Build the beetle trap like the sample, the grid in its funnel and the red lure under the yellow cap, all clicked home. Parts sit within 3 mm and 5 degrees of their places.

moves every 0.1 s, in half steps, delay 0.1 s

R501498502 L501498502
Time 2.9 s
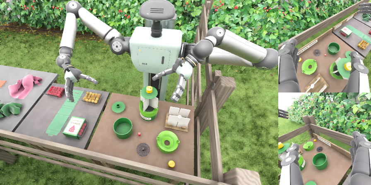C551 R419648372561517423421513440126t500425645i523574647m500574647r477574647e393599496 L522632359431557455447502585126t500576645i523426647m500426647r477426647e642617388

R501496502 L501496502
R501490502e499492498 L501490502e500492500
R502480503e499482498 L502482503e500484500
R502472503e499474498 L504474502e500474500
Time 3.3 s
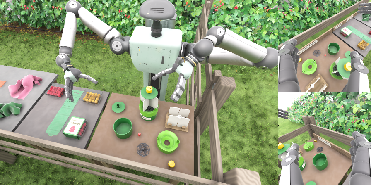C551 R419647372561517423421513440126t500425645i523574647m500574647r477574647e393598496 L522630359431557456447502585126t500576645i523426647m500426647r477426647e642616388

R502466503e497466499 L504466502e500466500
R501460502e498460497 L501458502e500460500
R503452501e500458500 L501452502e499458498
R501446502e502458503 L501446502e496454498
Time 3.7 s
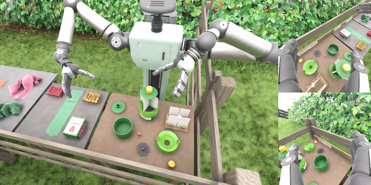C551 R419639372561517423421513440126t500425645i523574647m500574647r477574647e393591496 L522622359431557455447502585126t500576645i523426647m500426647r477426647e642609388

R501448502e501456502 L502450503e499454498
R501452502e499456498 L502454503e500456500
R504456502e499458498 L501458502e500458500
R504458502e499460498 L501458502e499460498
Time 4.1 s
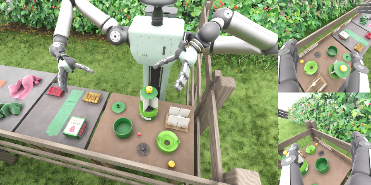C551 R419628372561517423421513440126t500425645i523574647m500574647r477574647e393581497 L522612359431557455447502585126t500576645i523426647m500426647r477426647e641599388

R501460502e499462498 L502460503e500462500
R501460502e499462498 L502462503e500462500
R501458502e500462500 L501458502e500460500
R502462503e497464499 L501462502e499464498
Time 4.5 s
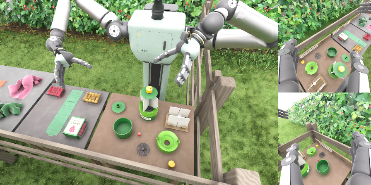C551 R419619372561517423421513440126t500425645i523574647m500574647r477574647e394572497 L522603359431557455447502585126t500576645i523426647m500426647r477426647e641590388

R502458503e497462499 L502460503e499462498
R503460501e497460499 L504460502e500462500
R503456501e499458498 L504456502e500458500
R502458503e499460498 L501458502e500458500
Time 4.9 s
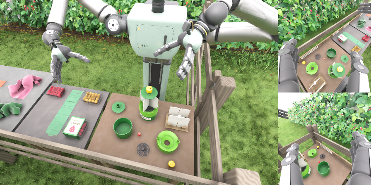C551 R419611372561517423421513441126t500425645i523574647m500574647r477574647e393564497 L522594359431557455447502585126t500576645i523426647m500426647r477426647e641582388

R502458503e499460498 L501460502e500460500
R501456502e499460498 L502458503e499460498
R501458502e499462498 L502460503e499462498
R502460503e499462498 L501460502e500462500
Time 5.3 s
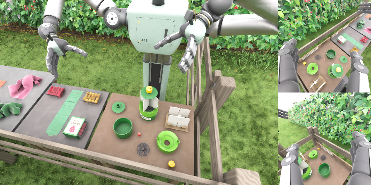C551 R419602372561517423421513440126t500425645i523574647m500574647r477574647e393555497 L522585359431557455447502585126t500576645i523426647m500426647r477426647e641573388

R502462503e499464498 L501460502e500462500
R501462502e497464499 L502460503e500462500
R501460502e496462498 L502462503e499462498
R502458503e499460498 L504460502e500462500
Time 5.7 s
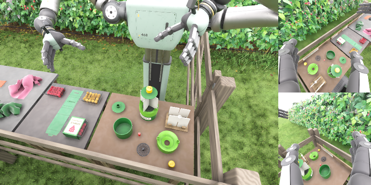C551 R419594372561517423421513440126t500425645i523574647m500574647r477574647e394547497 L522577359431557456447502585126t500576645i523426647m500426647r477426647e641565388

R504460502e499462498 L503462501e500462500
R504458502e499462498 L501458502e499460498
R501458502e499462498 L502458503e499460498
R501460502e499462498 L502462503e500462500
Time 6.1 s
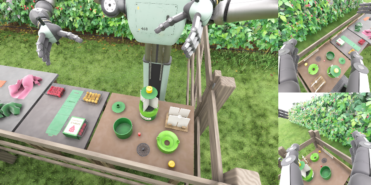C551 R419585372561517423421513440126t500425645i523574647m500574647r477574647e393538497 L522568359431557456447502585126t500576645i523426647m500426647r477426647e641556388

R502462503e496462498 L502462503e500462500
R502466503e495462496 L502466503e502462499
R502472503e494466494 L504472502e503468501
R501482502e495480496 L503482501e502482499
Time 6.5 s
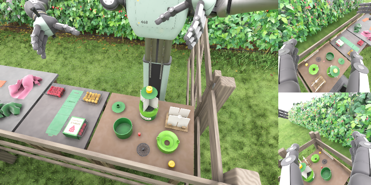C551 R419577372561517423421513440126t500425645i523574647m500574647r477574647e393529496 L522561359431557456447502585126t500576645i523426647m500426647r477426647e641547388

R503490501
L501496502
hold
hold
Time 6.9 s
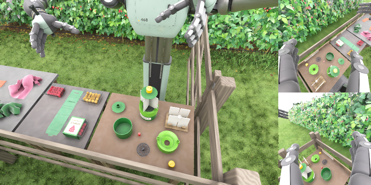C551 R419576372561517423421513441126t500425645i523574647m500574647r477574647e393527496 L522560359431557456447502585126t500576645i523426647m500426647r477426647e642545388

hold
R502498503526508466500 L502498503531474521500
R502498503554516431500 L502498503563448540500
R502496503564518416500 L504498502574440547500
R502498503566518415500 L502498503577438548500
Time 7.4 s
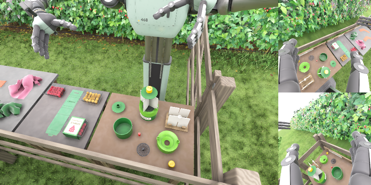C551 R419576372561518422425543451126t500425645i523574647m500574647r477574647e392528497 L522560359431557455434475571126t500576645i523426647m500426647r477426647e641545387

R501498502566518415500 L501498502577438548500
R501496502567518414500 L501498502578438549500e501500502
R501498502566518415500 L502498503577438548500
R502498503567520414500 L504498502577436548500
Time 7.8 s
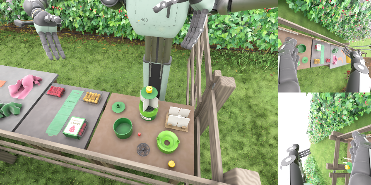C551 R419576372561517423467594495126t500425645i523574647m500574647r477574647e391533500 L522560359431557456434426508126t500576645i523426647m500426647r477426647e641546387

R502498503567518416500 L502498503575438549500
R504498502566518415500 L502498503578438549500
R504498502566518415500 L503498501577438548500
R502498503567520414500e498510504 L503498501577438548500e499496503
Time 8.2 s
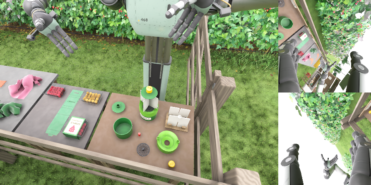C551 R419576372561517423530585543126t500425645i523574647m500574647r477574647e390537502 L522559359431557456475423441126t500576645i523426647m500426647r477426647e641546387

R501498502565518417500 L502498503574438547500
R502498503565518417500 L502498503575438549500
R502498503566518415500 L502500503577438548500
R504496502566518415500 L504498502577440548500
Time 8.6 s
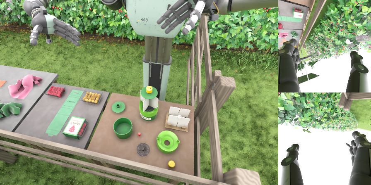C551 R419576372561517423574521563126t500425645i523574647m500574647r477574647e389539503 L522559359431557455534470411126t500576645i523426647m500426647r477426647e641545387

R501498502567518414500 L501498502577438548500
R501498502567518416500 L501500502574438547500
R501498502565518417500 L502500503574438547500e504498502
R502498503565518417500 L504498502575440549500
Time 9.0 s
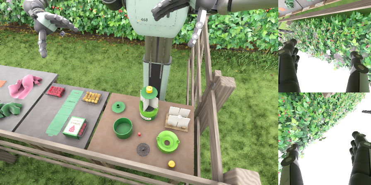C551 R419576372561517423570443543126t500425645i523574647m500574647r477574647e388543505 L522560359431557455570536438126t500576645i523426647m500426647r477426647e641546386

R502498503566520415500 L504498502577438548500
R504498502564520416500 L504498502577438548500
R504498502566518415500 L502498503578438549500
R502498503563516421500 L501498502571442546500
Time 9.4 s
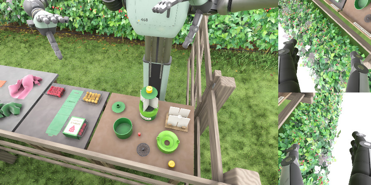C551 R419576372561517422522403496126t500425645i523574647m500574647r477574647e388547506 L522559359431557455562578505126t500576645i523426647m500426647r477426647e641546386

R501498502539510452500 L501498502542464528500
L502498503515488510500
R504498502501502497500
hold
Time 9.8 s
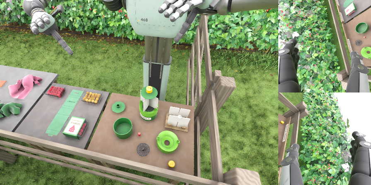C551 R419576372561518423484407466126t500425645i523574647m500574647r477574647e387549506 L522559359431557456537581546126t500576645i523426647m500426647r477426647e641546386

hold
hold
R501498502
L504498502
L505498504
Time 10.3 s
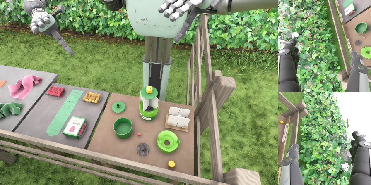C551 R419576372561517422484407466126t500425645i523574647m500574647r477574647e388549506 L522559359431557456537581546126t500576645i523426647m500426647r477426647e641546386

hold
hold
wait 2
Lt500504498i500495498m500495498r500495498
Lt500514492i500486493m500486493r500486493
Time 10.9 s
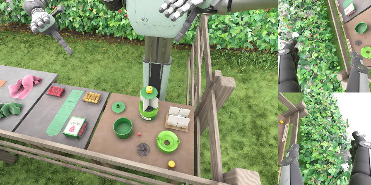C551 R419576372561517422484407467126t500425645i523574647m500574647r477574647e388549506 L522559359431557456537581546126t500576645i523426647m500426647r477426647e641546386

Lt500522484i500479487m500479487r500479487
Lt500523482i500480487m500480487r500480487
Lt500517485i500483487m500483487r500483487
hold
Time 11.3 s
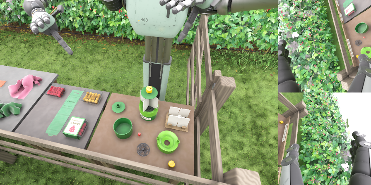C551 R419576372561517422484407466126t500425645i523574647m500574647r477574647e388549506 L522559359431557456537581546126t500595632i523406635m500406635r477406635e641546386

hold
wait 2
Ri500505498r500505498
Ri500514493r500514493
Ri500523487r500523487
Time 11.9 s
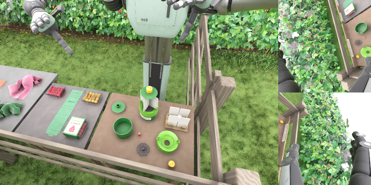C551 R419576372561517422484407467126t500425645i523574646m500574647r477574646e388549506 L522559359431557456537581546126t500602625i523400630m500400630r477400630e641546386

hold
Ri500513491r500513491
Ri500510492r500510492
hold
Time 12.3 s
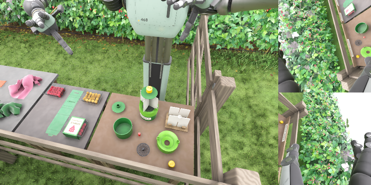C551 R419576372561517422484407467126t500425645i523596635m500574647r477596635e388549506 L522559359431557456537581546126t500602625i523400630m500400630r477400630e641546386

hold
R508522502505502497500t500502500m500499500 L509508492508496505500t500499501i500501501m500501501r500501501
R512550500511504496500t500505500m500495500 L517520481516494507500
R517576497517508493500t500508500m500492500 L521536469525492511500t500495504i500503502m500503502r500503502
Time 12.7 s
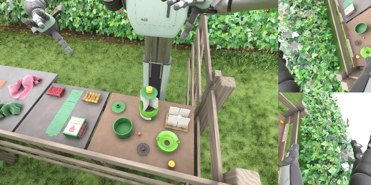C551 R419578372560518422483408465126t500425645i523603629m500574647r477603629e387549506 L522560359431557456535580548126t500602625i523400630m500400630r477400630e642547387

R519594496522510490500t500510500m500490500 L520552458530490512500t500498502i500501500m500501500r500501500
R520602498527512486500t500511500m500489500 L516566449533488513500t500497503i500502501m500502501r500502501
R520602498531514486500t500509500m500489500 L511574445533488513500t500501499i500499499m500499499r500499499e516538511
R518598499531514486500t500507499m500489499 L510582446530488512500t500501500
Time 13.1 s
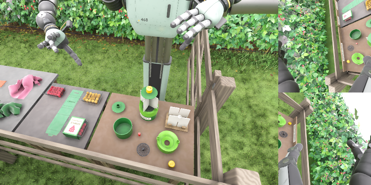C551 R422597371557526422473416453109t500435645i523603629m500562647r477603629e385550502 L526571350429560464525570567126t500599628i523402632m500402632r477402632e646557389

R518592499530514484500t500506499m500489499 L508586447529486510500
R518588499530514484500t500506500m500489500 L507592449527484507500
R518588499531514486500t500507500m500489500 L506596455526486505500
R517586497531514486500t500508500m500489500 L506598459524486505500
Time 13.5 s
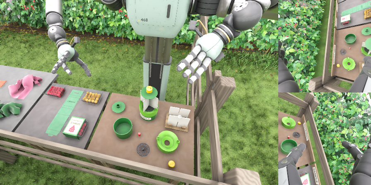C551 R426618371552538423458433439089t500443645i523603629m500549646r477603629e380556495 L527591337428562470512554583126t500600627i523402631m500402631r477402631e647564389

R517586497531514486500t500509500m500488500 L505600462521486504500
R517586497531514486500t500509500m500488500 L506602466520484502500
R517584497531514486500t500509500m500495500 L505600474519484500500e489524486
R519588496531514486500t500509500m500495500 L507602480518486499500e487522482
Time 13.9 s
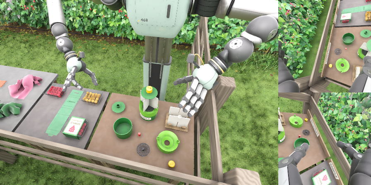C551 R429638370549550429445454430067t500451645i523603629m500536646r477603629e376564486 L528613329429565474502539592126t500600627i523402631m500402631r477402631e646571386

R519592496531516486500t500509500m500497500 L508604482518486499500
R520594495531516486500t500509500 L508606486518486499500
R525598495530514484500t500510500 L508606490515486498500
R529600494529512485500t500509498i500498502m500484496r500498502 L510606497514488496500
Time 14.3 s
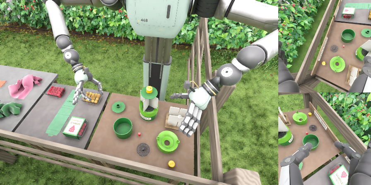C551 R433658369548560436433478429053t500460645i523603629m500532647r477603629e374577477 L530637324432569476493526596126t500600627i523402631m500402631r477402631e643577383

R529594494524512490500t500501500i500500501m500499500r500500501 L510604501513488495500
R527578495519510493500t500501500 L510608506515488494500e478532483
R525554495513506495500t500501501 L510608508515488494500e474530480
R515526498t500502500 L510604513513488495500
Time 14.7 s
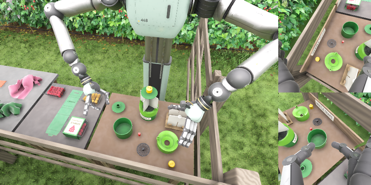C551 R440679367549567444426497432043t500466645i523602629m500527646r477602629e376591467 L532661324437575478485516598126t500600627i523402631m500402631r477402631e639585380

Ri500501499r500501499 L510606517512488493500
R502498503500500500500 L510604522512490493500
L511602523512490493500
Ri500502498r500502498 L513602525511490491500e472538488
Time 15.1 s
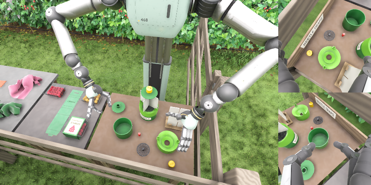C551 R441683367549568446426500433044t500468645i523601631m500530646r477601631e376594465 L534685328443580481477507597126t500600627i523402631m500402631r477402631e635593378

L513598525511492491500e470536488
L515580517508494493500e479532496
L514560512504496495500e483528499
L511530507e490516499
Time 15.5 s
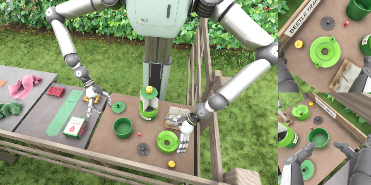C551 R441683367549568446426500433044t500468645i523601631m500530646r477601631e376594465 L536706332448584484472500596126t500600627i523402631m500402631r477402631e629601376

Le496502498
hold
hold
hold
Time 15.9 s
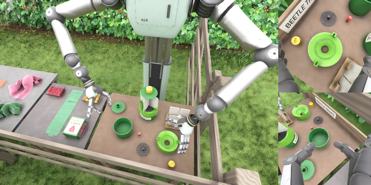C551 R441683367549568446426500433044t500468645i523601631m500530646r477601631e376594465 L538710333449585484471500596126t500600627i523402631m500402631r477402631e628603376

hold
R501498502 L498498501
hold
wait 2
L497516502t500495504i500504502m500504502r500504502
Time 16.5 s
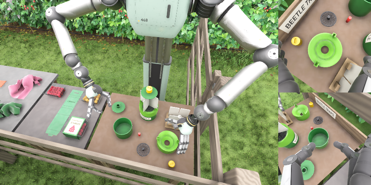C551 R441683367549568446426500433044t500468645i523601631m500530646r477601631e376594465 L537710333449585485471500596126t500600627i523402631m500402631r477402631e628603376

L495536503t500492507i500508505m500508505r500508505
R501498502 L493548504t500489509i500511507m500511507r500511507
L491550501500498500500t500488510i500511508m500511508r500511508
L491554501t500487509i500511507m500511507r500511507
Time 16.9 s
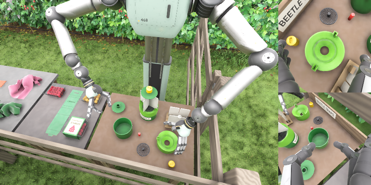C551 R441682367549568446426500433044t500468645i523601631m500530646r477601631e376594465 L536718333449585485471500596126t500593634i523410637m500410637r477410637e625607376

L493552500t500486509i500511507m500511507r500511507
L496542500t500486508i500512507m500512507r500512507
L497528499t500487505i500511505m500511505r500511505
R502498503 L500514500t500489503i500511503m500511503r500511503
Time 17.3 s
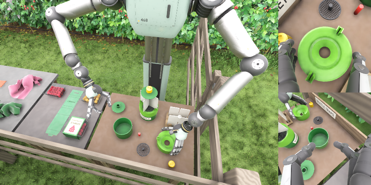C551 R441682367549568446426500433044t500468645i523601631m500530646r477601631e376594465 L534728333449585485471500596126t500579643i523423645m500423645r477423645e619614376

L501504502t500495501i500501500m500501500r500501500
Lt500501500i500498500m500499500r500498500
Lt500499502i500499501m500502502r500499501
Li500503502m500505503r500503502
Lt500493503i500506501m500508502r500506501
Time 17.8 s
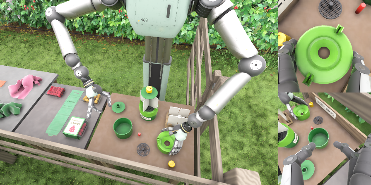C551 R441682367549568446426500433044t500468645i523601631m500530646r477601631e376594465 L534729333449585485470500595126t500576644i523426646m500425646r477426646e618615376

hold
Lt500491503r500503500
Lt500491503i500503501r500503501
R501498502 Lt500491503i500504501m500506502r500504501
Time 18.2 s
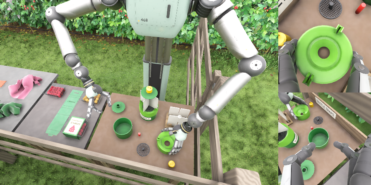C551 R441682367549568446426500433044t500468645i523601631m500530646r477601631e376594465 L534729333449585485470499595126t500574645i523430647m500427646r477430647e618615376

L501496502
L499478503t500490503i500506502m500508503r500506502e505484492
L495454503500502500500
L476436510500506500500t500489504i500507502m500509503r500507502
L453430519500508500500
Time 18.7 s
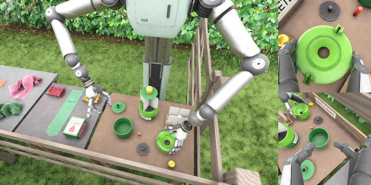C551 R441682367549568446426500433044t500468645i523601631m500530646r477601631e376594465 L533724333450585485471500596126t500573645i523430647m500427646r477431647e620612375

L431432525500508500500t500488504i500508502m500510503r500508502
L420440526500510500500t500486504m500511503r500508502e470488473
L413448530501512502500e458490469
L413456530500512500500t500484505i500509503r500509503e452494470
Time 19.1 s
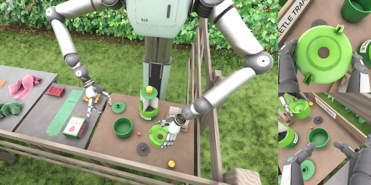C551 R441682367549568446426500433044t500468645i523601631m500530646r477601631e376594465 L520710337449585488477500597126t500573645i523431647m500428646r477431647e618608371

L412460531500512500500t500484505i500510503m500511504r500510503e443500471
L412464531500512500500e437502472
L412478531501510502500t500482505i500511503m500513504r500511503e433508477
L413492530501510502500e426514481
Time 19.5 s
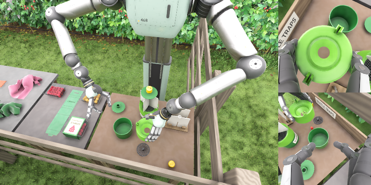C551 R441682367549568446426500433044t500468645i523601631m500530646r477601631e376594465 L500702344448585493486500599126t500572645i523431647m500428646r477431648e606607365

L434510523500508500500t500480506i500512503m500514504r500512503
L455520515
L483516510t500478506i500513503m500515504r500513503
hold
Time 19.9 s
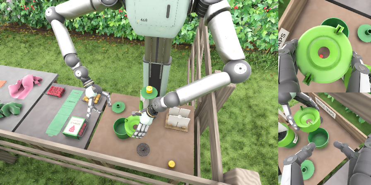C551 R441683367549568446426500433044t500468645i523601631m500530646r477601631e376594465 L485703348447585496491500600126t500572646i523431647m500428646r477432648e593611362

L504498500t500476506i500514503m500516504r500514503
hold
L498498501t500474506i500515503m500517504r500515503
L477498509
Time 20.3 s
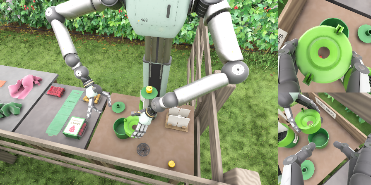C551 R441682367549568446426500433044t500468645i523601631m500530646r477601631e376594465 L485704349447585496491500600125t500572646i523431647m500429646r477432648e593612362

L456500517t500472506i500516504m500517505r500516503
L434500523
L426502525t500471506i500517504m500519505r500518504e433530509
L437508523e441530514
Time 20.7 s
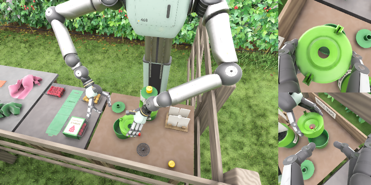C551 R441682367549568446426500433044t500468645i523601631m500530646r477601631e376594465 L475704352447585496491500600124t500571646i523431647m500429646r477432648e585614362

L456512517t500470506i500519504m500521505r500519504e456528517
L479514508t500469506m500522505r500520504e477524516
L498516504t500468506i500520504r500521504e491520512
L503514501e496514509
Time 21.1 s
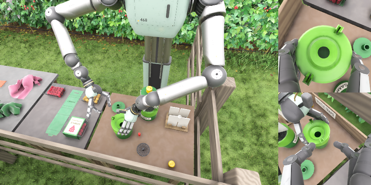C551 R441683367549568446426500433044t500468645i523601631m500530646r477601631e376594465 L464707355447585496491500600124t500570646i523431647m500429646r477432648e576620366

L504514502t500466505i500521504m500523505r500522504
L504516502
L505518501t500464505i500522504m500524505r500523504
L508524502499500498500
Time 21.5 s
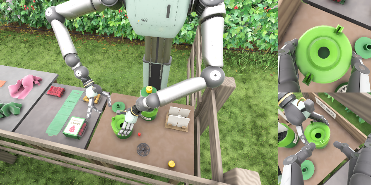C551 R441682367549568446426500433044t500468645i523601631m500530646r477601631e376594465 L464710355447585496491499600123t500570646i523431647m500429646r477432648e575623367

L510532501500500496500t500463505i500524504m500525505r500524504
L511538503t500458505i500522504m500524505r500521503
L512542505
L513548506494500494500t500456505i500522504m500524505r500522503
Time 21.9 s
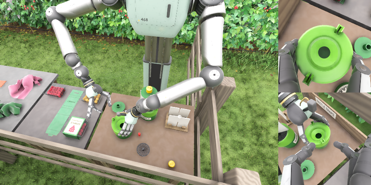C551 R441682367549568446426500433044t500468645i523601631m500530646r477601631e376594465 L465711355447585499491496600123t500570645i523432648m500430646r477433648e574623367

L516552507493498492500t500457505r500521504
L516552507t500458505i500521504m500523505
Lt500459505r500520504
Lt500460505
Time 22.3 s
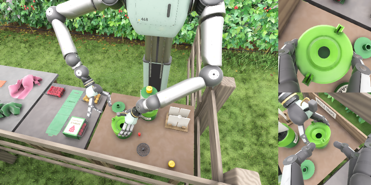C551 R442682368549568445426500433044t500468645i523601631m500530646r477601631e377594465 L465711355447585500491495599122t500570645i523431647m500429646r477432648e574623368

hold
L515548505t500461506i500520504m500522505r500520504
L510530506491500496500
L508510505e504500500
L504498502490498499500t500462506r500519504e506496499
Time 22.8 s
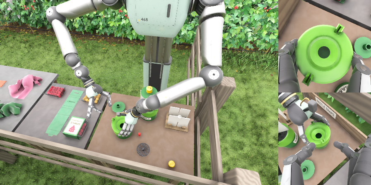C551 R441682367549568446426500433044t500468645i523601631m500530646r477601631e376595465 L465711355447585499491496600123t500570645i523431647m500429646r477432648e574623368

L501492502
L504492502492500502500
L504494502t500461505i500521504m500523505r500521503
hold
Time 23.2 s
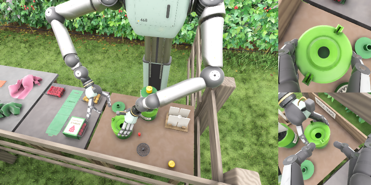C551 R441682367549568446426500433044t500468645i523601631m500530646r477601631e376594465 L464710355447585496491499600123t500569646i523431647m500429646r477432648e575622367

hold
hold
hold
hold
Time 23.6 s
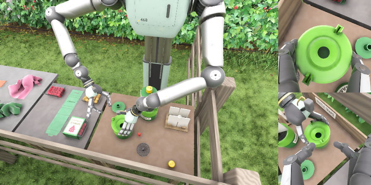C551 R441682367549568446426500433044t500468645i523601631m500530646r477601631e376594465 L464710355447585495491500600122t500569646i523431647m500429646r477432647e576622367

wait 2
L502498503499500498500t500463505r500521504
L501496506500500496500
L500496507
L502500503
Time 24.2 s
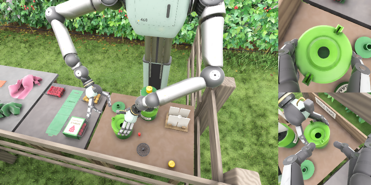C551 R441682367549568446426500433044t500468645i523601631m500530646r477601631e376594465 L464709356448585495491500600122t500569646i523431647m500429646r477432647e575622367

L503506501
L503508501
L504510502
L504514502
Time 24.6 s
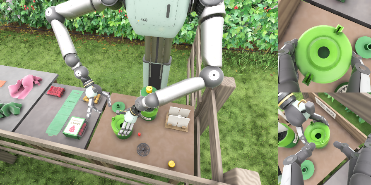C551 R441682367549568446426500433044t500468645i523601631m500530646r477601631e376594465 L464711356448586495491500600122t500569646i523431647m500429646r477432647e574623367

L504516502
L508522502501500497500
L510530501502500496500
L511538503504500495500
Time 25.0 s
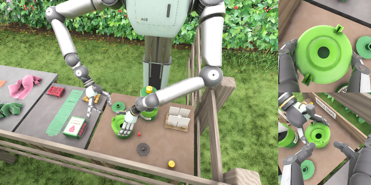C551 R441682367549568445426500433044t500468645i523601631m500530646r477601631e376594465 L464712356448585495491501600123t500569646i523431647m500429646r477432647e574623368

L514542504
L514546504503500494500
hold
L514546504i500521504m500523505r500520504
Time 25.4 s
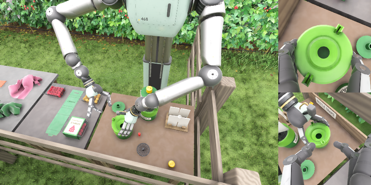C551 R442682368549568445426500433044t500468645i523601631m500530646r477601631e377594464 L464712356449586495492500600123t500569646i523431647m500428646r477431647e573623368

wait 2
L511534503502500496500t500482505i500510503m500511504r500510503
L509520504502500499500t500501500i500500501m500500501r500501500e500502500
L506510503r500499500
L505498504500500500500i500500501m500500501
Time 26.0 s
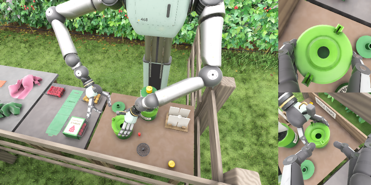C551 R441683367549568446426500433044t500468645i523601631m500530646r477601631e377594464 L465712356449586496492500600126t500572645i523428646m500426645r477430647e573623368

L502488503t500499502i500501501m500501501r500499501
L500488504499500503500i500500501m500501501
L500490504t500502500i500497499m500498499r500496499
L502494503t500507497i500493497m500495498r500492497
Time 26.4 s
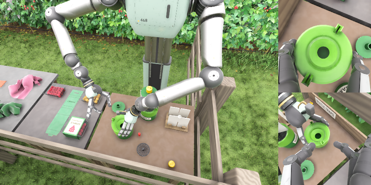C551 R441682367549568446426500433044t500468645i523601631m500530646r477601631e376594465 L464711356449586496492500600126t500575645i523426646m500424645r477428647e574623367

Lt500512493i500488493m500491495r500489494
Lt500514492i500488493m500489494r500487493
Lt500513491i500489492m500490493r500487491
Lt500510493i500492494m500493494
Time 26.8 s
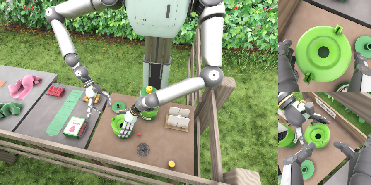C551 R441682367549568446426500433044t500468645i523601631m500530646r477601631e376594465 L464711356448586496492500600126t500585639i523415640m500415640r477417642e574623367

hold
hold
L515478503t500499501i500501501m500500501r500502502
R504500500 L528454504t500495504i500505504m500505504r500506504
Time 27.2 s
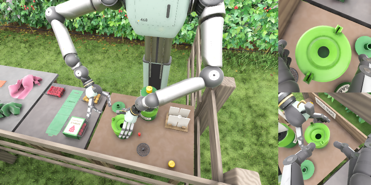C551 R441682367549568446426500433044t500468645i523601631m500530646r477601631e376594465 L465710356448586496492500600126t500592634i523409636m500410636r477410636e574623367

R521502485 L544430504t500491506i500509506m500508506r500509506
R542504468 L552418506t500489507i500511507m500511507r500511507e557460478
R561506450 L555410498500504500500t500488507i500512507m500512507r500512507
R575506437e526552429 L551408488499506498500t500489506i500511506m500512506r500512505
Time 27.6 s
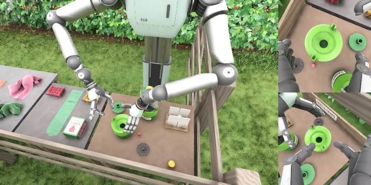C551 R447683362549568446426500433044t500468645i523601631m500530646r477601631e378598461 L474695357448585495492501600126t500584640i523418642m500418642r477419643e585617364

R582510431e532554421 L553408483499506498500t500490504i500511504m500511504r500512503
R581514433e541556420 L557414483498508497500t500492502i500510502m500510502r500510501
R582522438504508502500e549558422 L566418482498510497500t500494501i500510500m500509500r500510500
R582528438505514504500e559556419 L573424487498510497500t500496501i500510500m500510500r500510500
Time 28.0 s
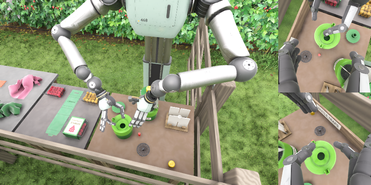C551 R464687347549569446425501434044t500468645i523601631m500530646r477601631e384609446 L486676352449586496497503600124t500573645i523432647m500431647r477433647e596606361

R579538442509522507500 L586440496498508497500t500496500i500510500m500510500r500510500
R575550446512528509500 L594456502498508497500t500493500i500511500m500511500r500511500
R572562453515532510500 L600478515498510497500t500491500i500511500m500511500r500511500
R564570460515532510500e603568451 L596498529498510497500t500489500i500512500m500512500r500512500
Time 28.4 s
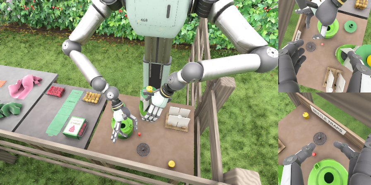C551 R481697334535575444415501448044t500468645i523601631m500530646r477601631e399622429 L505664351451587498503504600106t500567645i523444647m500444647r477446647e612596363

R559578470514530508500e614580477 L591516544498510497500t500489500i500512500m500512500r500512500
R551580479513528506500e615576495 L583528553496510498500t500490500i500512500m500512500r500512500
R537570492510522506500e594556502 L573538564496508498500t500490499i500512500m500512500r500512500
R526554501505514504500e569538506 L564544574498508497500t500490499i500512500m500512500r500512500
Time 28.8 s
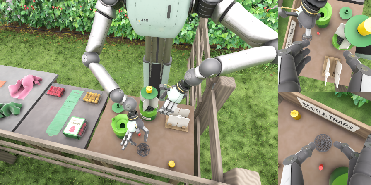C551 R493714328519583447406501467044t500468645i523601631m500530646r477601631e422638422 L525669361453588499510507599081t500556645i523458647m500457646r477459646e630594373

R511528503501506502500 L555546577498508497500t500489500i500512500m500512500r500512500
R502508503 L547544572498506497500t500489500i500512500m500512500r500512500
L539542558498504497500t500489500i500506500m500510500r500505500
L529534537t500489500i500505500m500505500r500505500
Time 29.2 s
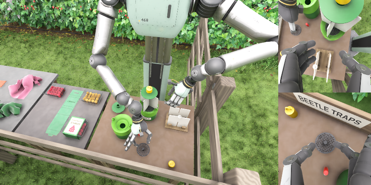C551 R496720328516584448404500471044t500468645i523601631m500530646r477601631e431642423 L537679376455589500516508598056t500545645i523471647m500471647r477473647e641594385

L515518517500502500500t500489500i500504500m500504500
Lt500488500m500502500
Lt500488500
L497498502t500491498i500506499m500505499r500505499
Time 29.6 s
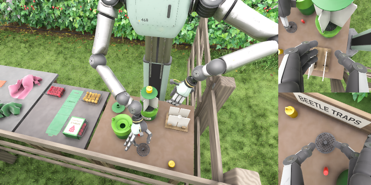C551 R496720328516584448404500471044t500468645i523601631m500530646r477601631e431642423 L540682379455589501517508598039t500533645i523475647m500476647r477476647e644595390

Lt500499500i500501500m500500501r500501500
Lt500499500i500499500m500499500r500499500
L498498504t500498500
R498498504 L496498505t500498500m500499500
Lt500498500
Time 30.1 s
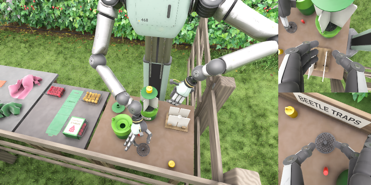C551 R495720328516584448404500471044t500468645i523601631m500530646r477601631e431642423 L540682379455589501517508598033t500528645i523477646m500476647r477477646e644595389

hold
hold
R497516499t500504500i500502498m500497500r500502498
R498536497501500502500t500505500m500495500
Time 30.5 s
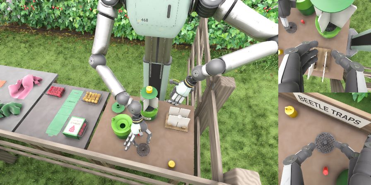C551 R495720328516584448404500471044t500468645i523601631m500530646r477601631e431642423 L539682380455589501517508598032t500526645i523476647m500476647r477476646e644595389

R500548496t500505500
R500550493t500505500m500495500
R500542493t500505500m500495500
R501528495t500505500m500495500
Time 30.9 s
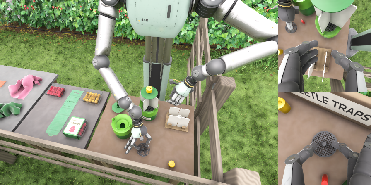C551 R495730326515584448404499471034t500473645i523600631m500525646r477600631e436643422 L539682380455589501517508598032t500526645i523476647m500476647r477476646e644595389

R500514500t500505500m500495500
Rt500505500m500495500
Rt500505500m500495500
Rt500505500m500495500
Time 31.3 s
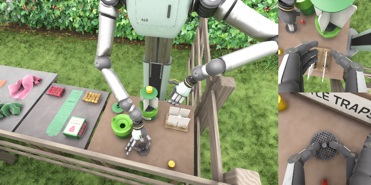C551 R496733326515584448404499471023t500478645i523600631m500519646r477600631e439644421 L539682380455589501517508598032t500526645i523476647m500476647r477476646e644595389

R498498501t500505500m500495500
Rt500505500m500495500
Rt500505500m500495500
Rt500505500m500495500
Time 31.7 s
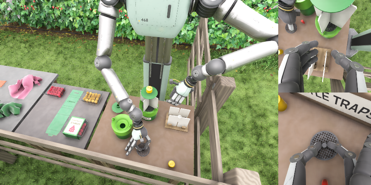C551 R496733326515584448404499471012t500484645i523600631m500514647r477600631e439644421 L539682380455589501517508598032t500526645i523476647m500476647r477476646e644595389

Rt500504498i500502498m500494497r500502498
Rt500512495i500499500m500481491r500499500
Rt500519490i500496503m500470482r500496503
Rt500521489i500494505m500468481r500494505
R499494503t500522489i500495504m500468481r500495504
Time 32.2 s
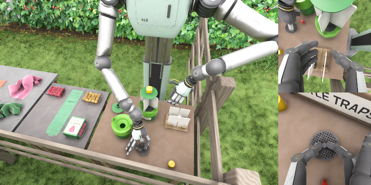C551 R495733326515584448404499471008t500486645i523597634m500511646r477597634e439644421 L539682380455589501517508598032t500526645i523476647m500476647r477476646e644595389

R499476503i500496503r500496503e488494495
R498454504e476492498
R494428506500498500500i500497502r500497502e465490504
R489408509500496500500e459490510
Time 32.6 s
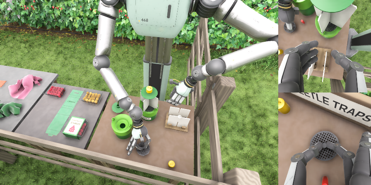C551 R496729326515584448404499471007t500486644i523591639m500511646r477591639e436643421 L539682380455589501517508598032t500526645i523476647m500476647r477476646e644595389

R481402518500492500500e454488516
R471408529500492500500e457498530
R461416540500492500500i500499501r500499501e463506543
R452424549500492500500e463504547
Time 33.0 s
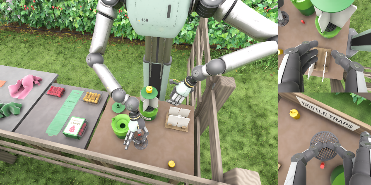C551 R492709329518584449406499467007t500486644i523589640m500511646r477589640e426641425 L539682380455589501517508598032t500526645i523476647m500476647r477476646e644595389

R445434553500492500500e467506554
R438442560500490500500e464502556
R435458564500490500500e453490554
R432470566500492500500e443480552
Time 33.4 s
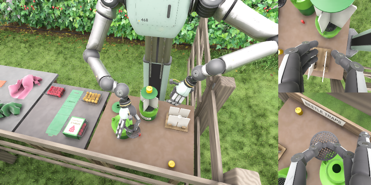C551 R481694340521584450408499460007t500486644i523587641m500511646r477587641e418642438 L539682380455589501517508598032t500526645i523476647m500476647r477476646e644595389

R435496566502492499500e444476559
R441516561502494499500
R455530545500496500500
R472534528500496500500
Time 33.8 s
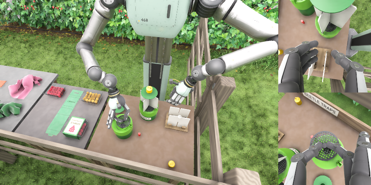C551 R467692354524584451410499455007t500486644i523587641m500511646r477587641e405638451 L539682380455589501517508598032t500526645i523476647m500476647r477476646e644595389

R489522513
R498506504 L500500500
hold
hold
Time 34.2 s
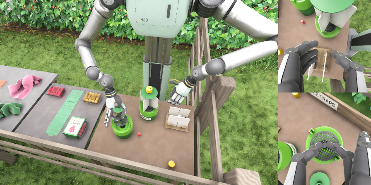C551 R463696357525584451411500454007t500486644i523587641m500511646r477587641e403637457 L539682380455589501517508598032t500526645i523476647m500476647r477476646e644595389

R501512502
R504526500499498503500
R505532501499496503500
R504532500
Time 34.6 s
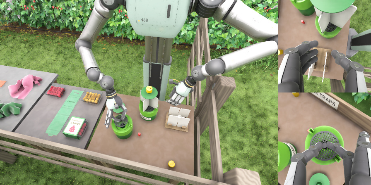C551 R463699357524584452412499453007t500486644i523587641m500511646r477587641e404637457 L539682380455589501517508598032t500526645i523476647m500476647r477476646e644595389

R503530501
R501526502
R499522503
R501518502
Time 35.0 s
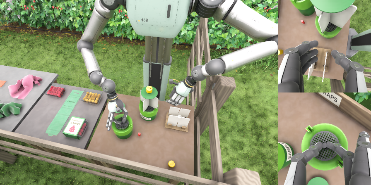C551 R464706357524584452412498452007t500486644i523587641m500511646r477587641e406639457 L539682379455589501517508598032t500526645i523476647m500476647r477476646e644595389

R501514502
R499510503
R498504501
hold
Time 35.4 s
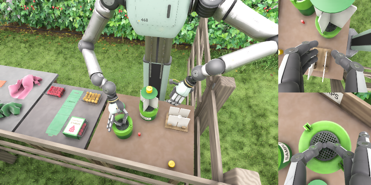C551 R464710357524584452412498452007t500486644i523587641m500511646r477587641e407640458 L539682380455589501517508598032t500526645i523476647m500476647r477476646e644595389

hold
Rt500511495m500483492
R501498502t500499500i500501500m500499500r500501500
R499496503m500501500
Rt500499500
R499496503
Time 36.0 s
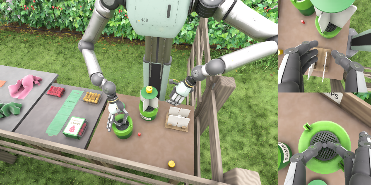C551 R464709357524584452412498452011t500485644i523587641m500513646r477587641e407640458 L539682379455589501517508598032t500526645i523476647m500476647r477476646e644595389

R501496502t500499500i500499501m500500499r500499501
Rt500495500i500499501m500504500r500499501
Rt500490500i500508495m500510500r500508495
hold
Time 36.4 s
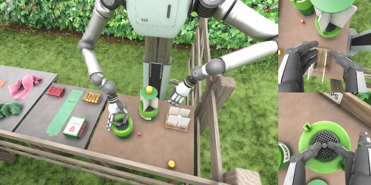C551 R464709357524584452412498452015t500482645i523587641m500515646r477587641e407640458 L539682380455589501517508598032t500526645i523476647m500476647r477476646e644595389

Rt500494500i500512490m500506500r500512490
R499496503t500499500m500501500 L504500502
R494480513t500497500m500503500 L525506499
R489460525t500494500i500506495m500506500r500506495e474480511 L549514497
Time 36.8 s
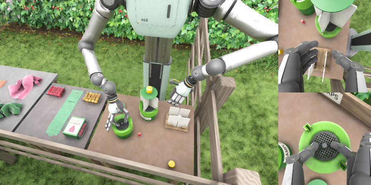C551 R464708357524584452412498452029t500475645i523595636m500523646r477595636e407640458 L540683379455589501517508598032t500526645i523476647m500476647r477476646e644595389

R483438538t500491500i500506495m500510500r500506495 L576528495
R476428549t500489500i500506495m500511500r500506495 L588538495498500501500
R467446562t500488500i500507494m500512500r500507494 L574542496
R457472572t500487500i500504496m500512500r500504496 L552540497
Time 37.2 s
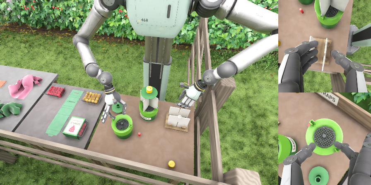C551 R459695366524584451412498452048t500467645i523599632m500532646r477599632e399634463 L556690378455589501517508598032t500526645i523476647m500476647r477476646e651589399

R450502576t500488500m500511500 L522522498499500498500
R449522574 L504506500
R462532557500498500500
R476530538
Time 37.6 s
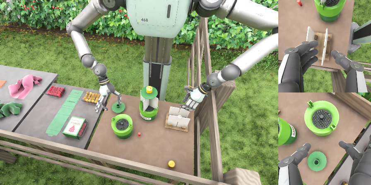C551 R449697381524584452412498452071t500455645i523602629m500544646r477602629e390621477 L561694378455589501517508598032t500526645i523476647m500476647r477476646e653588402

R491518519
hold
R501500502
hold
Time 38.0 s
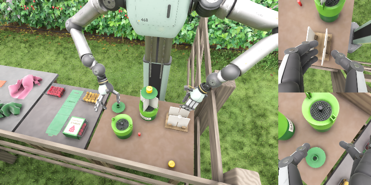C551 R447700384525584452412498452073t500454645i523602629m500545646r477602629e389618481 L561694378455590500517508598032t500526645i523476647m500476647r477476646e653588402

hold
hold
R501500502
R503500501
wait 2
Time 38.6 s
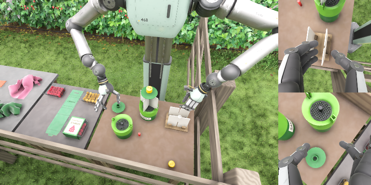C551 R447700384525584452412498452073t500454645i523602629m500545646r477602629e389618481 L561694378455590500517508598032t500526645i523476647m500476647r477476646e653588402

hold
L499514498t500497500i500503500m500504500r500503500
L497530495502502499500t500496500i500505500m500505500r500505500
L497542495t500496500m500505500e480522474
L496546498502500499500t500496500i500505500m500505500r500505500e482522478
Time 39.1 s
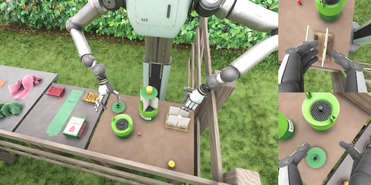C551 R447700384525584452412498452073t500454645i523602629m500545646r477602629e389618481 L560697377456590501517507598028t500524645i523478647m500478647r477478646e652590401

L497548499t500496500i500505500m500505500r500505500
L498544504500500500500t500496500i500505500m500505500r500505500
L498534504t500496500i500505500m500505500r500505500
L499526503t500496500i500505500m500505500r500505500
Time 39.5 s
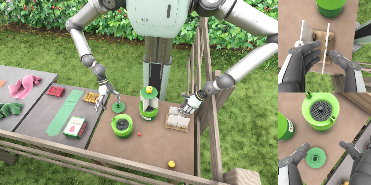C551 R447700384525584452412498452073t500454645i523602629m500545646r477602629e389618481 L559708376456590502518506598018t500520645i523483647m500484647r477483646e648596397

L498514501t500496500i500505500m500505500r500505500
Lt500496500i500505500m500506500r500505500
Lt500496500i500505500m500506500r500505500
Lt500496500i500505500m500506500r500505500
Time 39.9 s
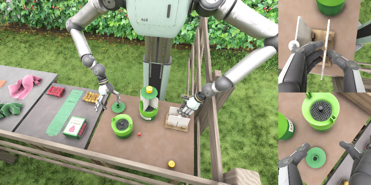C551 R447700384525584452412498452073t500454645i523602629m500545646r477602629e389618481 L559711377456590502518506598008t500516645i523489647m500489647r477489647e647598396

Lt500496501i500505500r500505500
Lt500496501i500504500r500504500
Lt500500499i500501500r500501500
Lt500486493i500507497m500509496r500507497
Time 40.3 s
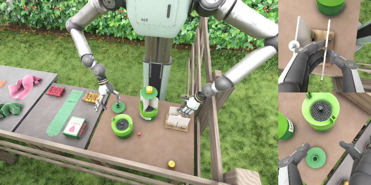C551 R447700384525584452412498452073t500454645i523602629m500545646r477602629e389618481 L559711377456590502518506598001t500512645i523494647m500494647r477494647e647598396

Lt500473483i500515492m500517491r500515492
Lt500464474i500520488m500522487r500520488
Lt500466476i500519489m500521488r500519489
Li500519489m500522488r500519489
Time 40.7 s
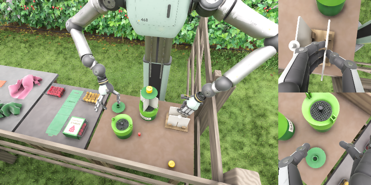C551 R447700384525584452412498452073t500454645i523602629m500545646r477602629e389618481 L559711377456590502518506598000t500510643i523496646m500496646r477496646e647598396

L501498502
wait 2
L501474502
L501446502
L498418497
L492402491500502500500
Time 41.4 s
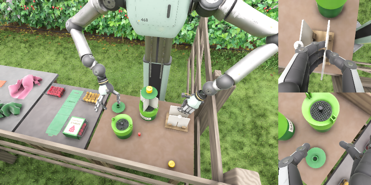C551 R447700384525584452412498452073t500454645i523602629m500545646r477602629e389618481 L559706376456590502518507598000t500509643i523495646m500496647r477495646e649595398

L483394480500504500500
L475398473500504500500
L469404467500504500500t500469479i500521489m500523487r500521489
L462408462500504500500
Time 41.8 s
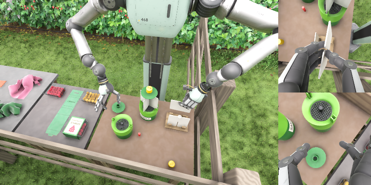C551 R447700384525584452412498452073t500454645i523602629m500545646r477602629e389618481 L556684372456590502519507598000t500508642i523495646m500495647r477495646e651587398

L452412461501504502500e474488452
L444420461500506500500
L433428458498506501500
L423442457498504501500
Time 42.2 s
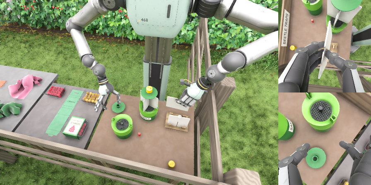C551 R447700384525584452412498452073t500454645i523602629m500545646r477602629e389618481 L546665363456590503522508597000t500508642i523495646m500495647r477495646e646585389

L413456459498504501500
L406472463500504500500t500469480i500521488m500524486r500521488
L400488468498504501500
L399502474498504501500e407512437
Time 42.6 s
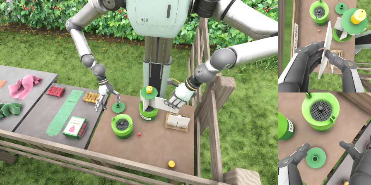C551 R447700384524584452412498452073t500454645i523602629m500545646r477602629e389618481 L528655353456589504525508596000t500508642i523495646m500495647r477495646e631586372

L399518483498504501500e406516447
L398526488498504501500e404520455
L397534496498504501500
L403538501497504502500
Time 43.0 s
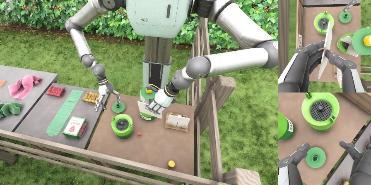C551 R447700384525584452412498452073t500454645i523602629m500545646r477602629e389618481 L504658349455589505529509595000t500508642i523495646m500495647r477495646e610590360

L406542509
L407544515498502501500
L408546522e407524492
L411544522498502501500
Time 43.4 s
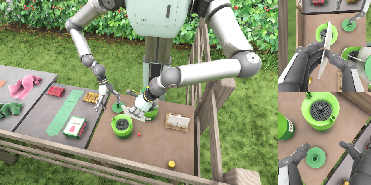C551 R447700384525584452412498452073t500454645i523602629m500545646r477602629e389618481 L483668350455589505531510594000t500508642i523495646m500495647r477495646e589597356

L433538516498502501500
L456532512498502501500
L482516506t500470481i500522488m500525485
L497504502
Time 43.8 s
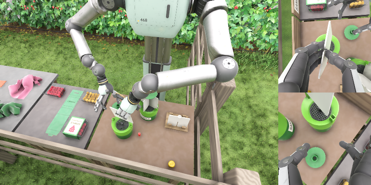C551 R447700384525584452412498452073t500454645i523602629m500545646r477602629e389618481 L467677353456589505533511594000t500508642i523495646m500495647r477495646e574601356

R504498502
hold
hold
hold
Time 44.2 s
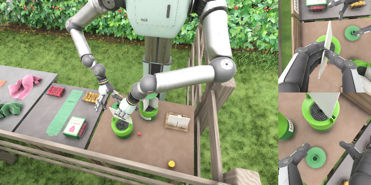C551 R447700384525584452412498452073t500454645i523602629m500545646r477602629e389618481 L466677354455589505533511594000t500509642i523495646m500495647r477495646e573602356

hold
hold
hold
L505500504494496506500
L505502504489492509500
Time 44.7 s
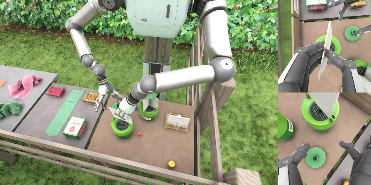C551 R447700385525584452412498452073t500454645i523602629m500545646r477602629e389618481 L466677354455589505533511594000t500509642i523495646m500495647r477495646e573602356

L506502506487492510500
L505500504489494509500
L503500505494496506500
L503498501
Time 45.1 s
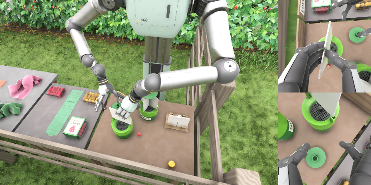C551 R447700385525584452412498452073t500454645i523602629m500545646r477602629e389618481 L466678354450586495527521594000t500509642i523495646m500495647r477495646e579605358

hold
hold
L500500500t500471482i500522487m500525484r500522487
L500504500499502498500
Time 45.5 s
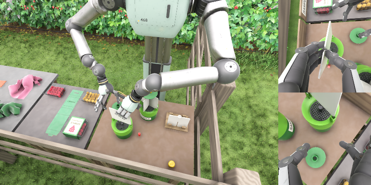C551 R447700384525584452412498452073t500454645i523602629m500545646r477602629e389618481 L466678354449586494526522594000t500509642i523495646m500495647r477495646e579606358

L501508502
L501510502
L503514501
L503516501
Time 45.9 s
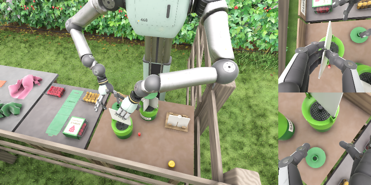C551 R447700384525584452412498452073t500454645i523602629m500545646r477602629e389618481 L466680354450586494527522594000t500509643i523495646m500495647r477495646e578606358

L504516502
L504514502e496500500
L504514502500500500500
L505518501501500497500
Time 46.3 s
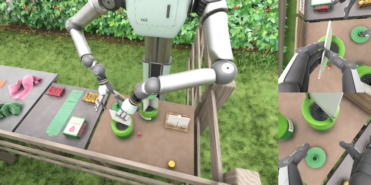C551 R447700384525584452412498452073t500454645i523602629m500545646r477602629e389618481 L466683354449586494527522594000t500509642i523495646m500495647r477495646e578607358

L506524503
L505528501
L505528501502500496500t500468477i500520489m500522488r500520489
hold
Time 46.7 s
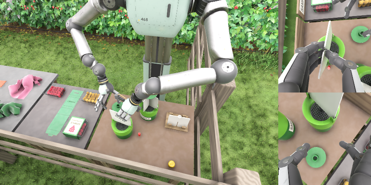C551 R447700385525584452412498452073t500454645i523602629m500545646r477602629e389618481 L466684354449586494527522594000t500508642i523495646m500495646r477495646e578607359

L505528501
hold
L505526501t500476485i500516492m500517491r500516492
L505518501t500491496i500506498m500506498r500506498
L504510502501500497500t500501500i500500501m500500501r500500501
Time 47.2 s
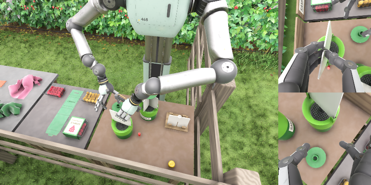C551 R447700385525584452412498452073t500454645i523602629m500545646r477602629e389618481 L466684354449586495527521594000t500508642i523494646m500495647r477494646e578607359

L504502502499500498500i500499500m500499500r500499500
L502496503t500501500
L502490503i500499499m500500499r500500499
L502490503t500502500i500498499m500498499r500498499
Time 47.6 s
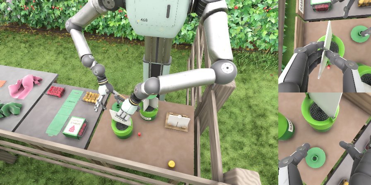C551 R447700384525584452412498452073t500454645i523602629m500545646r477602629e389618481 L466684354450587495527521594000t500510642i523493647m500492647r477492647e578607358

L502492503499500503500t500509501i500491499m500492499r500491499
Lt500516502i500487500m500485499r500486500
Lt500517502i500485501m500485500r500486501
L503498501t500512502i500490501
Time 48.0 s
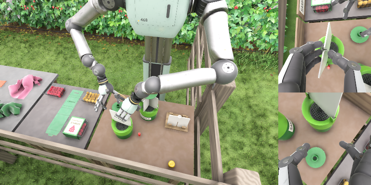C551 R447700385525584452412498452073t500454645i523602629m500545646r477602629e389618481 L466682354449586495527522594018t500519643i523484646m500484646r477483646e578607358

Lt500505501
L505490501t500501501
L514472504t500499500
L521450504
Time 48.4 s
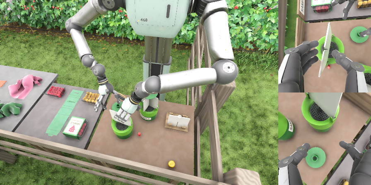C551 R447700384525584452412498452073t500454645i523602629m500545646r477602629e389618481 L467681354449586495527522594033t500527645i523477647m500476647r477477647e578607358

L526428505e521460485
L526420505t500499500
L522432506
L516456504
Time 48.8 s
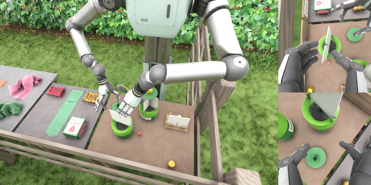C551 R447700385525584452412498452073t500454645i523602629m500545646r477602629e389618481 L471666355449586494527522594032t500526645i523476647m500476647r477477647e583600356

L508478502
hold
hold
hold
B498500498
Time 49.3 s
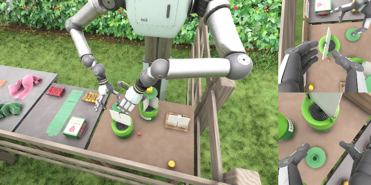C551 R447700384525584452412498452073t500454645i523602629m500545646r477602629e389618481 L473662355449586494527522594032t500526645i523476647m500476647r477477647e585597355

B489499492
B476497482
B462496472
B451495463
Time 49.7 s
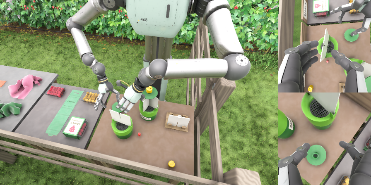C551 R445701390523584452411498454073t500454645i523602629m500545646r477602629e390618490 L470663359449586496529521593032t500526645i523476647m500476647r477477647e582597358

B442495457
B440495455
B439495454
B444495456
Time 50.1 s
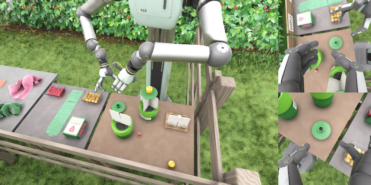C551 R440700425517584449406498465073t500454645i523602629m500545646r477602629e397618529 L461662392449586502541522589032t500526645i523476647m500476647r477477647e572597375

B452496462
B461497470
B474497481
B488498491
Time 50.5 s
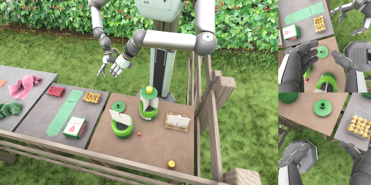C551 R440700456511584447403498476073t500454645i523602629m500545646r477602629e409618564 L457662421450586508550522583032t500526645i523476647m500476647r477477647e565597391

hold
hold
hold
hold
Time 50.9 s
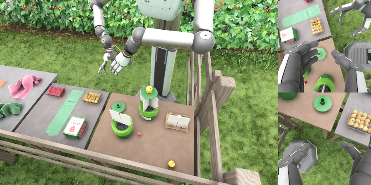C551 R439700460510584447402498478073t500454645i523602629m500545646r477602629e411618569 L456663424450586509552522583032t500526645i523476647m500476647r477477647e564597394

hold
hold
hold
hold
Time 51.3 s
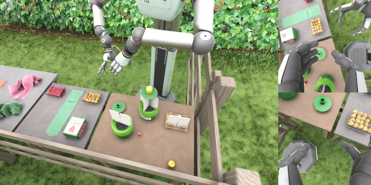C551 R439700460510584447402498478073t500454645i523602629m500545646r477602629e410618569 L456662425450586509552522583032t500526645i523476647m500476647r477477647e564597393

hold
R504496475500498500500 L526494501
R507492449497494499500 L554488505500498500500
R509488420495488499500 L583488500501494502500
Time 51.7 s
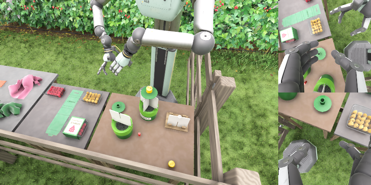C551 R439700458511584447403498477073t500454645i523602629m500545646r477602629e411620568 L457662424450586509552522583032t500526645i523476647m500476647r477477647e565597393

R511486401494484497500 L602490491501492502500
R510488392492482495500 L605496482501492502500e609492500
R509494393492482495500 L601500475501492502500e613488507
R507506394491484496500 L601502471503492501500e615488518
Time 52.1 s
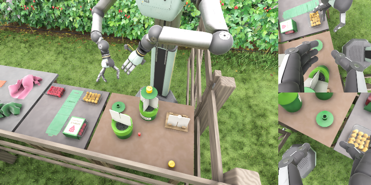C551 R441698438519581445406499467073t500454645i523602629m500545646r477602629e413630551 L477660422448585506547522585032t500526645i523476647m500476647r477477647e585596393

R509518404492484498500 L598504470503492501500e617486526
R506526424494488497500 L599508463501492502500e616482536
R507528452496492498500 L596512457501490502500e606480542
R504520479 L594514454501490502500
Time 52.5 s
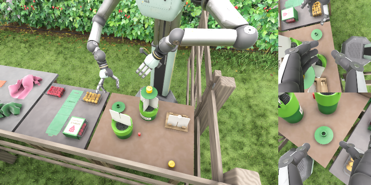C551 R443702417528577443410500456073t500454645i523602629m500545646r477602629e417636532 L499662415447585504541521589032t500526645i523476647m500476647r477477647e611593398

L589516454501490502500
L588518448501490502500
L585522443501490502500
L583526440501490502500
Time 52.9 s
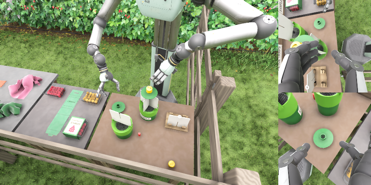C551 R444705414529577443411500455073t500454645i523602629m500545646r477602629e418637529 L518665404446584501534521592032t500526645i523476647m500476647r477477647e632588409

L577526438501490502500
L574528436501488502500
L574532433501488502500
L570536433501490502500
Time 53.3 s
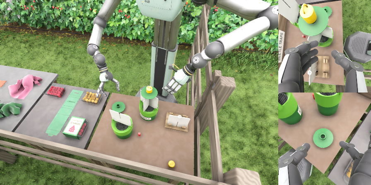C551 R443705414529577443411500455073t500454645i523602629m500545646r477602629e418637529 L536672389445583498526520595032t500526645i523476647m500476647r477477647e642583418

L568538430501490502500
L564542427501490502500
L557544427501492502500
L552550427501492502500
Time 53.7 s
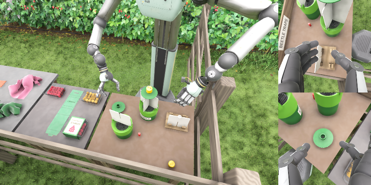C551 R443705414529577443411500455073t500454645i523602629m500545646r477602629e418637529 L551680374443582495519519596032t500526645i523476647m500476647r477477647e644582420

L546550433500492500500e475524478
L538546450e476520479
L525534467498496501500e481518483
R499498503 L512520486
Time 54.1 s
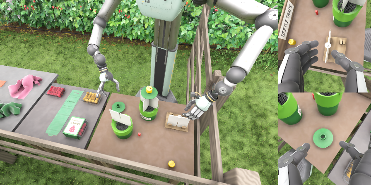C551 R443705414529577443411500455073t500454645i523602629m500545646r477602629e418637529 L561692359443582493514518597032t500526645i523476647m500476647r477477647e640587417

hold
hold
hold
hold
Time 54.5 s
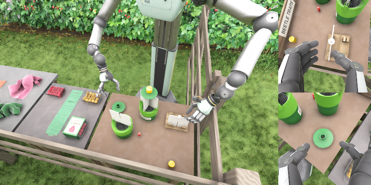C551 R443705414529577443411500455073t500454645i523602629m500545646r477602629e418638529 L563694357443582492513518598032t500526645i523476647m500476647r477477647e638588416

hold
L498498504
R497498502 L496498505
hold
hold
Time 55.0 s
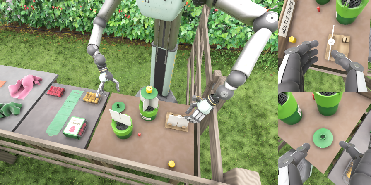C551 R443705413529577443411500455073t500454645i523602629m500545646r477602629e418638529 L562694358443582492513518598032t500526645i523476647m500476647r477477647e638588416

hold
L497510511502502499500t500497500i500504500m500503500r500504500
L497526518506502499500t500496500i500505500m500505500r500505500
L497538515t500496500i500505500r500505500
L498544508502500499500t500496500i500505500m500505500r500505500
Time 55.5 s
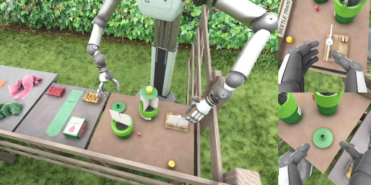C551 R443705413529577443411500455073t500454645i523602629m500545646r477602629e418637529 L562697359443582495514516598028t500524645i523479647m500478647r477479647e637590415

L498548504t500496500i500505500m500505500r500505500
L498546501t500496500i500505500m500505500r500505500
L501536502t500496500i500505500m500505500r500506500
L501524502t500496500i500505500m500505500r500506500
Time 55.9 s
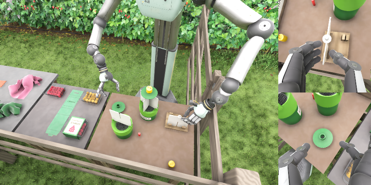C551 R443705413529577443411500455073t500454645i523602629m500545646r477602629e418637529 L562708360444582496514515598018t500520645i523484647m500484647r477485647e633595413

L500512504t500496500i500505500m500505500r500506500
Lt500496501i500506500m500505500r500506500
Lt500496501i500506500m500505500r500506500
Lt500496500i500506500m500505500
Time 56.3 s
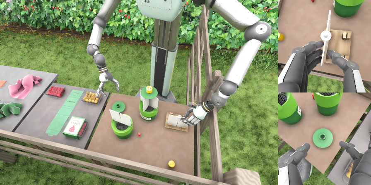C551 R443705413529577443411500455073t500454645i523602629m500545646r477602629e418637529 L562711360444582495514515598009t500516645i523490647m500489647r477491647e632598413

Lt500494500m500505500r500502500
Lt500494500m500504500r500501499
Lt500493497i500504498m500503499r500505498
Lt500479488i500513493m500511494r500514493
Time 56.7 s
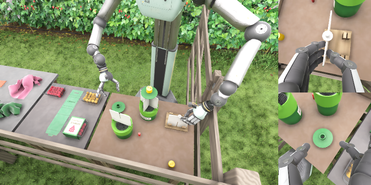C551 R443705413529577443411500455073t500454645i523602629m500545646r477602629e418637529 L562711360444582495514515598000t500512646i523494647m500494647r477494647e632597413

Lt500468477i500520489m500518490r500521489
Lt500465474i500522488m500520489r500523488
L498494501i500522488m500520489r500523488
L499470503
L498444504500498500500
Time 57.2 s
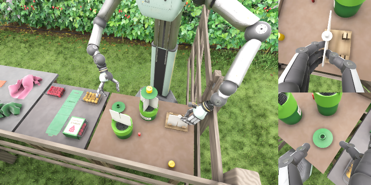C551 R443705413529577443411500455073t500454645i523602629m500545646r477602629e418637529 L562711360444583495514515598000t500509644i523495646m500495646r477495647e632597413

L489426504500488500500
L474420506500478500500
L458428508501468502500
L450444509501464502500
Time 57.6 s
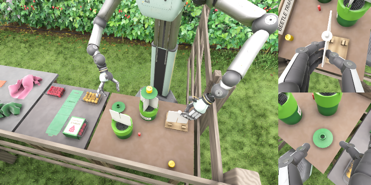C551 R443705413529577443411500455073t500454645i523602629m500545646r477602629e418637529 L558695360445583488502515599000t500509644i523495646m500495646r477495647e638590416

R499500503 L448458507503462501500
L447462505501462502500
L450466509501462502500
L451468508500462500500e484504484
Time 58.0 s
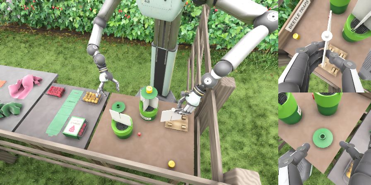C551 R443705413529577443411500455073t500454645i523602629m500545646r477602629e418637529 L547687361450582474474514595000t500509644i523495646m500495646r477495647e640588417

L451468508500460500500
L456472508500462500500
L466480506501474502500
L479486503501484502500
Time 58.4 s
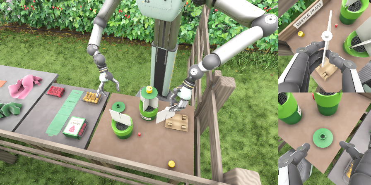C551 R443705414529577443411500455073t500454645i523602629m500545646r477602629e418638529 L537680362459582461449515585000t500509644i523495646m500495646r477495647e636590414

L481488504500490500500e485530497
L481490504499492498500e487556510
L487492505499490498500e489572521
L488490503500488500500e486576524
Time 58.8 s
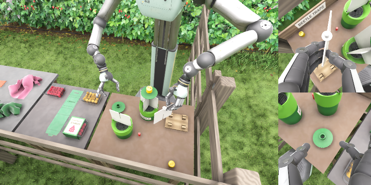C551 R443705414529577443411500455073t500454645i523602629m500545646r477602629e418637529 L533678362462582458442514580000t500509644i523495646m500495646r477495647e633596413

L487488501500488500500e479582527
L480484498497484499500e459608536
L476480498497478499500e429636549
L474480499498476501500e400642559
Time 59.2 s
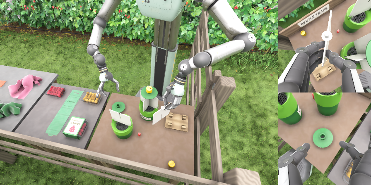C551 R443705414529577443411500455073t500454645i523602629m500545646r477602629e418637529 L530676362467583454434514573000t500509644i523495646m500495646r477495647e628615420

L472480500500474500500e371636565
L470478501500474500500e347616563
L470480501497474499500e349584555
L466480501497476499500e356560550
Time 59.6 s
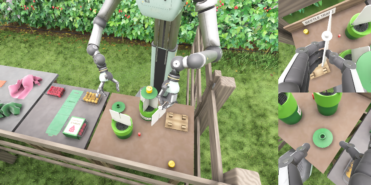C551 R443705414529577443411500455073t500454645i523602629m500545646r477602629e418637529 L524673362475583450421513560000t500509644i523495646m500495646r477495647e604643434

L466476501497476499500e359542556
L467476503500478500500e392522541
L468478505500478500500e438504513
L454468501498476501500e467492487
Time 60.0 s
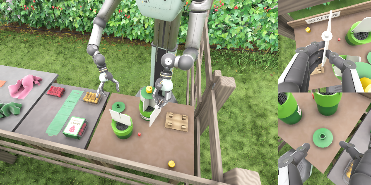C551 R443705414529577443411500455073t500454645i523602629m500545646r477602629e418638529 L517669363484583446412513546000t500509644i523495646m500495646r477495647e575653446

L437460503498472501500e473484467
L417452505500476500500t500467476i500523487r500523487e468476454
L404450506500488500500e462472448
L399452506e457468447
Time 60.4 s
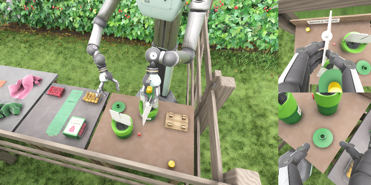C551 R443705414529577443411500455073t500454645i523602629m500545646r477602629e418637529 L502661363495583445406514531000t500509644i523495646m500495646r477495647e567651441

L399452506499500503500e454462446
L397456507e452456447
L397466507e451452448
L406482507e456454456
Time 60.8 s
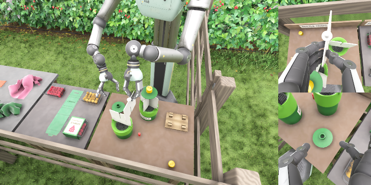C551 R443705414529577443411500455073t500454645i523602629m500545646r477602629e418637529 L480652365495583444406514530000t500509644i523496646m500495646r477495647e557643430

L430504504e470466469
L460514503e485480483
L487508501
hold
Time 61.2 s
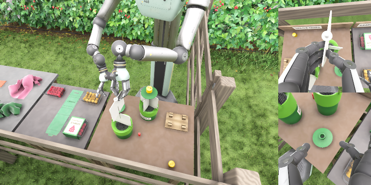C551 R443705414529577443411500455073t500454645i523602629m500545646r477602629e418637529 L466652365495583444406515530000t500509644i523496646m500495646r477495647e550635423

L505498501
hold
hold
hold
hold
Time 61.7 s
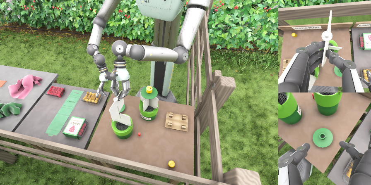C551 R443705414529577443411500455073t500454645i523602629m500545646r477602629e418637529 L466652365494583444406514530000t500509644i523496646m500495646r477495647e550635423

L505500501
hold
hold
hold
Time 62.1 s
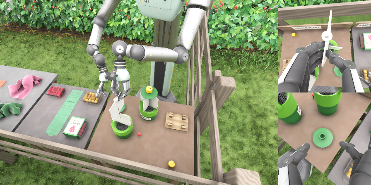C551 R443705414529577443411500455073t500454645i523602629m500545646r477602629e418637529 L466653365494583444406514530000t500509644i523496646m500495646r477495647e551636423

L503500501
L503504501501500497500
L503512501
L503518501
L504528502
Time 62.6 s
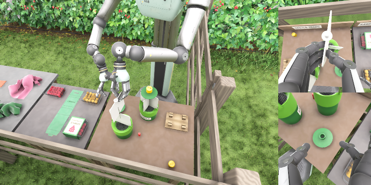C551 R443705414529577443411500455073t500454645i523602629m500545646r477602629e418637529 L466655365496583444406515530000t500509644i523496646m500495646r477495647e551635423

L504538502
L503550501
L503558501
L503560501
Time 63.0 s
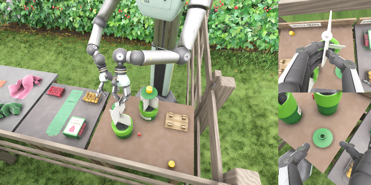C551 R443705414529577443411500455073t500454645i523602629m500545646r477602629e418637529 L466664365496583444406515530000t500509644i523496646m500495646r477495647e553636423

L503560501e515508503
L503554501e512508505
L505548501
L503538501
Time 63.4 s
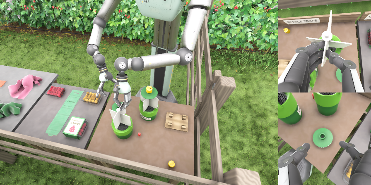C551 R443705414529577443411500455073t500454645i523602629m500545646r477602629e418637529 L466677365496583444406515530000t500509644i523496646m500495646r477495647e557637423

L503532501
L503524501t500467477
L504518500
L504514500
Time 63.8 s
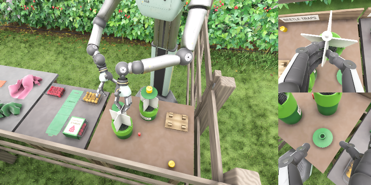C551 R443705414529577443411500455073t500454645i523602629m500545646r477602629e418637529 L466684365496583444406515530000t500509644i523496646m500495646r477495647e557638423

L506516499502500499500
L507522496
L506526494502500496500
L508530493t500466475i500521489r500522488
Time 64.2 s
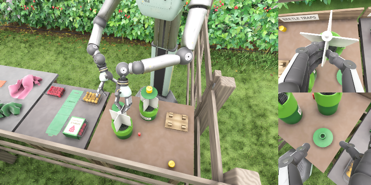C551 R443705414529577443411500455073t500454645i523602629m500545646r477602629e418637529 L466685365495583444406515530000t500509644i523496646m500495646r477495646e557638423

L508532493
L509534492
hold
hold
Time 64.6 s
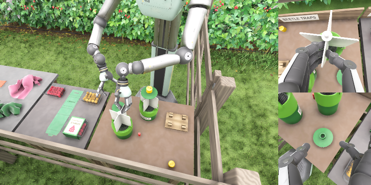C551 R443705414529577443411500455073t500454645i523602629m500545646r477602629e418637529 L466685365495583444406515530000t500509643i523496646m500495646r477495646e557638423

L507524496t500481490i500511495m500510495r500512495
L506516499t500500501i500501500m500501500r500501500
L504508500502500499500t500501500i500499500m500499500r500499500
L504502502500500500500
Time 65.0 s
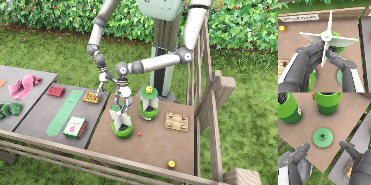C551 R443705414529577443411500455073t500454645i523602629m500545646r477602629e418637529 L466685365496583445406515530000t500510644i523494647m500494646r477494647e557638423

L504496502t500500499i500500499m500500499r500500499
L503492505t500500499i500499500m500499500r500499500
L503492505t500504500i500495500m500495500r500495500
Lt500510500i500487499m500488500r500487499
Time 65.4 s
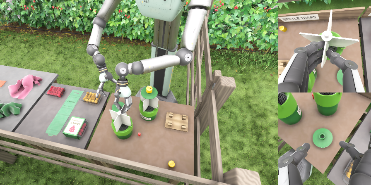C551 R443705413529577443411500455073t500454645i523602629m500545646r477602629e418637529 L466685365496583445406515530001t500512644i523493647m500493646r477492647e557638423

Lt500515501i500485500m500486500r500486500
Lt500514501i500486500m500487500r500487500
Lt500509501i500492501
Lt500503500
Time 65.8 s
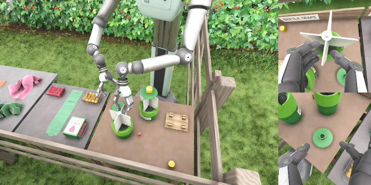C551 R443705414529577443411500455073t500454645i523602629m500545646r477602629e418637529 L466684366496583445406516530028t500525644i523478646m500479646r477479647e557638423

R505502497 L502490508
R512512488 L505472520t500499500
R522526478 L506452534
R530540468 L508432544499502503500
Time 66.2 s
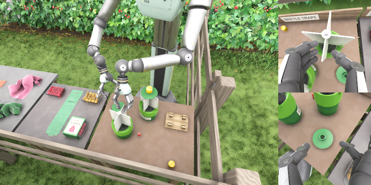C551 R444707412529577443411500455073t500454645i523602629m500545646r477602629e419638528 L467680368496583445406515530032t500526644i523476647m500476646r477476647e558638424

R530546468 L520430537499506503500
R522542478 L544448507499514503500
R513530487 L564470474500522504500
R507514496 L577482450499530505500
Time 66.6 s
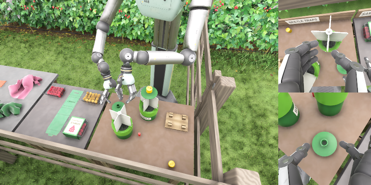C551 R449717406529577443411500455073t500454645i523602629m500545646r477602629e424642521 L472668372489583445408513538031t500526645i523476647m500476646r477476647e563641426

L581494441499534505500
L578506440499536505500
L573514443499534505500
L572522441497534506500
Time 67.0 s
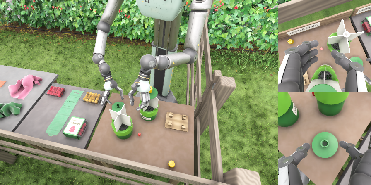C551 R450717406529577443411500455073t500454645i523602629m500545646r477602629e426642520 L488669360471582451421508560031t500526645i523476647m500476646r477476647e571651441

L570534442499534505500e434502537
L569546448499534505500e437488500
L567552449500536507500e456480468
L561560454501534506500
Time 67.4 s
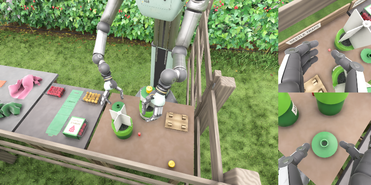C551 R449718406529577443411500455073t500454645i523602629m500545646r477602629e425642520 L501677349454580461440504580031t500526645i523476647m500476646r477476647e557652450

R503498501 L556568458501536506500
L554576461499534505500
L550574466499530505500
L540564474500522504500
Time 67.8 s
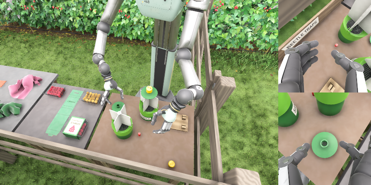C551 R450718406529577443411500455073t500454645i523602629m500545646r477602629e426642520 L511693340441577476463501593031t500526645i523476647m500476646r477476647e560647436

L526542485501512502500
L514520496500506500500
hold
hold
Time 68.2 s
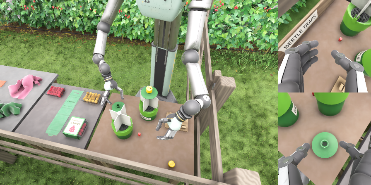C551 R450718406529577443411500455073t500454645i523602629m500545646r477602629e426642520 L516701337437575482472500596031t500526645i523476647m500476646r477476647e568643427

hold
hold
hold
R503498501
hold
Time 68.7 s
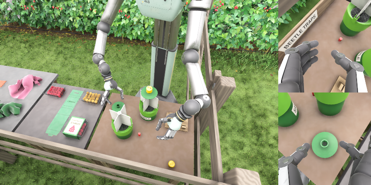C551 R450718406529577443411500455073t500454645i523602629m500545646r477602629e426642520 L516701338437576481472500596031t500526645i523476647m500476646r477476647e568643427

hold
hold
R502514499t500503500m500497500
R503530498t500507500m500493500
R504540495t500510500m500490500
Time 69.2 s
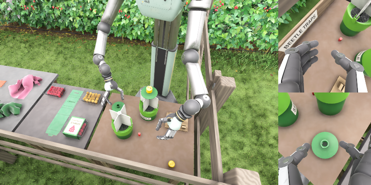C551 R450720405529577443411500455072t500454645i523602629m500544646r477602629e426643519 L516701338437576481471500596031t500526645i523476647m500476646r477476647e568643427

R505544492499500498500t500512500m500489500
R505536492t500512500m500488500
R506524494t500512500m500488500
R503510498t500512500m500488500
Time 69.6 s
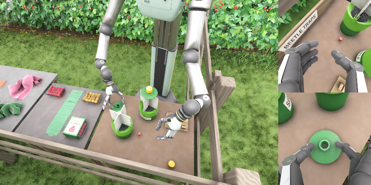C551 R451728403530576443411500455047t500466645i523602629m500531646r477602629e430644515 L516701338437576481471500596031t500526645i523476647m500476646r477476647e568643427

Rt500512500m500488500
Rt500512500m500488500
Rt500506500m500496500
Rt500511496i500498502m500483493r500498502
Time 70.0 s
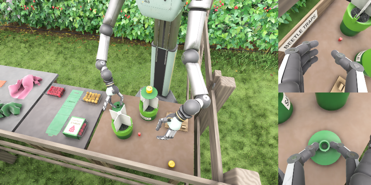C551 R451729403529576442411500455024t500478645i523602629m500520647r477602629e431644515 L516701338437576481471500596031t500526645i523476647m500476646r477476647e568643428

Rt500525488i500496504m500462478r500496504
Rt500537478i500494505m500448460r500494505
Rt500536477i500494505r500494505
Rt500537478i500494505m500448460r500494505
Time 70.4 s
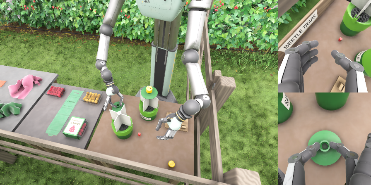C551 R451729403529576442411500455020t500481644i523598633m500518646r477598633e431645515 L516701338437576481471500596031t500526645i523476647m500476646r477476647e568643427

Rt500535479i500494505r500494505
R501494502i500493505m500447459r500493505
R500474500e487492498
R500450500
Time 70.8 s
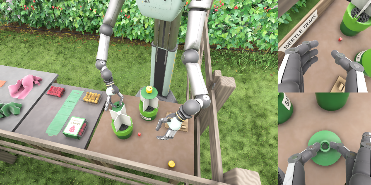C551 R451728403529576442411500455020t500481643i523591639m500519646r477591639e431644515 L516701338437576481471500596031t500526645i523476647m500476646r477476647e568643427

R503422494i500496502r500496502
R511406487i500496503r500496503
R510394478i500495503r500495503
R512396477
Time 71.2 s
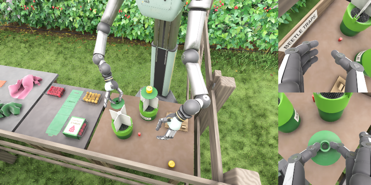C551 R453711401529576442411500455020t500481643i523587641m500519646r477587641e426642516 L516701338437576481471500596031t500526645i523476647m500476646r477476647e568643427

R513398474i500500499r500500499e482478466
R516396472500500500500i500500499r500500499e483474459
R515396470i500499500r500499500
R515398470i500495502r500495502
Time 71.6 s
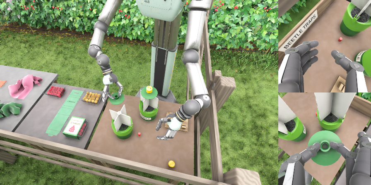C551 R455689394529576442411500455020t500481643i523584642m500519646r477584642e423638511 L516701338437576481471500596031t500526645i523476647m500476646r477476647e568643427

R515400470500500500500i500494503r500494503
R517400467
R521412460
R521428457
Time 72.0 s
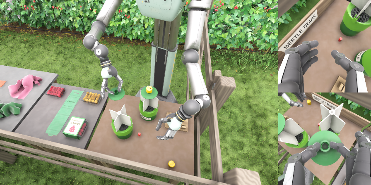C551 R459668386529576442410500455020t500481643i523579645m500519646r477579645e422632500 L516701338437576481471500596031t500526645i523476647m500476646r477476647e568643428

R519466461
R516498468
R509508483
R503502498 L499496503
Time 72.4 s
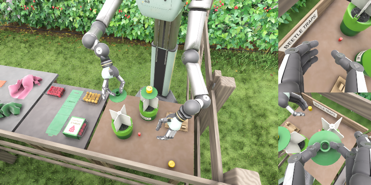C551 R462663378529577443411501455020t500481643i523578645m500519646r477578645e425628489 L516701337437576481471500596031t500526645i523476647m500476646r477476647e568643428

hold
hold
hold
R499498503
hold
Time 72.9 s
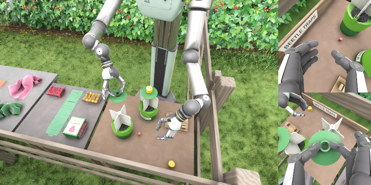C551 R463663378529576443411500455020t500481643i523578645m500519646r477578645e425628489 L516701337437576481471500596031t500526645i523476647m500476646r477476647e568643427

R498498504
hold
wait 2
R504498486
R504498467498498501500
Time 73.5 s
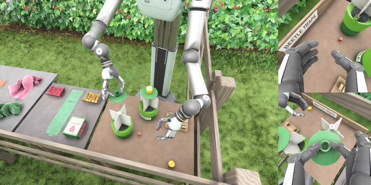C551 R462663378529576442411500455020t500481643i523578645m500519646r477578645e425628489 L516701337437576481471500596031t500526645i523476647m500476646r477476647e568643427

R505498450499496503500
R507498440499498503500
R508498435498498504500
R508500439498496504500
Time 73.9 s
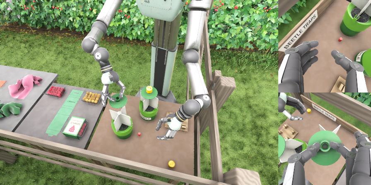C551 R463663367529577443411499454020t500481643i523578645m500519646r477578645e429623480 L516701337437576481471500596031t500526645i523476647m500476646r477476647e568643427

R506504455
R503510473
R501514490498500501500
R500512500
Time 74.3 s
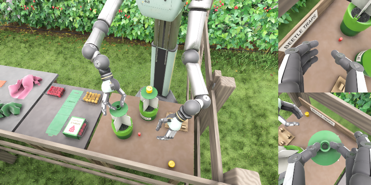C551 R465665357529577443412497452020t500481643i523578645m500519646r477578645e434618472 L516701337437576481471500596031t500526645i523476647m500476646r477476647e568643428

R499514505
R498514504
R499514503
R500516504
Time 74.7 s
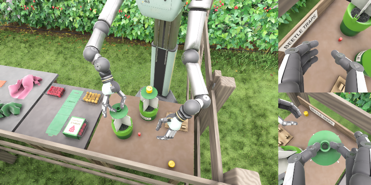C551 R464668356529576442412497452020t500481643i523578645m500519646r477578645e434619472 L516701338437576481471500596031t500526645i523476647m500476646r477476647e568643428

R500518504502500499500
R499518505503500501500
R500524507t500534481
R500530507504500500500
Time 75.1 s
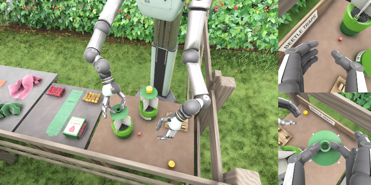C551 R465670356529576442412497452019t500482643i523578645m500519646r477578645e435619472 L516700338437575481471500596031t500526645i523476647m500476646r477476647e568643427

R498536508t500535479m500448460
R498540508507500500500
R498540508
hold
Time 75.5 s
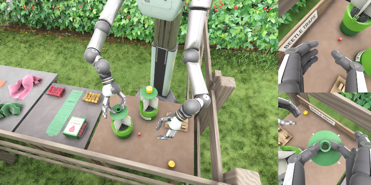C551 R465671356529576442412497452019t500482643i523578645m500519646r477578645e435619472 L516700338437575481472500596031t500526645i523476647m500476646r477476647e568643427

hold
R498528508504500502500t500519492m500468485e499500498
R500518507t500499500m500499501
R499508505503500501500m500499500
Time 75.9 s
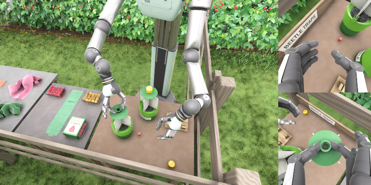C551 R465671356528576442412496452020t500482643i523578645m500520646r477578645e435619472 L516701338437575481472500596031t500526645i523476647m500476646r477476647e568643427

R500500504500500500500t500499500m500499500
R500496504t500499500m500499499
R501492506m500500499
Rt500496500i500502499m500504499r500502499
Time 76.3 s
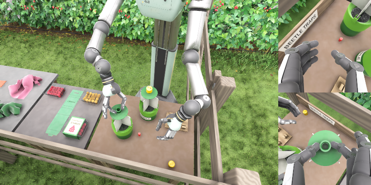C551 R465671356528577442412496452025t500480643i523578645m500522646r477578645e434619472 L516701337437576481471500596031t500526645i523476647m500476646r477476647e568643427

Rt500489501i500513493m500509500r500513493
Rt500486502i500514492m500511500r500514492
R499498503t500490502i500516490m500508501r500516490
Ri500513491m500503500r500513491
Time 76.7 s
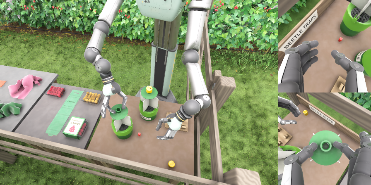C551 R465670356528577442412496452043t500470644i523589639m500531646r477589639e434619472 L516701337437575481471500596031t500526645i523476647m500476646r477476647e568643428

R499494505i500510492r500510492
R495482515i500507494r500507494
R489468525t500499500i500504496r500504496
R484454532i500503498r500503498
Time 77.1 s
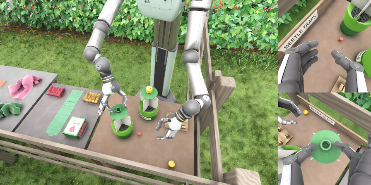C551 R464668358528577442412496452047t500467645i523600631m500532646r477600631e433619473 L516701337437575481471500596031t500526645i523476647m500476646r477476647e568643428

R484448535
R487454529
R492468518
R494484510
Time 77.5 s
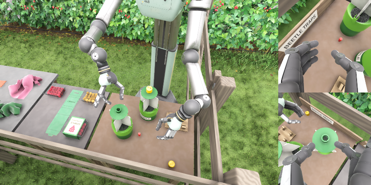C551 R461658364528577442412496452048t500467645i523603629m500532646r477603629e429619476 L516701338437575481471500596031t500526645i523476647m500476646r477476647e568643427

R499496505
hold
hold
R502496503
Re497498495 L500496504e496504498
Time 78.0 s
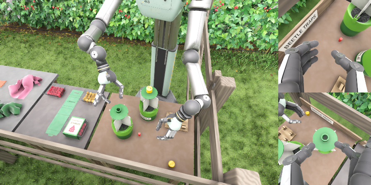C551 R461657364529577443412497452048t500467645i523603629m500532646r477603629e428619477 L516701337437576481471500596031t500526645i523476647m500476646r477476647e568643427

Re496504493 Le494514497
Re497512490 Le491522493
Re497516488 L499496503e492526491
R499496503e497516488 Le492526491
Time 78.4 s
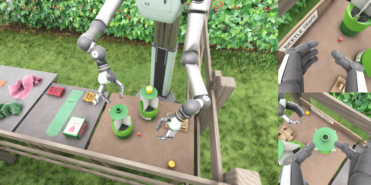C551 R461657364529577443412497452048t500467645i523603629m500532646r477603629e427620476 L516701338437575481471500596031t500526645i523476647m500476646r477476647e567646428

Re498514489 Le492522491
Re499510491 L499498503e495516491
R500498504 Le498508492
hold
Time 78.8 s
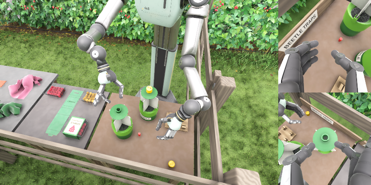C551 R461657364529577443412497452048t500467645i523603629m500532646r477603629e427624474 L516701337437576481471500596031t500526645i523476647m500476646r477476647e565652427

hold
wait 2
Lt500502501i500497501m500498501r500497501
Lt500513504i500480504m500487504r500480504
Lt500531505i500450499m500469504r500458502
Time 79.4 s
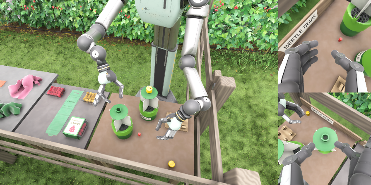C551 R461657364529577443412497452048t500467645i523603629m500532646r477603629e426624474 L516701337437576481472500596033t500526645i523475647m500475647r477475647e565652426

Lt500543501i500439490m500457501r500435488
Lt500540497i500447484m500462497r500441481
Li500468485r500466485
Li500484490r500487491
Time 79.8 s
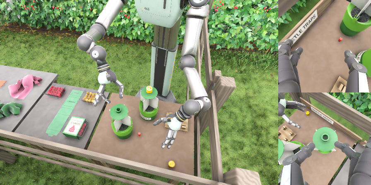C551 R461657364529577443412497452048t500467645i523603629m500532646r477603629e426624474 L516701337437576481472500596116t500566648i523413640m500433649r477409638e565652426

Li500490493r500495495
Li500493494m500498499r500490491
R496494509 L492500507t500499499i500494496m500502499r500491492
R489484525497500499500 L476510514t500495500m500506500
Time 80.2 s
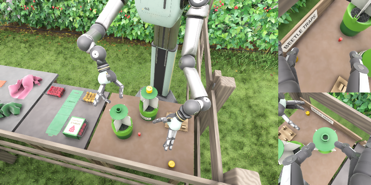C551 R461657364529577443412497452048t500467645i523603629m500532646r477603629e426624474 L516701337437576481471500596126t500575645i523400631m500427647r477403634e565652426

R479472547495502496500 L457522525t500491500m500509500
R470460567494502494500e457508549 L439532534t500490500m500510500
R462454578492502495500e434490565 L428542540t500490499m500511499
R461458583491502493500e419472578 L429548537t500492499m500511499
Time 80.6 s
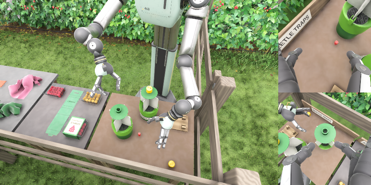C551 R456650375530574439412497453048t500467645i523603629m500532646r477603629e420626481 L505707343437576482472500596110t500565646i523397629m500437647r477402633e562655432

R464468584493502492500e426476588 L441548530t500494500m500511500
R463484582493502492500e448496589 L459542522t500494499m500511500
R470504571496502493500e469512581 L478528513t500494500m500511501
R479520552498502497500 L492514507t500492499m500512500
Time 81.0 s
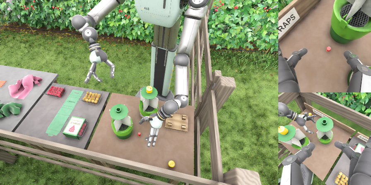C551 R447645392532569435410499456048t500467645i523603629m500532646r477603629e405623500 L494717349437576482472500596089t500558645i523397629m500451646r477402633e560658438

R490520529 Lt500492500m500512500
R495512512499500498500 L503498501t500491500m500512500
R499502503 Lt500491500m500505500
R503500501 Lt500491500m500505500
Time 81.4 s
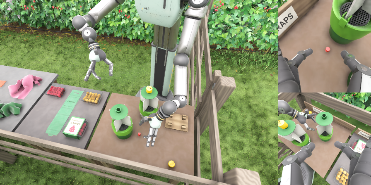C551 R445649398532568434410500456048t500467645i523603629m500532646r477603629e403626510 L493718349437576481471500596067t500549645i523397629m500464647r477402633e559658438

Lt500491500
Lt500491500
Lt500494500m500501500
R504498502 L501496502t500492499i500502502m500515497r500496497
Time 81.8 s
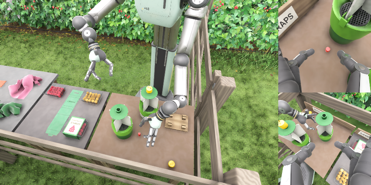C551 R445649398532568434410500456048t500467645i523603629m500532646r477603629e403626511 L493718349437576481471500596055t500540645i523397629m500467647r477402633e559658438

R505498501 Lt500499500i500500499m500501500r500495496
Lt500497500i500500499
Lt500498500i500499499m500493501
R501498502
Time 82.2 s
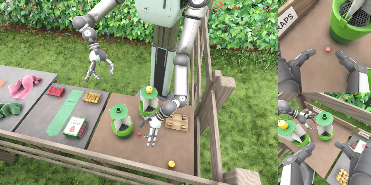C551 R445649398533568434410500456048t500467645i523603629m500532646r477603629e403626510 L493718349437576481471500596048t500536645i523398629m500470646r477399630e559658438

L499500503t500499500m500502500
L491512505t500496500m500505500
L479526508t500495500
L475538508500498500500m500505500
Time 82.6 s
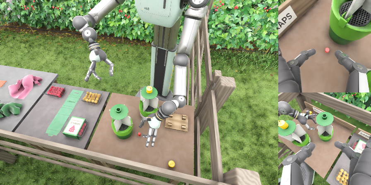C551 R445649398532568434410500456048t500467645i523603629m500532646r477603629e403626510 L491720350437576481471500596045t500534645i523397629m500471647r477398630e559658438

L476544507t500495500m500505500
L487540505t500495500m500505500
L497532502t500495500m500505500
L503516501t500495500m500505500
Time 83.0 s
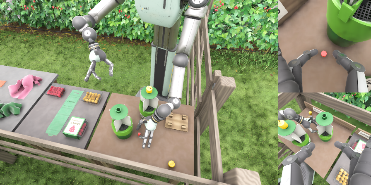C551 R445649398532568434410500456048t500467645i523603629m500532646r477603629e403626510 L487729351437576481471499596034t500529645i523397629m500477646r477398630e558657437

Lt500495500m500505500
L501498502t500495500m500505500
Lt500495500m500505500
Lt500495500m500505500
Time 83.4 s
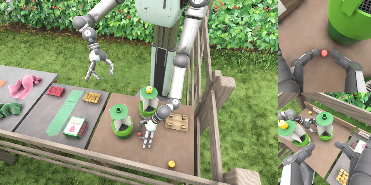C551 R445649398532568434410500456048t500467645i523603629m500532646r477603629e403626510 L487730351437576481471500596023t500523645i523397629m500482647r477398630e559657436

Lt500495500m500505500
Lt500495500m500505500
Lt500495500m500505500
Lt500495500
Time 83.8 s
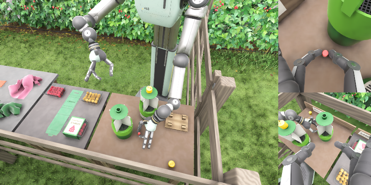C551 R445649398532568434410500456048t500467645i523603629m500532646r477603629e403626510 L487730351437576481471500596013t500518645i523397629m500487647r477398630e559657436

Lt500494497i500502502m500511495r500500499
Lt500486494i500506505m500523488r500503502
Lt500479489m500534479r500506505
L502496503i500506505m500532481r500506505
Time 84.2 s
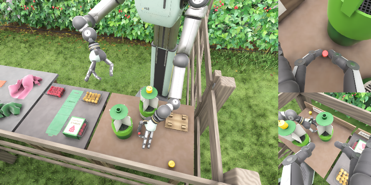C551 R445649398532568434410500456048t500467645i523603629m500532646r477603629e403626510 L487730351437576481471500596009t500516644i523400632m500489646r477403634e559657436

L504476502t500479490i500506505m500532481r500505504
L506452503499498503500i500506505r500504503
L518426503497496502500i500507505
L533410504492494502500
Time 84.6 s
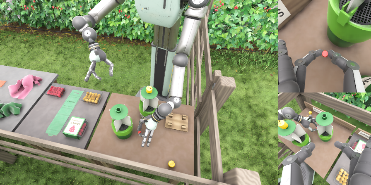C551 R445649397533568434410500456048t500467645i523603629m500532646r477603629e403626510 L488724351437575480470500595008t500515644i523407637m500489646r477409638e558658438

L535402505490494503500
L530398508490494503500i500504502r500502501
L519396512489494504500
L512394516489496504500i500505503
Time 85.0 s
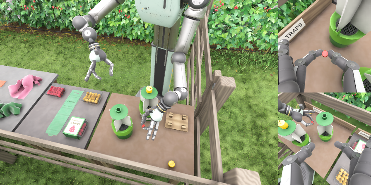C551 R445649398532568434410500456048t500467645i523603629m500532646r477603629e403626510 L495702351437572471464507593008t500515644i523413641m500489646r477411640e557661447

L502398522490498506500i500505503r500503501
L493398527488500507500r500504502e472494507
L483400533490502506500r500505503e497498495
L478400538491504508500r500505503e518500480
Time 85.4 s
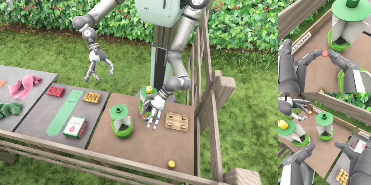C551 R445649398533568434410500456048t500467645i523603629m500532646r477603629e403626510 L495680355435566463462514591008t500515644i523417644m500489646r477415642e551661452

L472406542492508510500e530500468
L464410545493510509500e554498454
L453414551498512508500e583492432
L446422555502514508500e590480417
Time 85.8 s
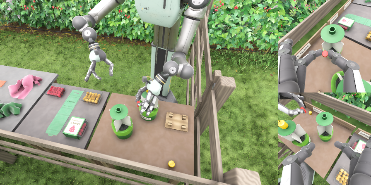C551 R445649398533568434410500456048t500467645i523603629m500532646r477603629e403626510 L488660364430561462465518592008t500515644i523418644m500489646r477419644e557661447

L437436551508516505500e573460399
L433452540513516502500e543442391
L434478506519512493500e512428391
L443504471522506487500e487420403
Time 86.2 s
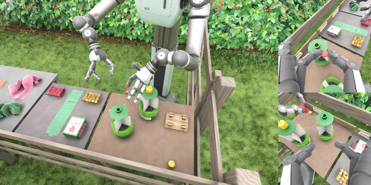C551 R445649398532568434410500456048t500467645i523603629m500532646r477603629e403626510 L475648373426561472473512596008t500515644i523418644m500489646r477419644e572654427

L454522441521500485500e486416413
L468536426519494484500e490420427
L480540435513492487500e487442454
L488538456507494491500
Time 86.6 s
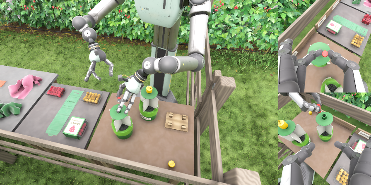C551 R445649397532568434410500456048t500467645i523603629m500532646r477603629e403626510 L465654360435573481473501596008t500515644i523418644m500489646r477419644e570637409

L493524481502496496500
L500506496
hold
L503500501
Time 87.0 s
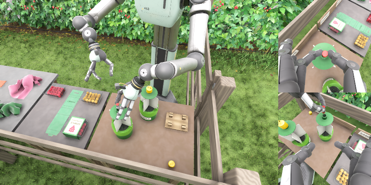C551 R445649398532568434410500456048t500467645i523603629m500532646r477603629e403626511 L464658356437576481471499596008t500515644i523418644m500489646r477419644e567633406

hold
L501504502498502501500
L499510503496504500500
L498514501494506501500
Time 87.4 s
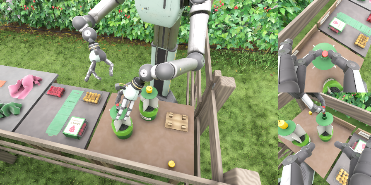C551 R445649397532568434410500456048t500467645i523603629m500532646r477603629e403626510 L464659356437575481472500596008t500515644i523418644m500489646r477419644e568633406

L498514501495506503500
L501518502497504502500
L501520502
L501516502
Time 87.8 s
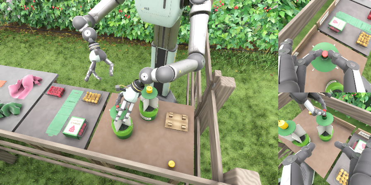C551 R445649398532568434410500456048t500467645i523603629m500532646r477603629e403626510 L463663356435574481475503597008t500515644i523418644m500489646r477419644e569635408

L502514503
L502512503
L501510502
hold
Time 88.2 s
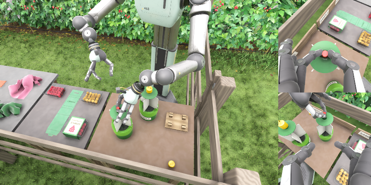C551 R445649398532568434410500456048t500467645i523603629m500532646r477603629e403626510 L463667356435574481475503597008t500515644i523418644m500489646r477419644e570637409

hold
Lt500484493m500527485
L501498502t500494498m500511496
L501496502t500501500m500500501
Lm500499500
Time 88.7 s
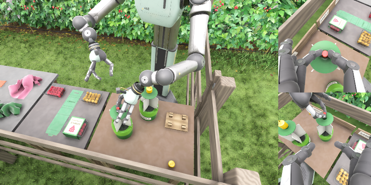C551 R445649398532568434410500456048t500467645i523603629m500532646r477603629e403626510 L463667356435574481475503597009t500516644i523418644m500489646r477419644e570637409

L501496502
Lt500501500m500500499
Lt500502500m500498499
Lt500507500i500494497m500492499r500494497
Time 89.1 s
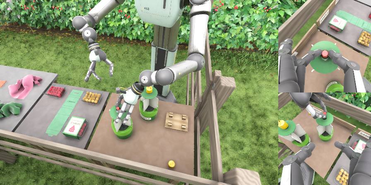C551 R445649397533568434410500456048t500467645i523603629m500532646r477603629e403626510 L463667356435574481475503597013t500517644i523418644m500487647r477419644e570637409

Lt500511500i500488493m500488500r500488493
Lt500508500i500489493m500491500r500488492
Lt500504501i500487490m500495501r500491494
L509490504t500502500i500490492m500498500r500493495
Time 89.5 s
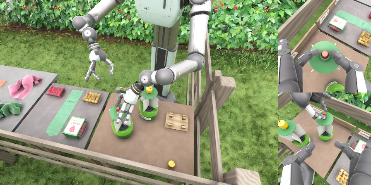C551 R445649398532568434410500456048t500467645i523603629m500532646r477603629e403626510 L463666356435574481475503597030t500526644i523409639m500477646r477410639e570637409

L524472509t500504500m500495500r500491493
L541462511t500508500i500493494m500492500r500494495
L556466504t500511500i500496496m500489500r500495496
L569486487t500512500m500488500r500497497
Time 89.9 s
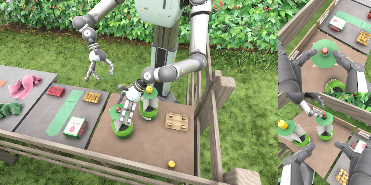C551 R445649397533568434410500456048t500467645i523603629m500532646r477603629e403626510 L467662357435574481475503597039t500529645i523400632m500473646r477401632e573637408

L577518466t500513500m500488500
L578544451t500513500m500488500r500498498
L579556444t500512500m500488500r500496497
L576558444497500499500m500492500
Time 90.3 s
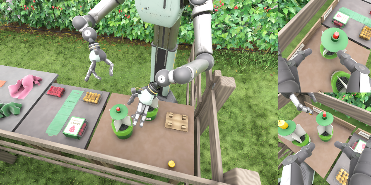C551 R445649398532568434410500456048t500467645i523603629m500532646r477603629e403626510 L483665351435574481475502597065t500542645i523398629m500459647r477400632e583637409

L573560443497498499500r500497497
L571560447498492501500r500499499
L564556451498478501500
L558554457498466501500
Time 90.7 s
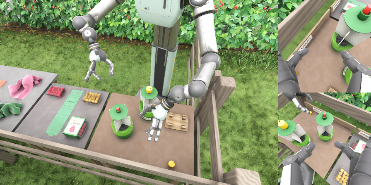C551 R445649397532568434410500456048t500467645i523603629m500532646r477603629e403626510 L499679338435573480473503596080t500550645i523398629m500452647r477397629e592637410

L550546463499462503500
L546540468498462504500
L542538468498462504500
L538538470499462503500
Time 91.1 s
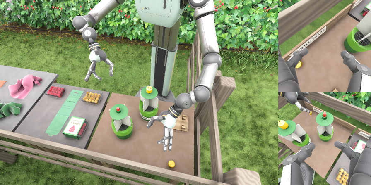C551 R445649397532568434410500456048t500467645i523603629m500532646r477603629e403626510 L510690329442573463448502585081t500551645i523398629m500452647r477397629e597643417

L537538471498462501500e503518521
L537538471497462502500
L538536470498460504500
L539538472498462504500
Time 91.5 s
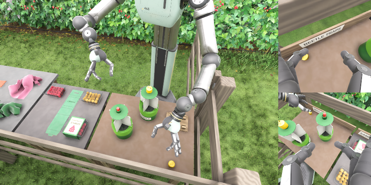C551 R445649397532568434410500456048t500467645i523603629m500532646r477603629e403626510 L519699321454571447426502568081t500551645i523398629m500452647r477397629e598647423

L541540471498462504500
L540542469498462501500
L542548466498460501500
L542548468498464504500e467502492
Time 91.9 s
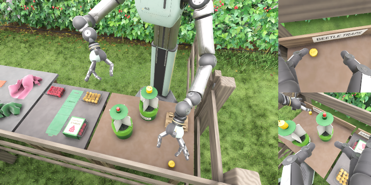C551 R445649398532568434410500456048t500467645i523603629m500532646r477603629e403626510 L528708314469570436410501544081t500551645i523398629m500452647r477397629e595651426

L536546474499472503500
L527534482498482501500
L512514493
L504502500499496498500
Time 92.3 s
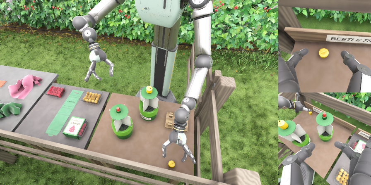C551 R445649397532568434410500456048t500467645i523603629m500532646r477603629e403626510 L535718308482570431403499524081t500551645i523398629m500452647r477397629e589651425

L502496503500498500500
hold
hold
L496518498t500496500m500503500
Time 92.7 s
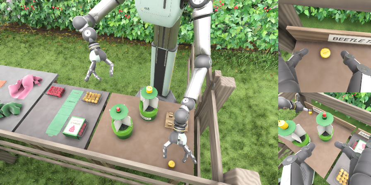C551 R445649398532568434410500456048t500467645i523603629m500532646r477603629e403626510 L536719308483570430403500523081t500551645i523398629m500452647r477397629e589651425

L492538495t500493500m500506500
L490550494t500490500m500510500
L492552491499500498500t500490500m500511500
L497544490t500492500m500512500
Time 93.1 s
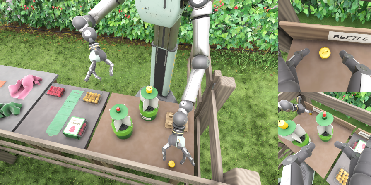C551 R445649397532568434410500456048t500467645i523603629m500532646r477603629e403626510 L534726307483570430403499523071t500545645i523398629m500456647r477397629e583650423

L500530496t500493500m500512500
L500514500t500492500m500512500
L501502502t500490500m500512500
Lt500488500m500512500
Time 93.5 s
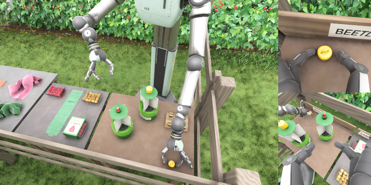C551 R445649397532568434410500456048t500467645i523603629m500532646r477603629e403626510 L533734305484570430403500523049t500537645i523398629m500470647r477397629e575647418

Lt500488500m500512500
Lt500488500m500505500
Lt500493498i500501501m500511496r500501501
Lt500479492i500504503m500534482r500505504
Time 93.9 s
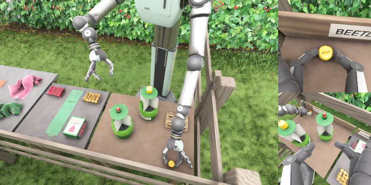C551 R445649398532568434410500456048t500467645i523603629m500532646r477603629e403626510 L533734305484570430403500523031t500527646i523398629m500478648r477397629e574647418

Lt500467482i500506505m500551463r500506505
Lt500462479i500506505m500554458r500506505
Lt500462479i500506505m500554459r500506505
Li500506505r500506505
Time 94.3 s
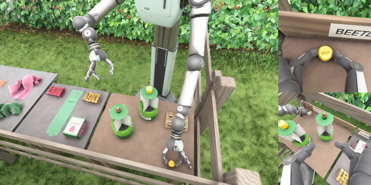C551 R445649397532568434410500456048t500467645i523603629m500532646r477603629e403626510 L533734305484570430403500523027t500525644i523402633m500480646r477402633e574647418

Lt500463480i500507505r500507505
L500482504i500507504r500507505
L499456505i500507504
L489430513500502500500i500507504r500505503e548514518
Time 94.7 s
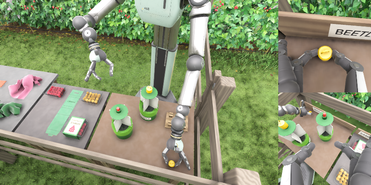C551 R445649397532568434410500456048t500467645i523603629m500532646r477603629e403626510 L533732305484570430403500523027t500524644i523410639m500479646r477409639e575648419

L473410525i500507504e550514522
L459404536500504500500i500507504e537512520
L446404541500506500500i500506503r500503501e523512519
L440410545e508508514
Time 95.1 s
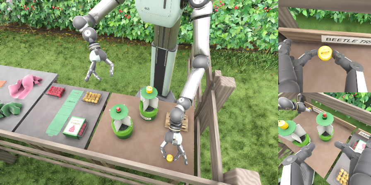C551 R446649397532568434410500456048t500467645i523603629m500532646r477603629e403626510 L528715310483570430403500524027t500524644i523418643m500479646r477414642e586651424

L440416547501504502500i500503501r500503502e499506510
L438420548501506502500r500505502e492504507
L434422550500506500500e486504504
L431424552500506500500r500502501e479504501
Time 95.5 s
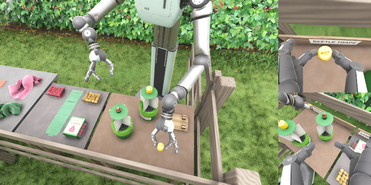C551 R445649397533568434410500456048t500467645i523603629m500532646r477603629e403626510 L515697319480570431404500528027t500524644i523422645m500479646r477418643e588653427

L431426552501506502500r500502501e475502496
L430428555501506502500
L430430555500506500500
L428434554500506500500
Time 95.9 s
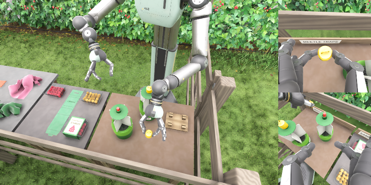C551 R445649397532568434410500456048t500467645i523603629m500532646r477603629e403626510 L500680330477570432405500532027t500524644i523423645m500479646r477421645e583654427

L426434555500506500500
L425436558
L427440557501504502500
L423448559501506502500
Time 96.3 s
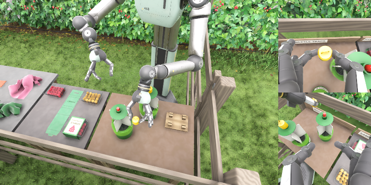C551 R445649398532568434410500456048t500467645i523603629m500532646r477603629e403626510 L484666342475569433407500536027t500524644i523423645m500479646r477422645e575652424

L418454562500506500500
L427472557500504500500
L448500542
L468510528
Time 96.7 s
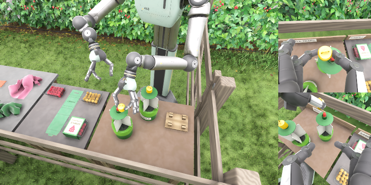C551 R445649398532568434410500456048t500467645i523603629m500532646r477603629e403626510 L467657354472569433408500539027t500524644i523423645m500479646r477422645e565648420

L488506512
L501500502501502502500
hold
hold
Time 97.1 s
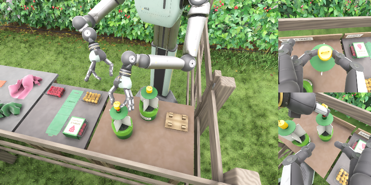C551 R445649398533568434410500456048t500467645i523603629m500532646r477603629e403626510 L463658358472569434408500539027t500524644i523423645m500479646r477422645e563647420

hold
hold
hold
L503500501
hold
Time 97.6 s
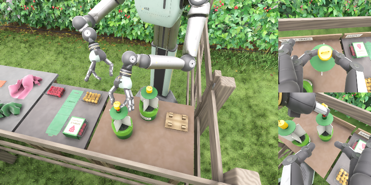C551 R445649398533568434410500456048t500467645i523603629m500532646r477603629e403626510 L463658358471569434408500540027t500524644i523423645m500479646r477422645e563647420

L504500502
hold
hold
L503504501497500499500
L503512498495500499500e511490487
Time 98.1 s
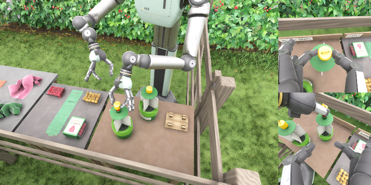C551 R445649398533568434410500456048t500467645i523603629m500532646r477603629e403626510 L463659358471569434408500540027t500524644i523423645m500479646r477422645e563647420

L505516497e511492491
L503518501e504500500
L502518503e501504502
L504518502e501502502
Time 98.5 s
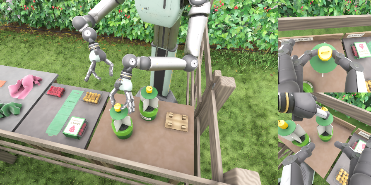C551 R445649398532568434410500456048t500467645i523603629m500532646r477603629e403626510 L463663357472568432408501540027t500524644i523423645m500479646r477422645e566646418

L503516501e501502502
L503516501e499502503
L503516501502500499500e496502505
L503520501
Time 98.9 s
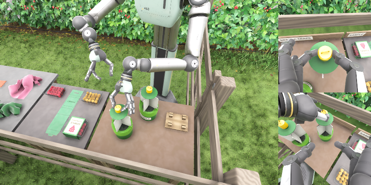C551 R445649398533568434410500456048t500467645i523603629m500532646r477603629e403626510 L463666357472568432408501540027t500524644i523423645m500479646r477422645e567647419

L504526500502500496500
L503532498t500464481
L505538497504500495500t500463480m500554460
L506540499
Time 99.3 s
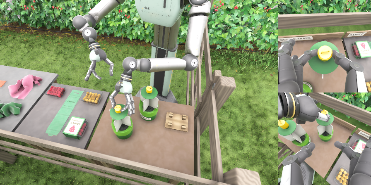C551 R445649398532568434410500456048t500467645i523603629m500532646r477603629e403626510 L463667357472568432408501540027t500524644i523423645m500479646r477422645e566646419

L506542499
hold
hold
hold
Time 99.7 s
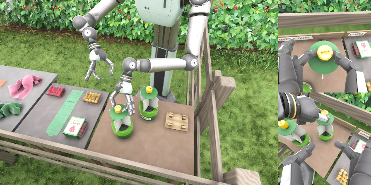C551 R445649398532568434410500456048t500467645i523603629m500532646r477603629e403626510 L463668357472568433408501540027t500524643i523423645m500479646r477422645e566647419

L506524499t500471487m500545474
L505516501502500496500t500490497m500518495
L504506502502500499500t500501500m500500501
L504500502500500500500
L502496503m500500499
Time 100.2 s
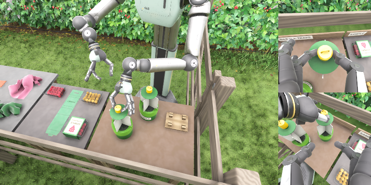C551 R445649398533568434410500456048t500467645i523603629m500532646r477603629e403626510 L463668357472569433408501540029t500525644i523423645m500478647r477422645e566647419

L502492503498500501500t500501500m500501499
L502492503t500502500m500499499
Lt500507500i500492496m500493499r500492496
Lt500513501i500486492m500487500r500486492
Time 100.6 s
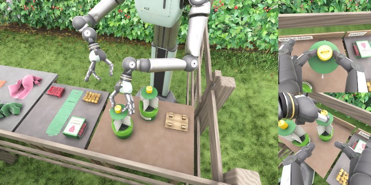C551 R445649397532568434410500456048t500467645i523603629m500532646r477603629e403626510 L463667357472568432408502539033t500527644i523423645m500476647r477422645e566646419

Lt500510501i500486492r500486492
Lt500506501i500487492m500494500r500487491
L505496504t500501500i500490493m500499500r500488491
L509482520t500503500i500491494m500498500r500490492
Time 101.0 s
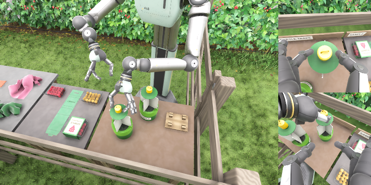C551 R445649398532568434410500456048t500467645i523603629m500532646r477603629e403626510 L463667357472568432408501539054t500537645i523408637m500464647r477408637e566646419

L517464536501502502500t500507500i500493494m500494500
L529452550498506504500t500510500i500495496m500490500r500496497
L546450550493508509500t500512500m500488500
L569454527488514514500t500513500m500488500
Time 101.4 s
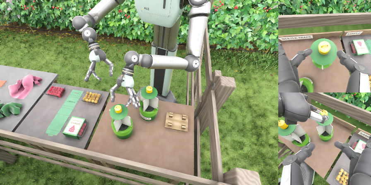C551 R445649398533568434410500456048t500467645i523603629m500532646r477603629e403626510 L466660364470567433409500541064t500542645i523400631m500460647r477398630e570647419

L591460500480520517500t500513500i500496496m500488500e613530545
L602460491476526514500t500512500m500489500e614540575
L604462495477528511500t500508500e594544600
L597470508480530505500i500497498e575536600
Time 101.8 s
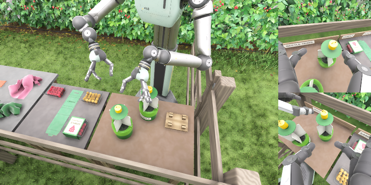C551 R445649398533568434410500456048t500467645i523603629m500532646r477603629e403626510 L483651366453555431416497554091t500555645i523400631m500446647r477397629e592653428

L587480521480532498500e571508565
L578492533486534492500i500497497
L570504544493536488500i500499499
L565512555498538485500
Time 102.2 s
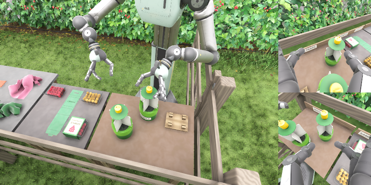C551 R445649398533568434410500456048t500467645i523603629m500532646r477603629e403626510 L502647369437545437431504572099t500559645i523398630m500442647r477397629e610656444

L559518560501536483500
L552524565504534484500
L551528570506536483500
L549532571510534482500
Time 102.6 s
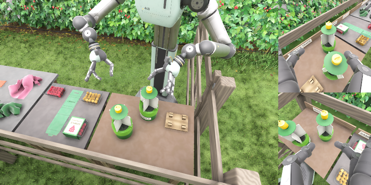C551 R446649397533568434410500456048t500467645i523603629m500532646r477603629e403626510 L516651382428553455453510588099t500559645i523397629m500442647r477397629e630644445

L551534574513534483500
L549538575514532485500
L549540575516530488500
L542540563514524492500
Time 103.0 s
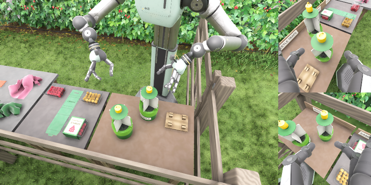C551 R445649397532568434410500456048t500467645i523603629m500532646r477603629e403626510 L527658398426564478477506597099t500560645i523398629m500442647r477397629e642633448

L531534544509516495500
L517518525
hold
L501500502
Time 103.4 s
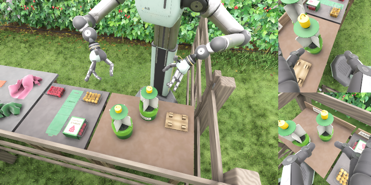C551 R446649398532568434410500456048t500467645i523603629m500532646r477603629e403626510 L535665409427568492490500599099t500560645i523398629m500442647r477397629e646630454

hold
hold
hold
hold
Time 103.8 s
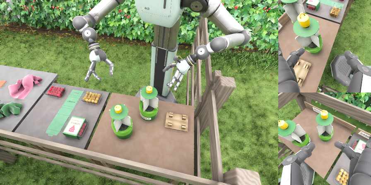C551 R445649397532568434410500456048t500467645i523603629m500532646r477603629e403626510 L535666408427568492490500599099t500560645i523398629m500442647r477397629e646630455

hold
hold
hold
hold
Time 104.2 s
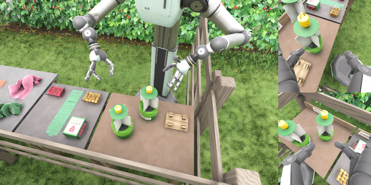C551 R445649397532568434410500456048t500467645i523603629m500532646r477603629e403626510 L535665408427568492489500599099t500560645i523398629m500442647r477397629e646630455

hold
hold
hold
hold
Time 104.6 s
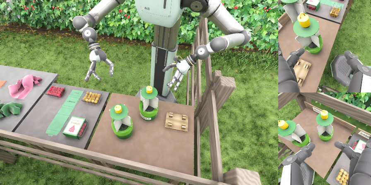C551 R445649397532568434410500456048t500467645i523603629m500532646r477603629e403626510 L535665408427568492489500599099t500560645i523398629m500442647r477397629e646630455

done
